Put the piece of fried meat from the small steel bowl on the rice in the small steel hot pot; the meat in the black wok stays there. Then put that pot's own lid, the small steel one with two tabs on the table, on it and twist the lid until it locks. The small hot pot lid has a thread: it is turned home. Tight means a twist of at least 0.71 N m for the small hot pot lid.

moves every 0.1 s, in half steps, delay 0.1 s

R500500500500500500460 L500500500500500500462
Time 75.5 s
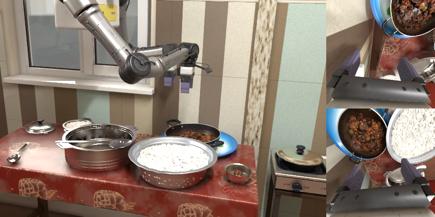C517 R530593623500600500476500403094e473559565 L513602691500600500476500403094e445565736

R495510488500490500460 L494502497500494500500
R489526469500476500460 L484504495500486500500
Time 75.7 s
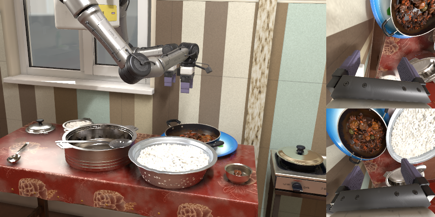C517 R530593623500600500477500403094e473559565 L513602691500600500476500403094e445565736

R482538456500466500500 L475508490500480500500
R480542452500462500463 L475508492500480500500
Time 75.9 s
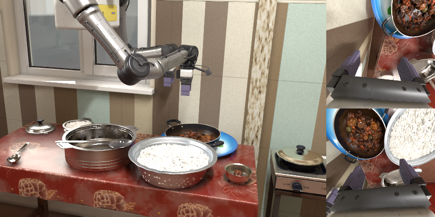C517 R528597619500600500487500401083e472559562 L511602691500600500482500402092e444566735

R482542454500462500500 L477506492500480500500
R484540454500462500500 L477506492500478500500
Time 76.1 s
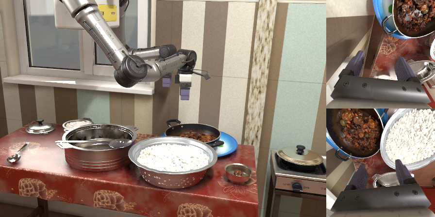C517 R526601614500600500501500400065e470560557 L508603690500600500490500401074e441567734

R482540454500462500500 L477506490500478500500
R482540454500462500500 L475506492500478500500
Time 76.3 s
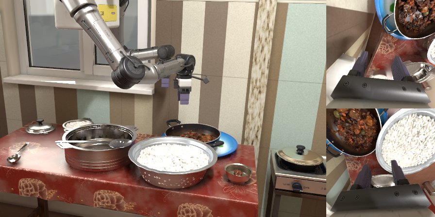C517 R525605609500600500515500401050e468560552 L506604689500600500498500400057e438568732

R482540454500462500500 L477506492500480500500
R484540454500464500500 L477508492500480500500
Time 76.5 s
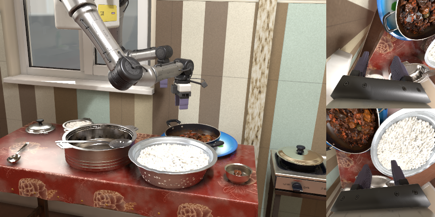C517 R523610604500600500529500404050e466560547 L503604688500600500506500400056e434569730

R482540454500464500500 L477506492500478500500
R482540454500462500500 L477506492500478500500
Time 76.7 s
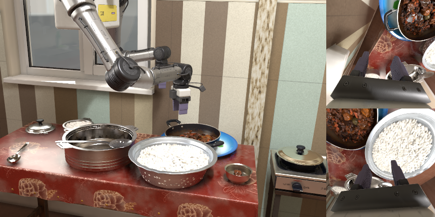C517 R521614599500600500542500409050e464560543 L501605687500600500513500401056e431569728

R482540452500462500500 L477506492500480500500
R484540452500464500500 L477508490500480500500
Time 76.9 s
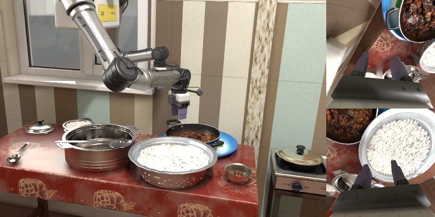C517 R519619595500600500554500416050e462559539 L498606686500600500521500402056e428570726

R482540454500464500500 L475508490500478500500
R482540454500462500500 L475506492500478500500
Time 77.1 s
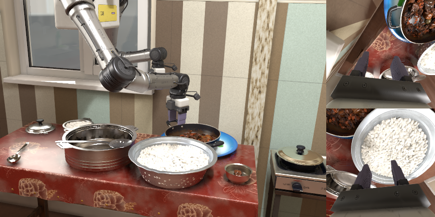C517 R517623589500600500565500424050e460559535 L496606685500600500529500404056e425570724

R482538454500462500500 L477506492500480500500
R484538454500462500500 L477506492500480500500
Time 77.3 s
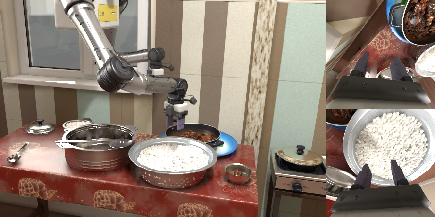C517 R515627585500600500575500434050e458558531 L493607684500600500537500407056e421571721

R482540454500462500500 L477506492500480502500
R482540454500464500500 L477506492500480502500
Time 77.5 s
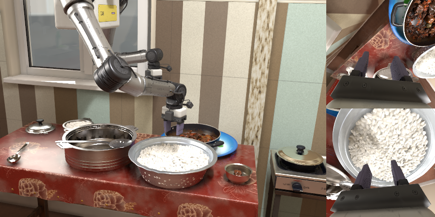C517 R514630581500600500582500443050e457557528 L491608684500600500542500409056e418571719

R482540454500464500500 L482506494500484500500
R482540454500462500500e494488479
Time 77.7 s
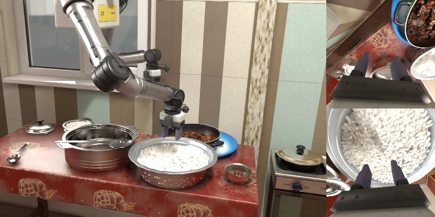C517 R511636575500600500590500457050e455557526 L488608683500600500550500413056e415571717

R487530467500472500500e499490486 L498500500
R497512484e501496492
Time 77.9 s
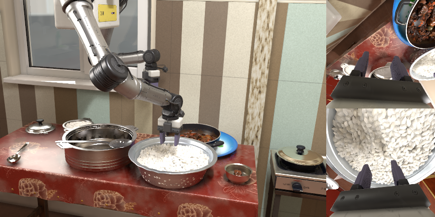C517 R510639571500600500594500467050e454556524 L487609682500600500551500414056e413570716

R500502498500498500500
hold
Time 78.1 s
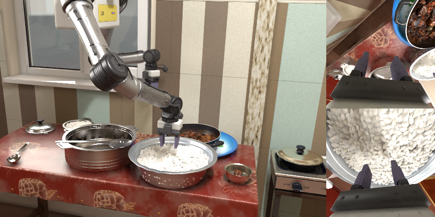C517 R509641569500600500596500472050e454555523 L487609682500600500551500414056e413570716

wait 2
B501500500
B507500500
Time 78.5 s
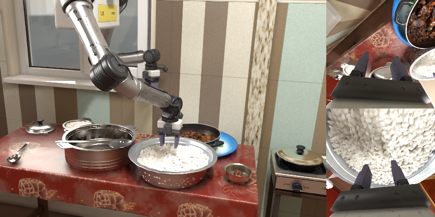C517 R509641569500600500596500472050e454555523 L487609682500600500551500414056e413571716

B518500500
B531500500
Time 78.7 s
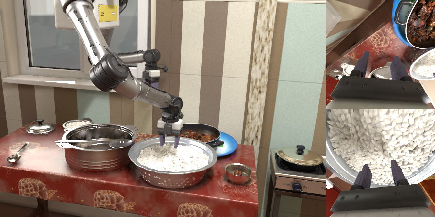C517 R510641569500600500596500472050e455555523 L488609682500600500551500414056e414571716

B543500500
R504498498 B552500500
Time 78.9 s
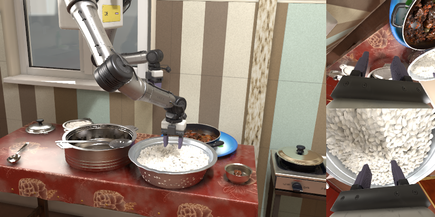C517 R515641568500600500596500472050e461555521 L494609681500600500551500414056e420571714

B559500500
B564500500
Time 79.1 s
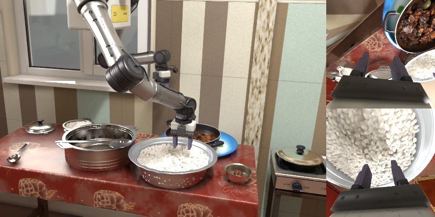C517 R526641565500600500596500472050e471555519 L504609678500600500551500414056e430571712

B566500500
B566500501
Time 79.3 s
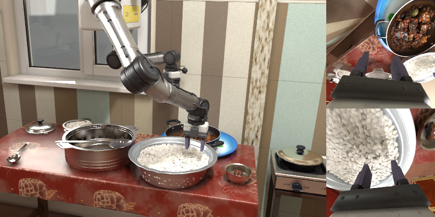C517 R539641562500600500596500472050e485555515 L517609675500600500551500414056e443571708

B563500501
B558500500
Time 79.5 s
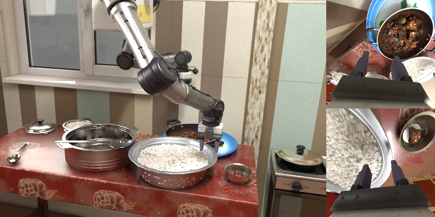C517 R553640558500600500596500472050e498555512 L531609671500600500551500414056e457571705

B550500500
B541500500
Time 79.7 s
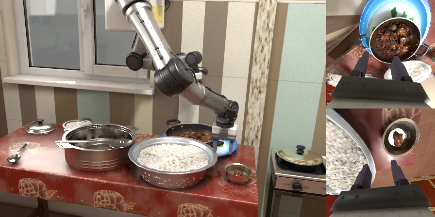C517 R566640555500600500596500472050e511555509 L544608668500600500551500414056e469571702

B530500500
B518500500
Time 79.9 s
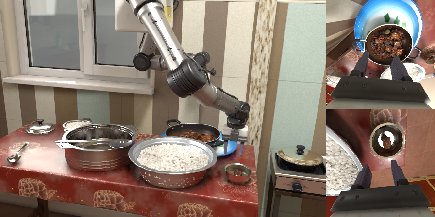C517 R575640553500600500596500472050e520555507 L553608666500600500551500414056e479571699

hold
hold
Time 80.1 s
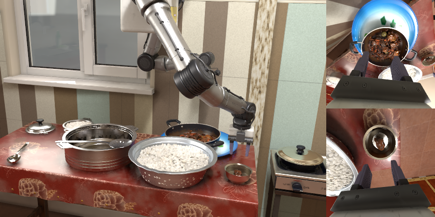C517 R580640552500600500596500472050e524555505 L558608665500600500551500414056e483571698

R505534508500498500500 B500500500
R519566512500496500500
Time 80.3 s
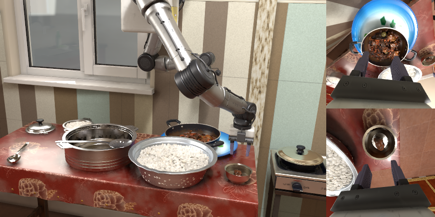C517 R579641552500600500596500472050e524555505 L557609665500600500551500414056e483571698

R527578516500494500500
R521572516500494500500
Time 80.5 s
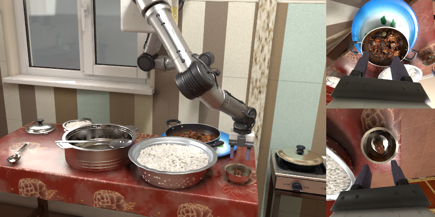C517 R581648553500600500596500474050e526558511 L557609665500600500551500414056e483571698

R511548509
R506518503
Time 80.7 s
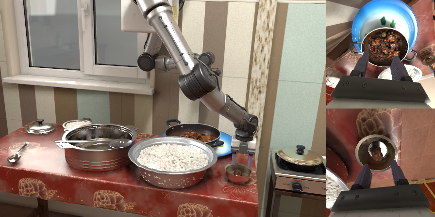C517 R584655555499600501597501476050e529560519 L557609665500600500551500414056e483571698

R502502498
hold
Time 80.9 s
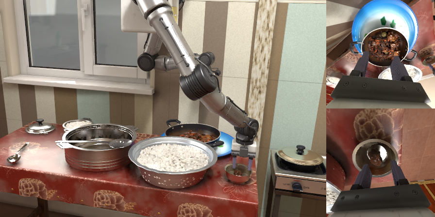C517 R584658555500600500597500476050e530561521 L557608665500600500551500414056e483571698

hold
hold
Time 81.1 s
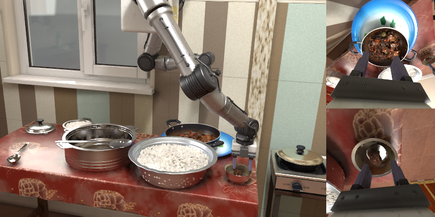C517 R584658555500600500597500476050e530561521 L557609665500600500551500414056e483571698

R489518509
R480536518
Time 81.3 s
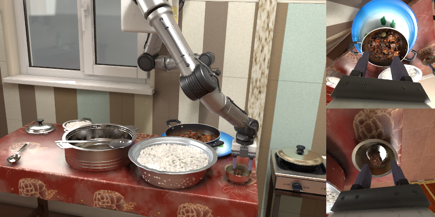C517 R584658555500600500597500476050e530561521 L557609665500600500551500414056e483571698

R482546519
R494542505498502500497
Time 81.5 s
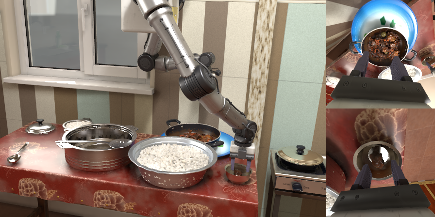C517 R582662557500600500597501476050e529563524 L558609665500600500551500414056e483571698

R500534498
R500526500500500500500
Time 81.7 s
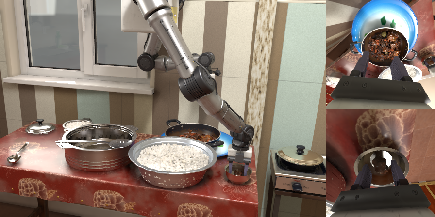C517 R581666558500600500597500476050e529564529 L557609665500600500551500414056e483571698

R500514500500500500497
hold
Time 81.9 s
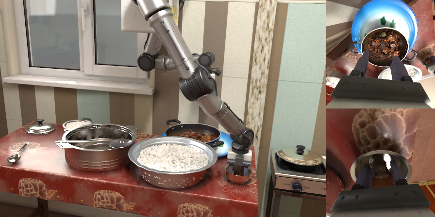C517 R581669558499600500597501476047e530565532 L557609665500600500551500414056e483571698

R502498500500500498497
hold
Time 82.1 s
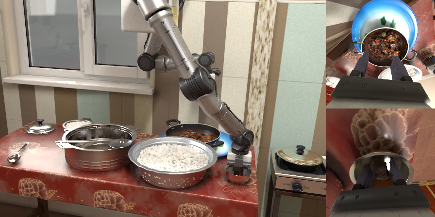C517 R581670558499600500597500475044e530565533 L557609665500600500551500414056e483571698

R500500500500500500497
hold
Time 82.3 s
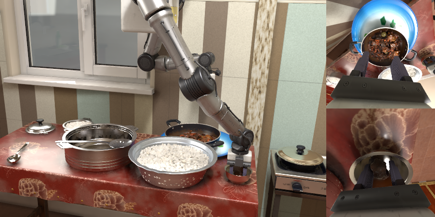C517 R582670558500600500597500476041e530565533 L557609665500600500551500414056e483571698

R500500500500500500497
hold
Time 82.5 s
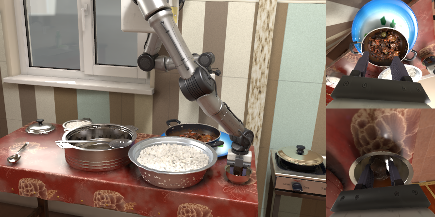C517 R582670558500600500597500475038e530565533 L557609665500600500551500414056e483571698

R500500500500500500497
R500492500
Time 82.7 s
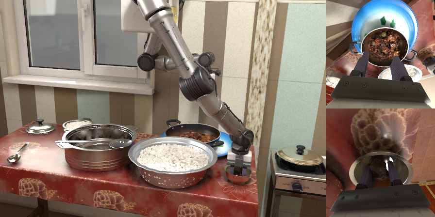C517 R582670558500600500597500476035e530565533 L557609665500600500551500414056e483571698

R500474500500500500497
R498446500
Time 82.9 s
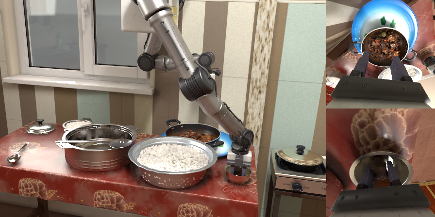C517 R582669558500600500597500476032e530565532 L557609665500600500551500414056e483571698

R496416500500502500500
R486402505500510500500e485472416
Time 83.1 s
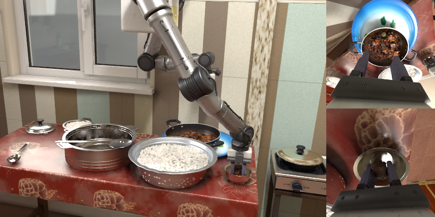C517 R581664558500600500597500476032e529564526 L557609665500600500551500414056e483571698

R471400512500520500497
R454406518500528502500
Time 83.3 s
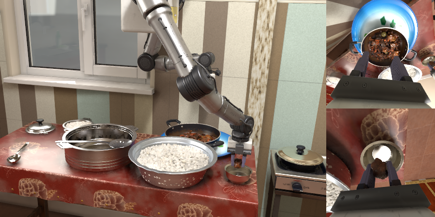C517 R580653559501600500596499473031e527561517 L558609665500600500551500414056e483571698

R440416525502534502500
R429434530502536500500
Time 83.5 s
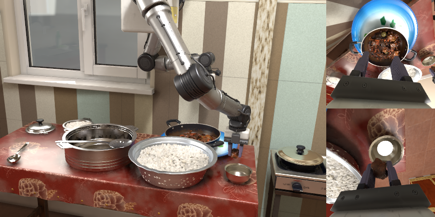C517 R576643560500600500593500463031e524559510 L558609665500600500551500414056e483571698

R415458535500538500500
R406478540500538502500
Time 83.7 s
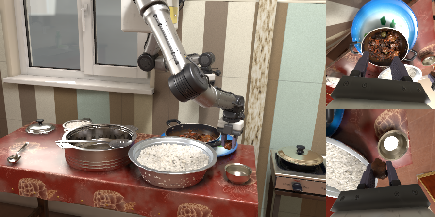C517 R569635563501600500587500452031e518559506 L558609665500600500551500414056e483571698

R400492542500538502500
R400496542500538500500
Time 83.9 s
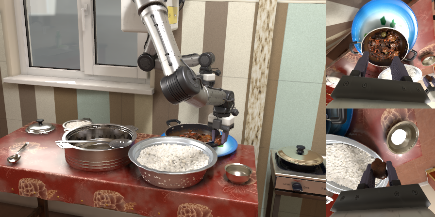C517 R559633567500600500580500440031e512561505 L557609665500600500551500414056e483571698

R398496541500538500500
R398496541500536500500e435522512
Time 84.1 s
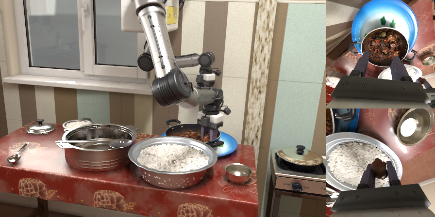C517 R548632572500600500571500429031e505564506 L558609665500600500551500414056e483571698

R400496542500536500500e434520516
R402496542500538500500e428520520
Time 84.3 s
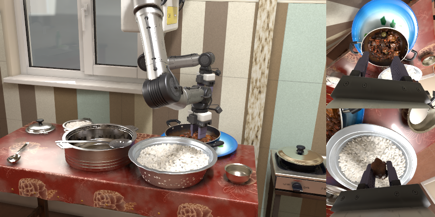C517 R537632576500600500560500420031e498566507 L557609665500600500551500414056e483571698

R400496542502538502500e424518524
R417496535502530502500e436512521
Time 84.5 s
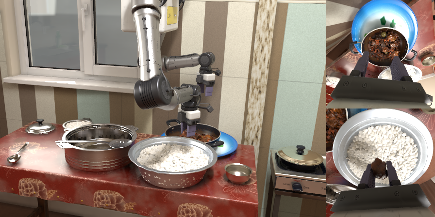C517 R527631580500600500549499413031e490568509 L558609665500600500551500414056e483571698

R456498518500516500500e467506511
hold
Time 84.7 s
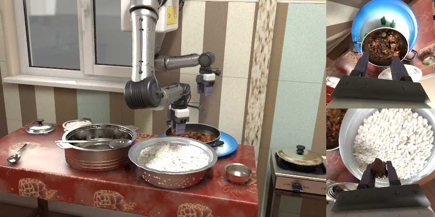C517 R517631584500600500538501407031e483570512 L557609665500600500551500414056e483571698

hold
hold
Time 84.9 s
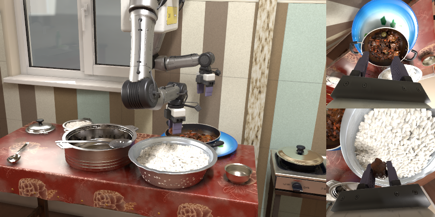C517 R516631585500600500536500407031e482570512 L557609665500600500551500414056e483571698

B499500501
B495500505
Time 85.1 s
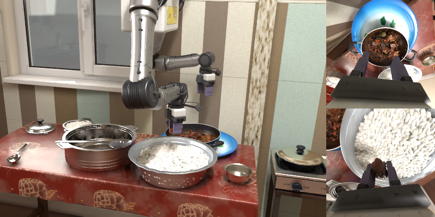C517 R516631585500600500536500407031e482570512 L557609665500600500551500414056e483571698

B489500511
B482500518
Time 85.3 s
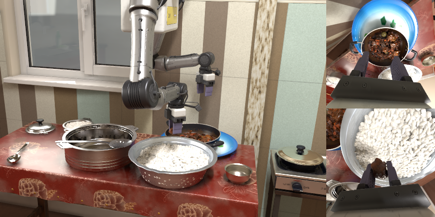C517 R516631585500600500536500407031e482570512 L557608665500600500552500414056e482571698

B475500525
B468501531
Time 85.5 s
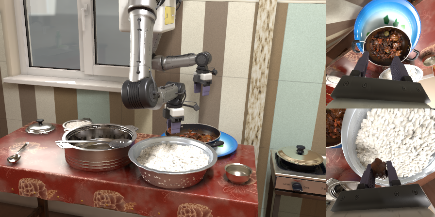C517 R513631587500600500539500408031e481570513 L552608668500600500554500416056e477571699

B462502536
B456503541
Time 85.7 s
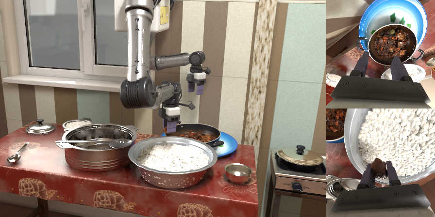C517 R508631589500600500543500410031e479570514 L543608672500600499558500418056e467571700

B450505546
B446508550
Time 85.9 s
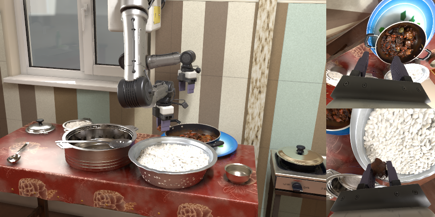C517 R501631593500600500548500412031e476570517 L531608678500600500562500422056e453571702

B442510555
B437513558
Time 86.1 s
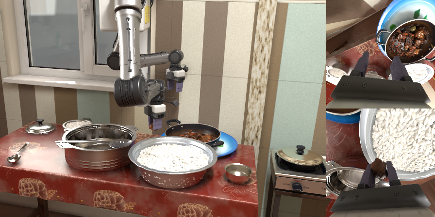C517 R491631599500600500554500416031e472570520 L515609686500600499568500426056e436571703

B434517561
B432521563
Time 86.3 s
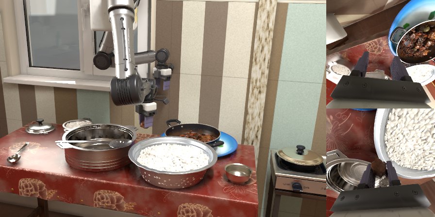C517 R480631605500600500561500421031e468570525 L497608693500600499574500433056e416571704

B432524564
B432528565
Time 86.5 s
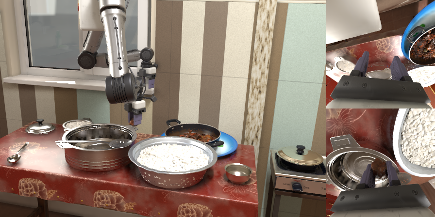C517 R467631612500600500568500427031e463570531 L475609702500600500580500440056e394571705

B434531565
B436534565
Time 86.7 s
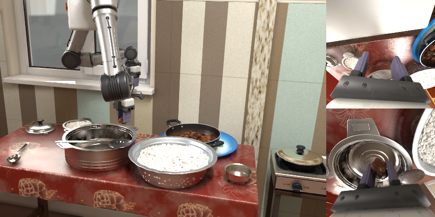C517 R453631619500600500575500434031e457570539 L453609710500600499585500448056e371571705

B438536564
B442538562
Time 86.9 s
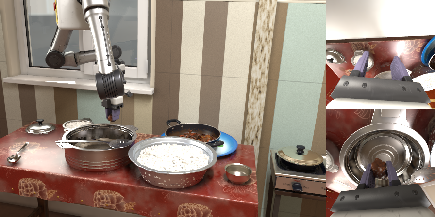C517 R439631627500600500581500442031e450570547 L430609717500600500590500456056e350571704

B447539559
B452539556
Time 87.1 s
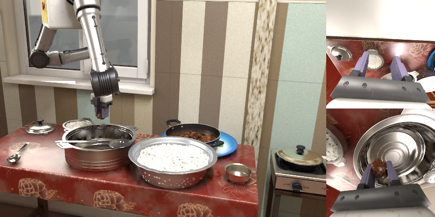C517 R425631634500600500586500449031e444570556 L407609723500600499594500465056e329571702

B457538553
B462535549
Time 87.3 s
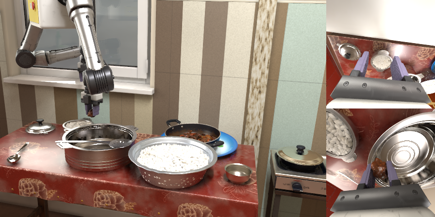C517 R413631641500600500590500457031e438570565 L388608728500600500596500473056e311571701

B467533544
B473530539
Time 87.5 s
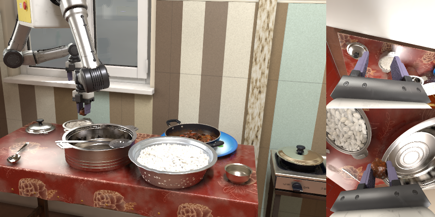C517 R404631645500600500593500462031e432570572 L374608731500600500598500478056e295571699

B478526533
B483522528
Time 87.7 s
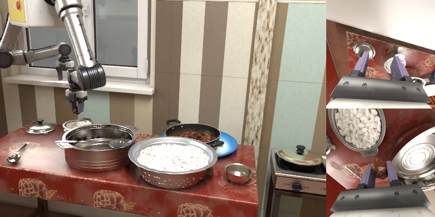C517 R392631651500600500595500469031e428570579 L356609734500600500599500486056e284571697

B487518521
B491512515
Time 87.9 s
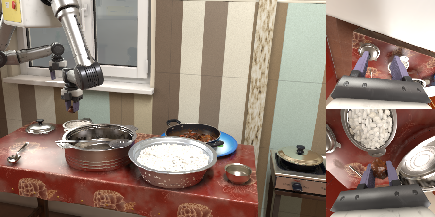C517 R386631654500600500596500474031e425570584 L346609735500600500600500490056e276571695

B494507509
hold
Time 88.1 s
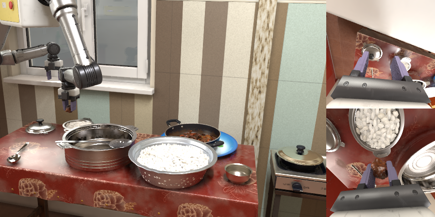C517 R382631657500600500597500476031e423570586 L341608737500600500600500493056e271571695

hold
hold
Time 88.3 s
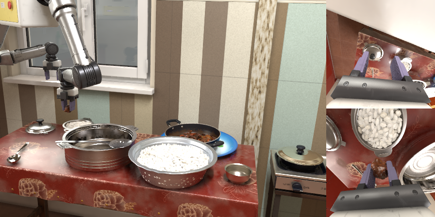C517 R382631657500600500597500477031e422570587 L339609736500600500600500493056e270571694

hold
hold
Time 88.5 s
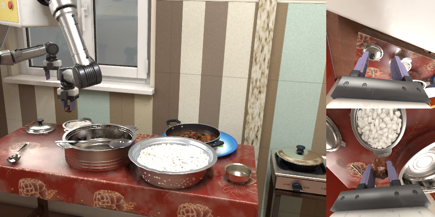C517 R382631657500600500597500476031e422570587 L340609736500600500600500493056e270571694

hold
hold
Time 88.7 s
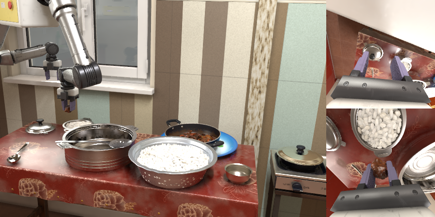C517 R382631657500600500597500476031e422570587 L340609736500600500600500493056e270571694

R510526527 L493510487500516500500
R519552554 L486520473500530500500
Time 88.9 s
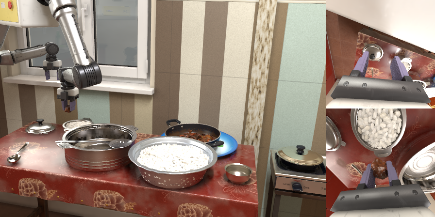C517 R382631657500600500597500477031e422570587 L340609736500600500600500492056e270571694

R524564570 L481524468500536500500
R523562564 L483522468500538500500
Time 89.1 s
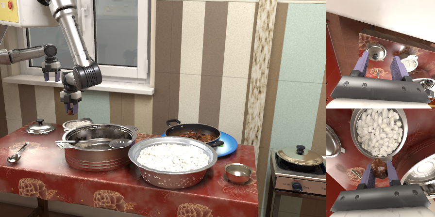C517 R384636662500600500597500476031e422572592 L338611734500600500598500483056e267569695

R522562552 L485524467500538500500
R515560539 L485524469500536500500
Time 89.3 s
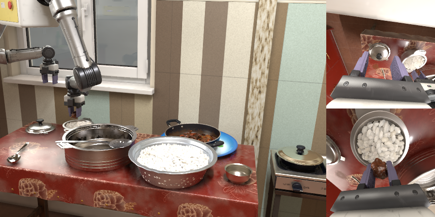C517 R387645670500600500597500476031e420574598 L336614729500600500594500466056e262567696

R508552521 L483524466500536500500
R503544506 L483524466500536500500
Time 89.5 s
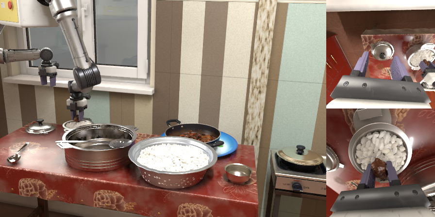C517 R388651674500600500597500476031e419575603 L334616726500600500589500454056e259565697

R502534500 L483524466500538500500
R500528500500500500521 L483522468498538500500
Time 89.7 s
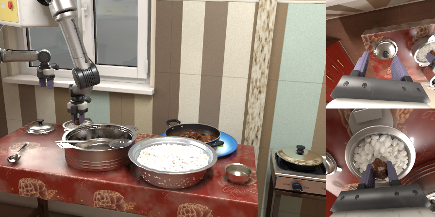C517 R389656675500600500597500476031e417576605 L332619722500600500581500442056e256562698

R498522500 L483522468498536500500
R500518500 L483524468500536500500
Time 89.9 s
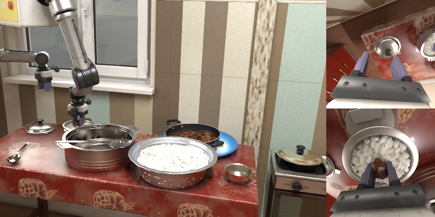C517 R389658675500600500597500477031e416576606 L331621720500600500575500433056e253560700

R500510498 L485524467500536500500
L485522469500536500500
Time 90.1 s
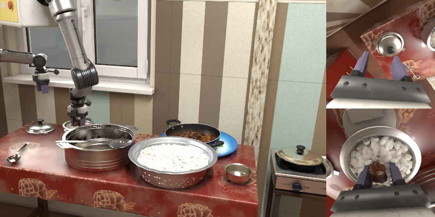C517 R389660675500600500597500476047e415576607 L329624716500600500562500422056e251559702

L483522468500538500500
L483524468500538500500
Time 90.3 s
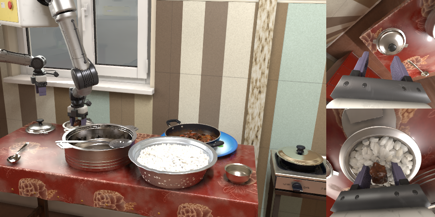C517 R389660675500600500597500476052e415576607 L327626712500600500551500414056e250558704

L485524469500536500500
R500494498 L485522469500536500500
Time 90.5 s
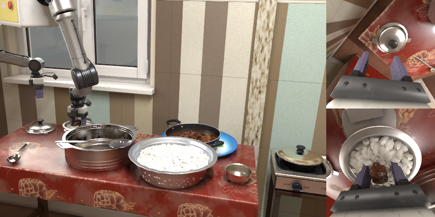C517 R389660675500600500597500476052e415576607 L325629709500600500539500408056e248556706

R495460492e517494483 L483522466500536500500
R488430479e525488466 L483524468498536500500
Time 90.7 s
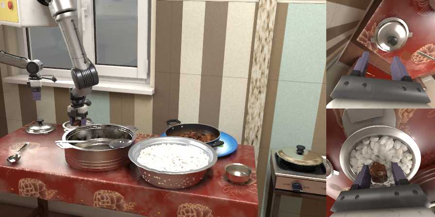C517 R388659674500600500597500476052e416576607 L324631705500600500526501403056e248556707

R474436450 L487524469498536500500
R458460422 L486526471500536500500
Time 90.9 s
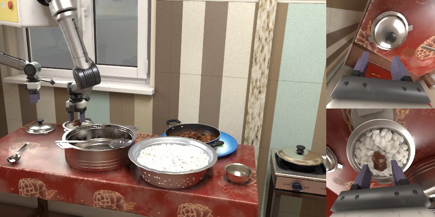C517 R387650671500600500597500476052e418575603 L322634702500600500513500401056e247555709

R450476409 L484536471500534500500
R453480416 L486548475500528500500
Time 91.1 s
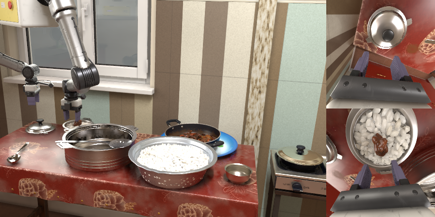C517 R382647662500600500597500476052e418574596 L320637699500600500500500400056e248555710

R472486447 L493572487500516500500
R490494479 L499586494
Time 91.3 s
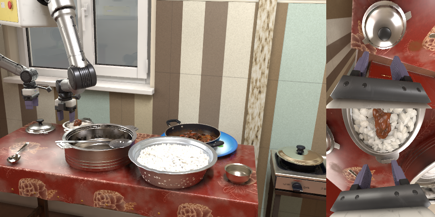C517 R377645654500600500597500477052e417573589 L319643697500600500490500400056e249556711

L500560500
L500520500
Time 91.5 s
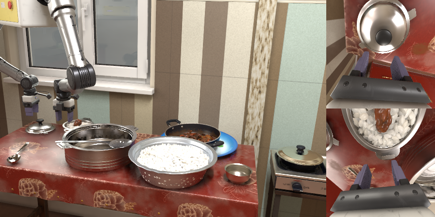C517 R377644653500600500597500476052e416572586 L319652696500600500489500401056e252559709

hold
hold
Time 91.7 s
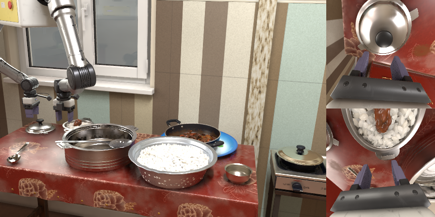C517 R377644653500600500597500476052e416572586 L319653696500600500489500401056e253560709

R500500500
hold
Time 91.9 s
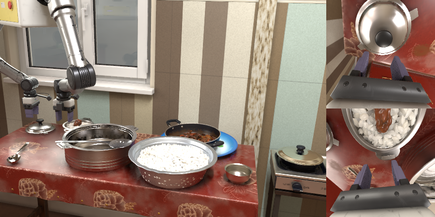C517 R377645653500600500597500476052e416572586 L319653696500600500490500401056e253560709

hold
hold
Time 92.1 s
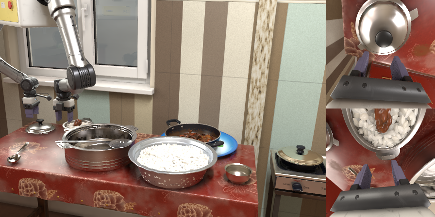C517 R377645653500600500597500476052e416572586 L319653696500600500490500401056e253560709

hold
hold
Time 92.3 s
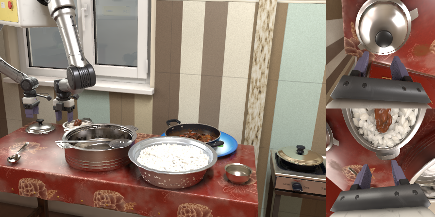C517 R377645653500600500597500476052e416572586 L319653696500600500490500401056e253560709

hold
R492504497510500497460 L532520497
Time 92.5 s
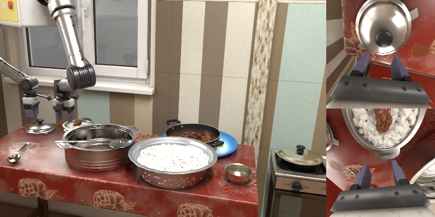C517 R377645653500600500597500476052e416572586 L319653696500600500490500401056e253560709

R484510495518500496460 L559538493
R485512489523498494460 L557544491
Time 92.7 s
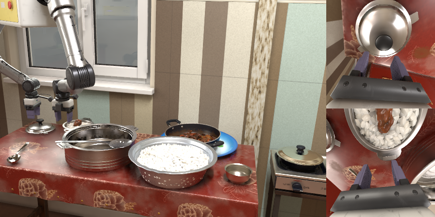C517 R375645653501600505597500477052e416572586 L323656696500600500490500401056e255562708

R485512491523498494500 L531542495500500500460
R478510494524500496500 L508536501500500500460
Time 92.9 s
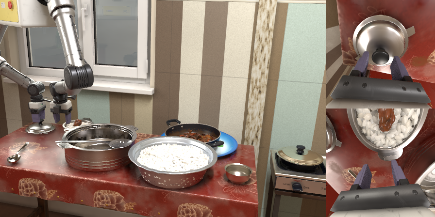C517 R375646652504599513597499477047e414571583 L329661695500600500490500401056e262566706

R479510492524500496460e488496477 L502528500500500500460
R483510490523498494467 L500514500500500500460
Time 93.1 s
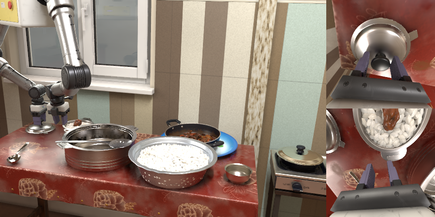C517 R372647651505598522597500477029e413571580 L329664695500600500490500401049e265568705

R485510493521498494500 L500504500500500500460
R488506497514500497500 L500500500500500500490
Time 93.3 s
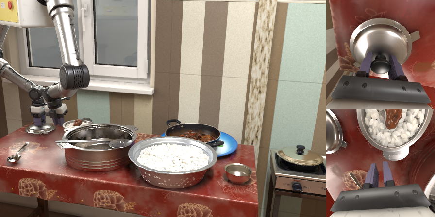C517 R370649650507595529598500478011e412570577 L329665695500600500490500401041e266569705

L498500500500500500490
L500500500500500500490
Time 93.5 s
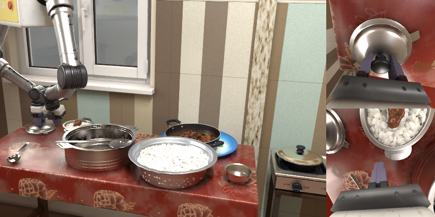C517 R369649650508594534597500478000e410570576 L329665695500600500490500401041e266569705

hold
hold
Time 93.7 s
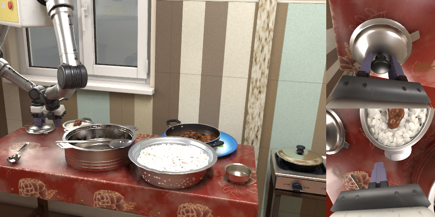C517 R369649650508594534597500478000e410570576 L329665695500600500490500401041e266569705

hold
hold
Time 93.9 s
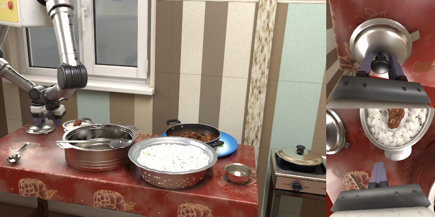C517 R369649650508594534597500478000e410570576 L329665695500600500490500401041e266569705

hold
R502516504 L500478500
R505532508 L502452500
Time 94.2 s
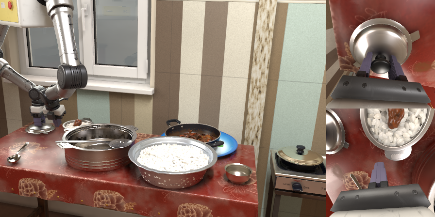C517 R369649650508594534597500478000e410570576 L329665695500600500490500401041e266569705

R505538514 L510426497
R505534514 L527412492
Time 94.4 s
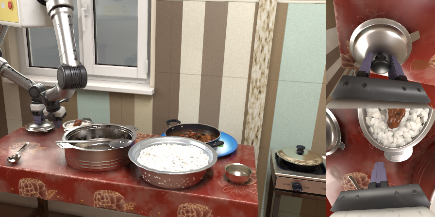C517 R370653651508594533597500478000e409571577 L329661695500600500490500401041e263567705

R507530511 L552416482
R507526509 L574432476
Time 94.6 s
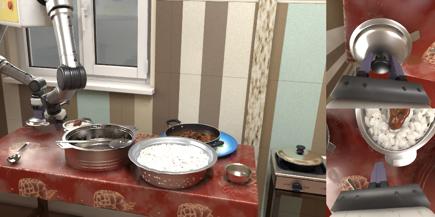C517 R370656652508594534597500478000e408572579 L332651694500600500490500401041e261566706

R503520506 L593456474500504500500
R504516504 L601478474500506500500
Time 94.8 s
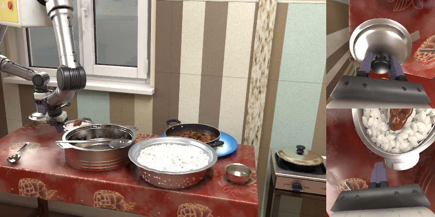C517 R371659653508594534597500478000e407573581 L336645692500600500490500401041e264568704

R502510502 L605494475500508500500
L607498473500508498500
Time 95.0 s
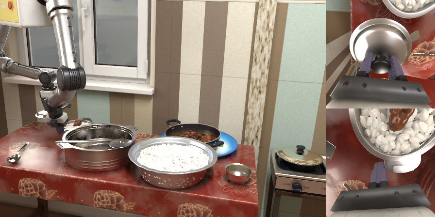C517 R371661654508594533597500478000e407573582 L349641689499600500487500401041e272572701

L605498473500508498500
L601502473500506500500
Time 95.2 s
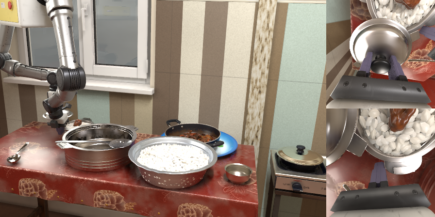C517 R371662654508594534597500478000e407573582 L361641686500600500484500401041e282576699

L597510466500506500500
L590520462
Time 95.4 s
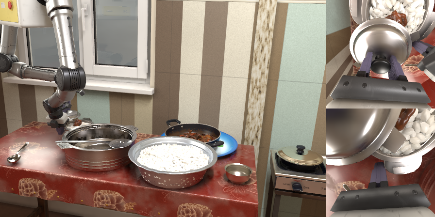C517 R371662654508594534597500478000e407573582 L371641683500600500482500402041e293579696

L570524462
L549522468
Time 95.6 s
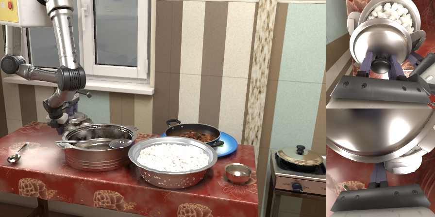C517 R371661654508594534597500478000e407573582 L381644679500600501480501402041e303580693

L528512480
L511504493
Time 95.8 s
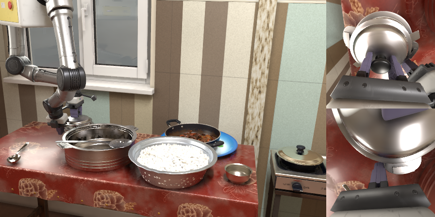C517 R371661654508594533597500478000e407573582 L387646676500600501480500402041e309580691

hold
hold
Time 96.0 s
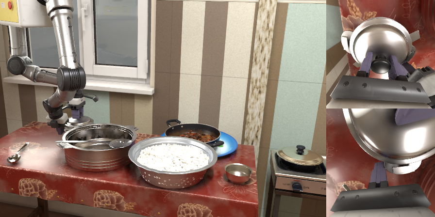C517 R371661654508594533597500478000e407573582 L389647675500600501480501402041e311580690

hold
hold
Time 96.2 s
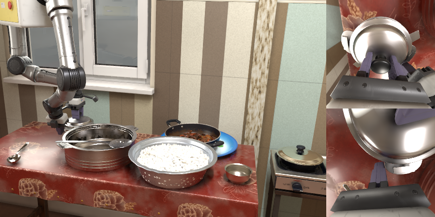C517 R371662654508594534597500478000e407573582 L388647675500600501480501402041e311580690

hold
hold
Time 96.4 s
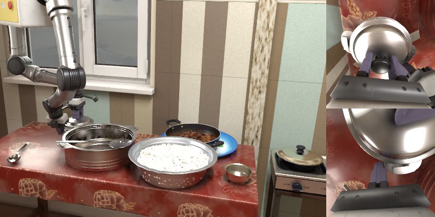C517 R371662654508594534597500478000e407573582 L388647675500600500480500402041e311580690

hold
hold
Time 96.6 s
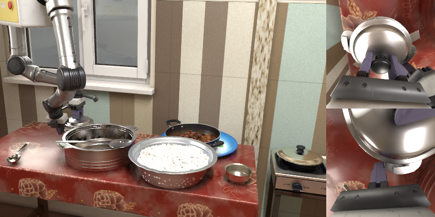C517 R371662654508594534597500478000e407573582 L388647675500600500480500402041e311580690

hold
hold
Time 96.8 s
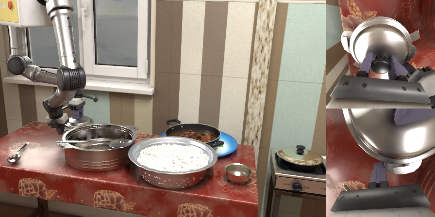C517 R371662654508594534597500478000e407573582 L388647675500600500480500402041e311580690

hold
hold
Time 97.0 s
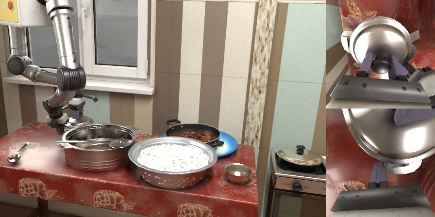C517 R371662654508594534597500478000e407573582 L388647675500600500480500402041e311580690

hold
R498500500 L498508500
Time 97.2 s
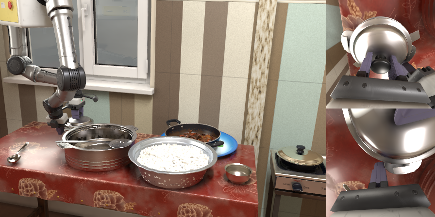C517 R371662654508594534597500478000e407573582 L388647675500600500480500402041e311580690

L496516500
L496518500
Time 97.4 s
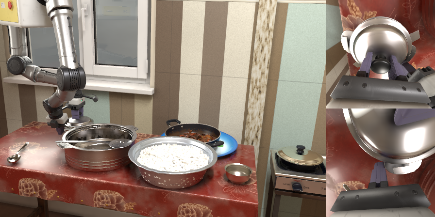C517 R371661654508594534597500478000e407573582 L388647675500600500480500402041e311580690

L500516500500502500500
R502500500 L500514500498512500500
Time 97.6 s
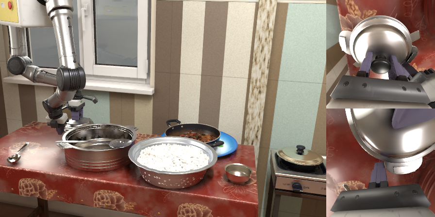C517 R371662654508594534597500478000e407573582 L388649675500600501480501402041e311580690

R504500498 L498510500500524500500
R506500499 L498510500500532502500
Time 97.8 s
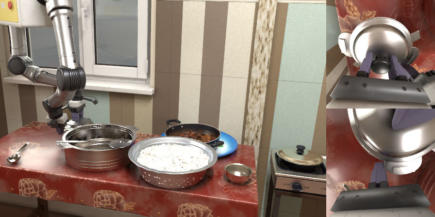C517 R371661654508594534597500478000e407573582 L388650675500600500477500403041e312580691

R506500499 L498512502500536502500
L498514502500538500500
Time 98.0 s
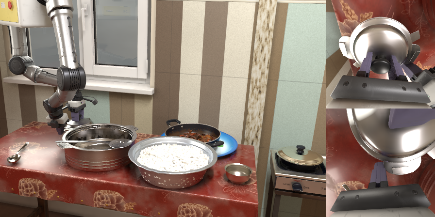C517 R371662654507594534597500478000e407573582 L388650675500600500467500406041e312580693

L498514500500540500500
L498516500500540502500
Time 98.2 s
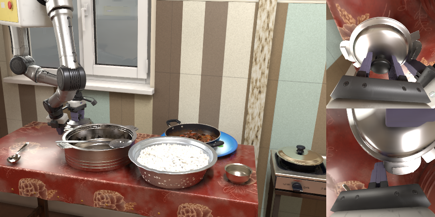C517 R371662654507594534597500478000e407573582 L388650675500600500455500410041e313580695

L498518502500540502500
L498518502500542500500
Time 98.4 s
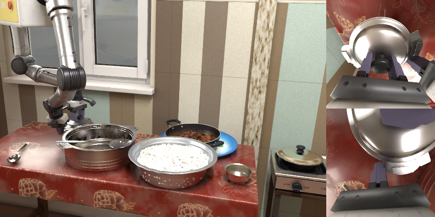C517 R371662654507594534597500478000e407573582 L388650675500600500444500417041e314580698

L498518502502542500500
L498516502502540500500
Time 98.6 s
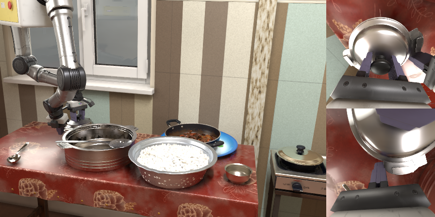C517 R371662654507594534598500478000e407573582 L388651675500600499433500426041e314580700

L498514502502540500500
L498514502500536500500
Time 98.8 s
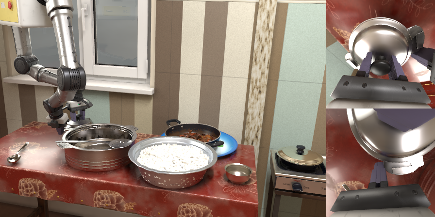C517 R371662654507594534598500478000e407573582 L388651675500600500426500433041e316580703

L498514502500530500500
L498514502500520500500
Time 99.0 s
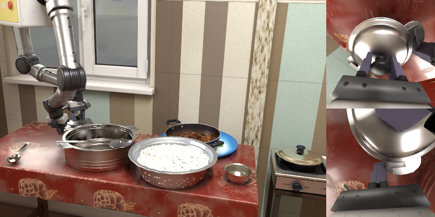C517 R371662654507594534598500478000e407573582 L388651675500600500417500444041e316580705

hold
hold
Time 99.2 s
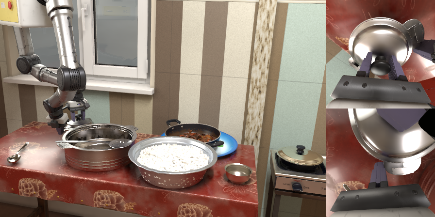C517 R371662654507594534598501478000e407573582 L389651675500600500414500449041e317580705

hold
hold
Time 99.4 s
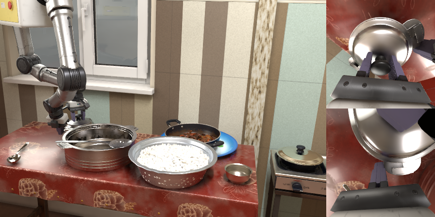C517 R371662654507594534598501478000e407573582 L389651675500600500414500449041e317580705

hold
hold
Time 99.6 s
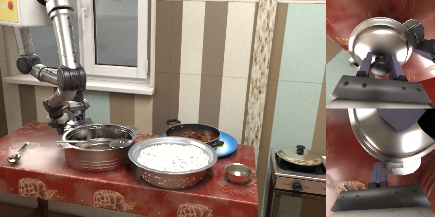C517 R371662654507594534598501478000e407573582 L389651675500600500414500449041e317580705

hold
hold
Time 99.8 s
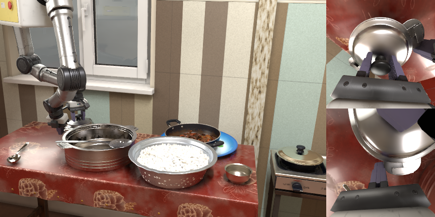C517 R371662654507594534598501478000e407573582 L389651675500600500414500449041e317580705

hold
hold
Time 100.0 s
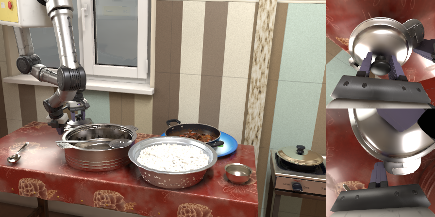C517 R371662654507594534598501478000e407573582 L389651675500600500414500449041e317580705

hold
L494510501500518500500
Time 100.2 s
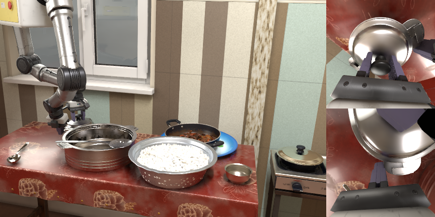C517 R371662654507594534598501478000e407573582 L389651675500600500414500449041e317580705

L494506501500526500500
L494506503500530500500
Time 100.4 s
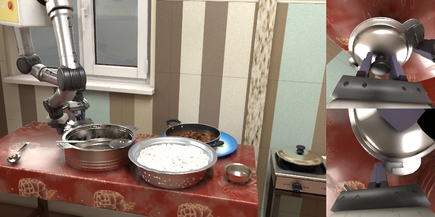C517 R371662654507594534598501478000e407573582 L389651675500600500413500452041e317580706

L496506504500528500500
L496506502500520500500
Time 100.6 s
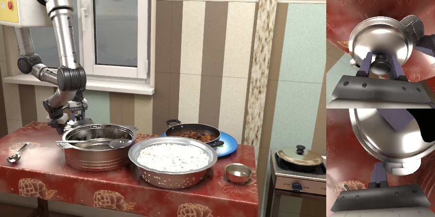C517 R371662654507594534598501478000e407573582 L389651675500600500408500460041e318580707

hold
hold
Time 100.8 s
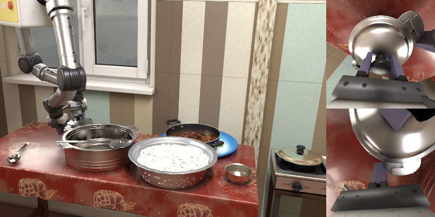C517 R371662654507594534598501478000e407573582 L389651675500600500406500466041e318580709

hold
hold
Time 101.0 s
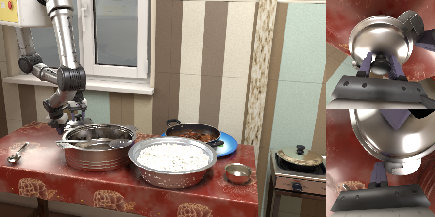C517 R371662654507594534598501478000e407573582 L389651675500600500406500466041e318580709

hold
hold
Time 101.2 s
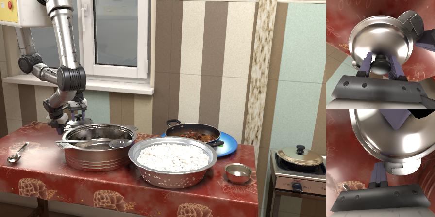C517 R371662654507594534598501478000e407573582 L389651675500600500406500466041e318580709

hold
hold
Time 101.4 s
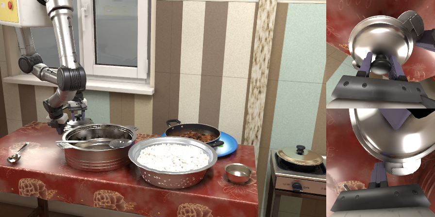C517 R371662654507594534598501478000e407573582 L389651675500600500406500466041e318580709

hold
hold
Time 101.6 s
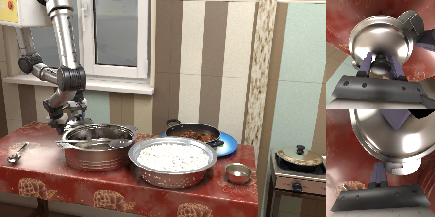C517 R371662654507594534598501478000e407573582 L389651675500600500406500466041e318580709

hold
hold
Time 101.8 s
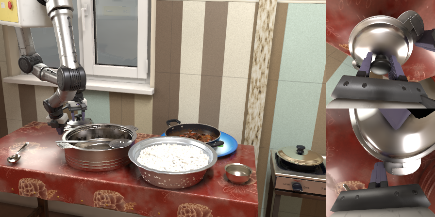C517 R371662654507594534598501478000e407573582 L389651675500600500406500466041e318580709

hold
hold
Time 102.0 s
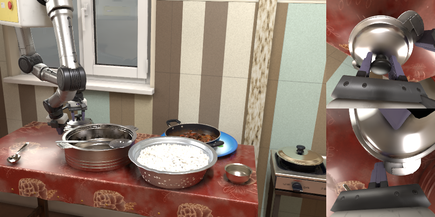C517 R371662654507594534598501478000e407573582 L389651675500600500406500466041e318580709

hold
hold
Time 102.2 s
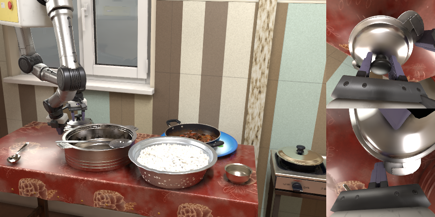C517 R371662654507594534598501478000e407573582 L389651675500600500406500466041e318580709

hold
hold
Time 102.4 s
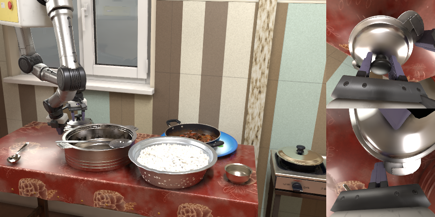C517 R371662654507594534598501478000e407573582 L389651675500600500406500466041e318580709

hold
hold
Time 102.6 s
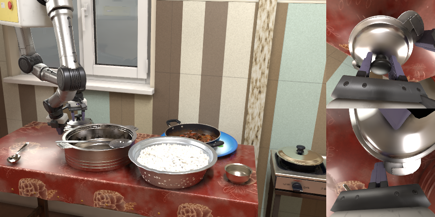C517 R371662654507594534598501478000e407573582 L389651675500600500406500466041e318580709

hold
hold
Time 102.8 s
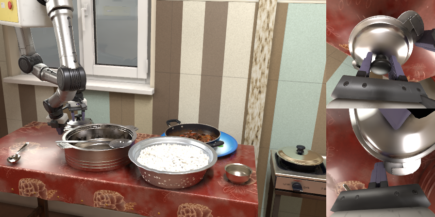C517 R371662654507594534598501478000e407573582 L389651675500600500406500466041e318580709

hold
hold
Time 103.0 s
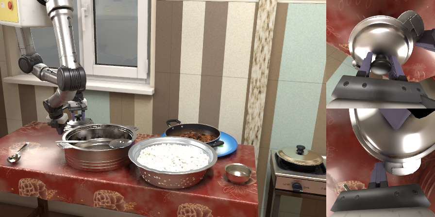C517 R371662654507594534598501478000e407573582 L389651675500600500406500466041e318580709

hold
hold
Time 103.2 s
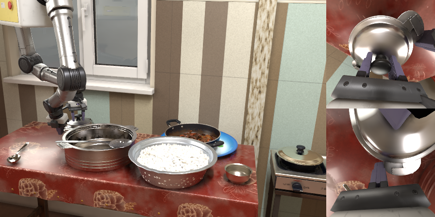C517 R371662654507594534598501478000e407573582 L389651675500600500406500466041e318580709

hold
hold
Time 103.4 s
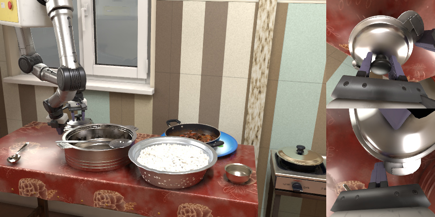C517 R371662654507594534598501478000e407573582 L389651675500600500406500466041e318580709

hold
hold
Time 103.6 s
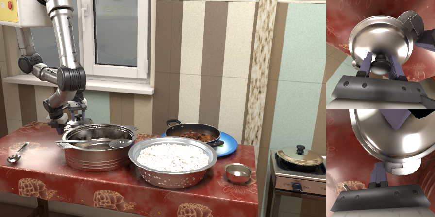C517 R371662654507594534598501478000e407573582 L389651675500600500406500466041e318580709

hold
hold
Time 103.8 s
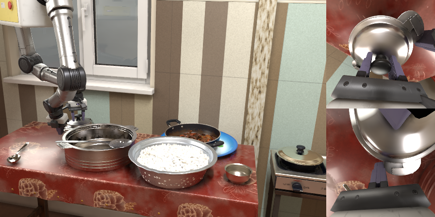C517 R371662654507594534598501478000e407573582 L389651675500600500406500466041e318580709

hold
hold
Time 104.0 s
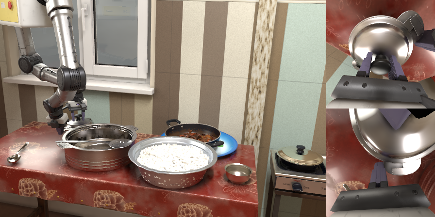C517 R371662654507594534598501478000e407573582 L389651675500600500406500466041e318580709

hold
hold
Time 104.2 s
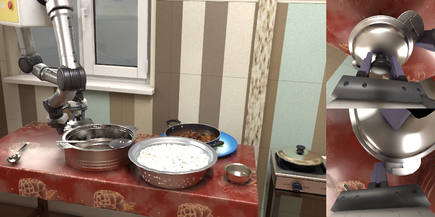C517 R371662654507594534598501478000e407573582 L389651675500600500406500466041e318580709

hold
hold
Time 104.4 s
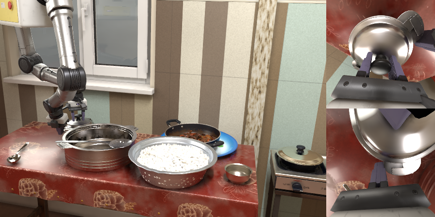C517 R371662654507594534598501478000e407573582 L389651675500600500406500466041e318580709

hold
hold
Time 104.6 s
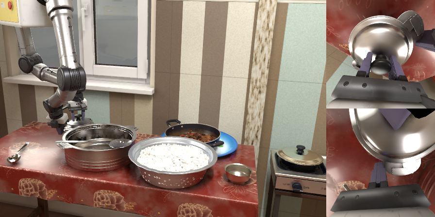C517 R371662654507594534598501478000e407573582 L389651675500600500406500466041e318580709

hold
hold
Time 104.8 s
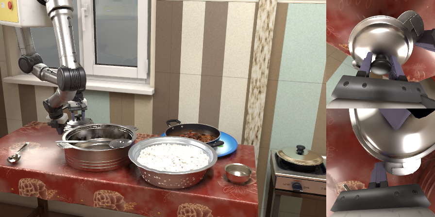C517 R371662654507594534598501478000e407573582 L389651675500600500406500466041e318580709

hold
hold
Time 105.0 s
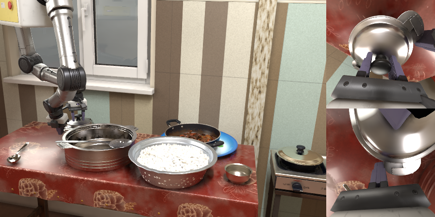C517 R371662654507594534598501478000e407573582 L389651675500600500406500466041e318580709

hold
hold
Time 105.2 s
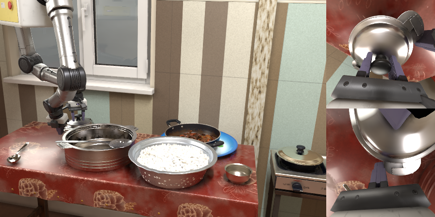C517 R371662654507594534598501478000e407573582 L389651675500600500406500466041e318580709

hold
hold
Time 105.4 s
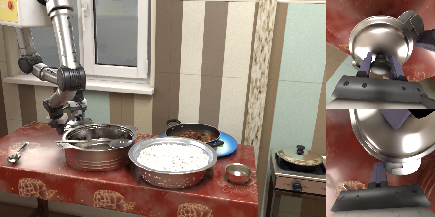C517 R371662654507594534598501478000e407573582 L389651675500600500406500466041e318580709

hold
hold
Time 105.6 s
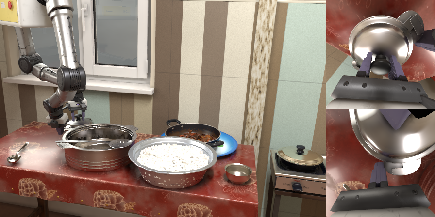C517 R371662654507594534598501478000e407573582 L389651675500600500406500466041e318580709

L496506500502506500500
L496512500502508500500
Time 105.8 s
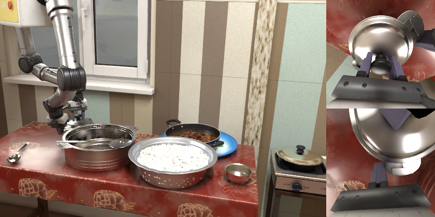C517 R371662654507594534598501478000e407573582 L389651675500600500406500466041e318580709

L496516500500512500500
L496518500500520500500
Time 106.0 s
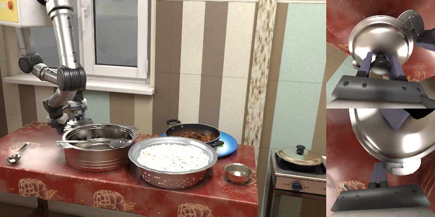C517 R371662654507594534598501478000e407573582 L389651675500600500406500467041e319580709

L496522500500526500500
L494522501500530500500
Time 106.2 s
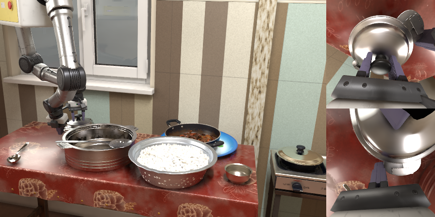C517 R371662654507594534598501478000e407573582 L389651675500600500405500470041e319580709

L490522503500530500500
hold
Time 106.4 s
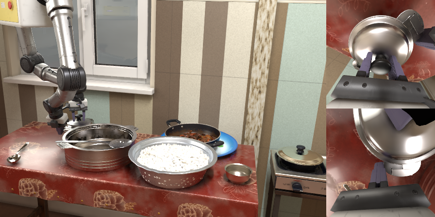C517 R371662655507594534598501478000e407573583 L390651674500600500403500477041e320580710

L488522503500514500500
hold
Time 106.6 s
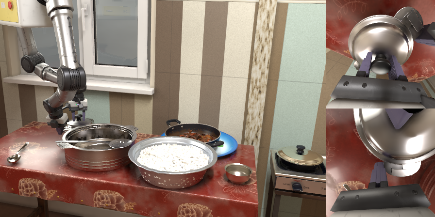C517 R371662655507594534598501478000e407573582 L390651675500600500402500482041e321579711

hold
L488520503500508500529
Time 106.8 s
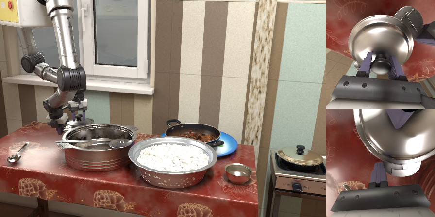C517 R371662655507594534598501478000e407573582 L390651675500600500401500483041e321579711

R504500494 L494512501500504500500
R500500496 L498502502500500500500
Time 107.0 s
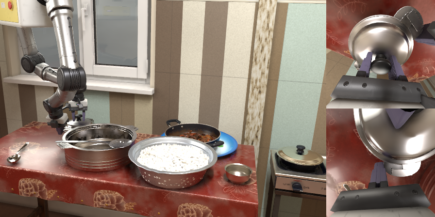C517 R371662655507594534598501478000e407573582 L390651675500600500401500483041e321579711

R494500497 L502500500
R490496503e497502506
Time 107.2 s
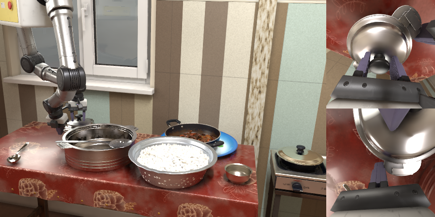C517 R371662654507594534598500478000e407574582 L389651674500600500402500482053e320580711

R490488499
R493476493 L498498500
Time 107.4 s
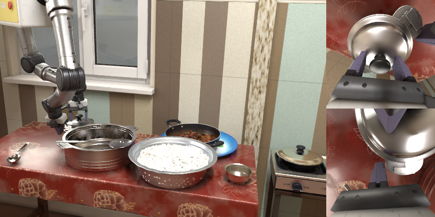C517 R370661654508594533597500478000e406574583 L390651675500600500402500482070e321580711

R492456481 L498496500
R490436473500500500540 L500488500
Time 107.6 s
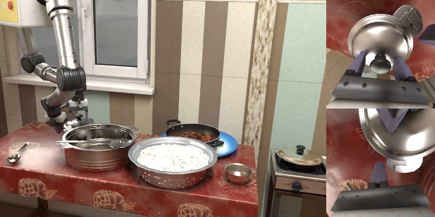C517 R369659654508594534597500478000e407573582 L390651675500600500401500483070e321580711

R489428465500500500540 L500458498
R489430463500500500540e514476457 L496426500
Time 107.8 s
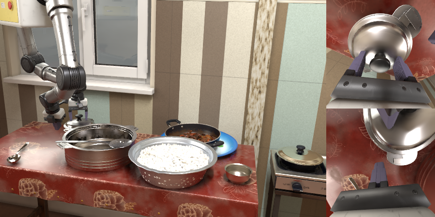C517 R368652651508594533597500478000e408571577 L390650675500600500401500483070e321579711

R489430463500500500540e514474459 L486414503
R489436465500500500540e509476461 L475416508
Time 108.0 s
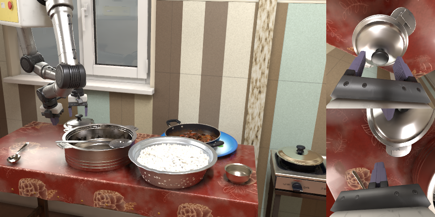C517 R367645647507594533597500478000e409569572 L389642674500600500401500483070e319579713

R492460475500500500540e504484474 L467416507
R497486490500500498540 L467424509
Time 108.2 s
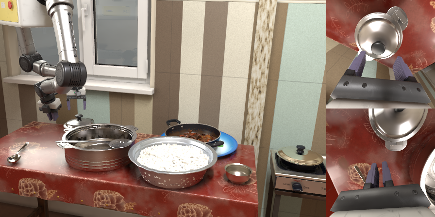C517 R366637643507594533597500478016e411566568 L387633675501600500401501483070e316579715

R500498500500500498540 L479452508
R500502500500500500536 L492482503
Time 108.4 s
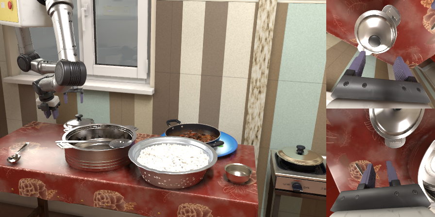C517 R365635642508594533597500478034e411565567 L384625676501600500401501483070e313579718

hold
hold
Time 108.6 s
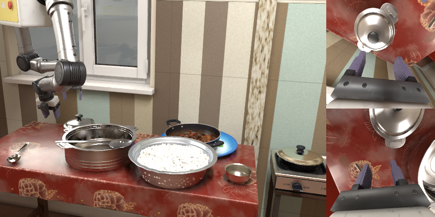C517 R365636642508594533597500478052e411565567 L382622677500600500401500483070e312579718

R500500502
hold
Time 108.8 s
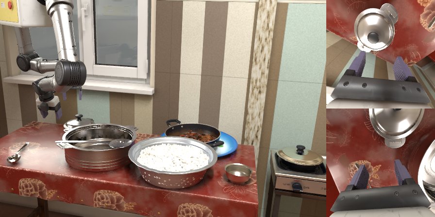C517 R365636642508594533597500478070e411565567 L383622676500600500401500483070e312579718

hold
hold
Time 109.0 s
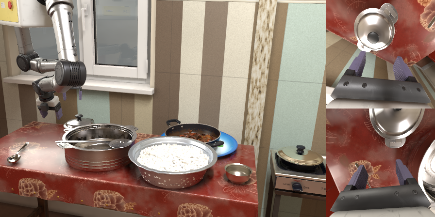C517 R365636642508594533597500478070e411565567 L382622676500600500401500483070e312579718

hold
hold
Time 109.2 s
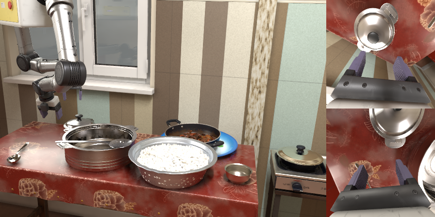C517 R365636642508594533597500478070e411565567 L382622676500600500401500483070e312579718

hold
hold
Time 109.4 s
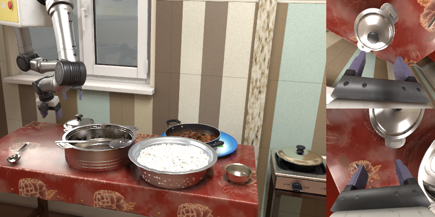C517 R365636642508594533597500478070e411565567 L382622676500600500401500483070e312579718

hold
hold
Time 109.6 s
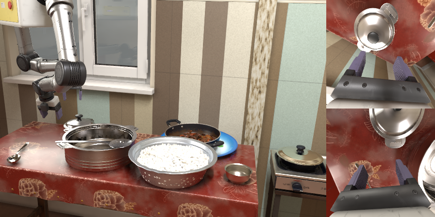C517 R365636642508594533597500478070e411565567 L382622676500600500401500483070e312579718

hold
hold
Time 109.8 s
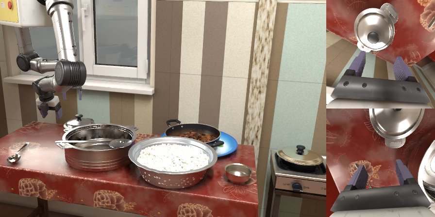C517 R365636642508594533597500478070e411565567 L382622676500600500401500483070e312579718

hold
hold
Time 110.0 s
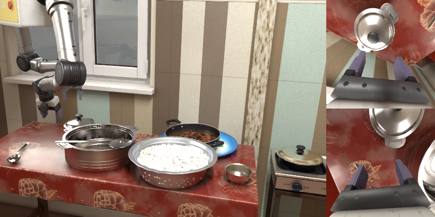C517 R365636642508594533597500478070e411565567 L382622676500600500401500483070e312579718

hold
hold
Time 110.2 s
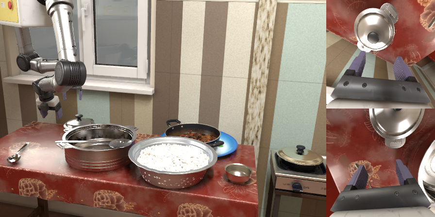C517 R365636642508594533597500478070e411565567 L382622676500600500401500483070e312579718

done
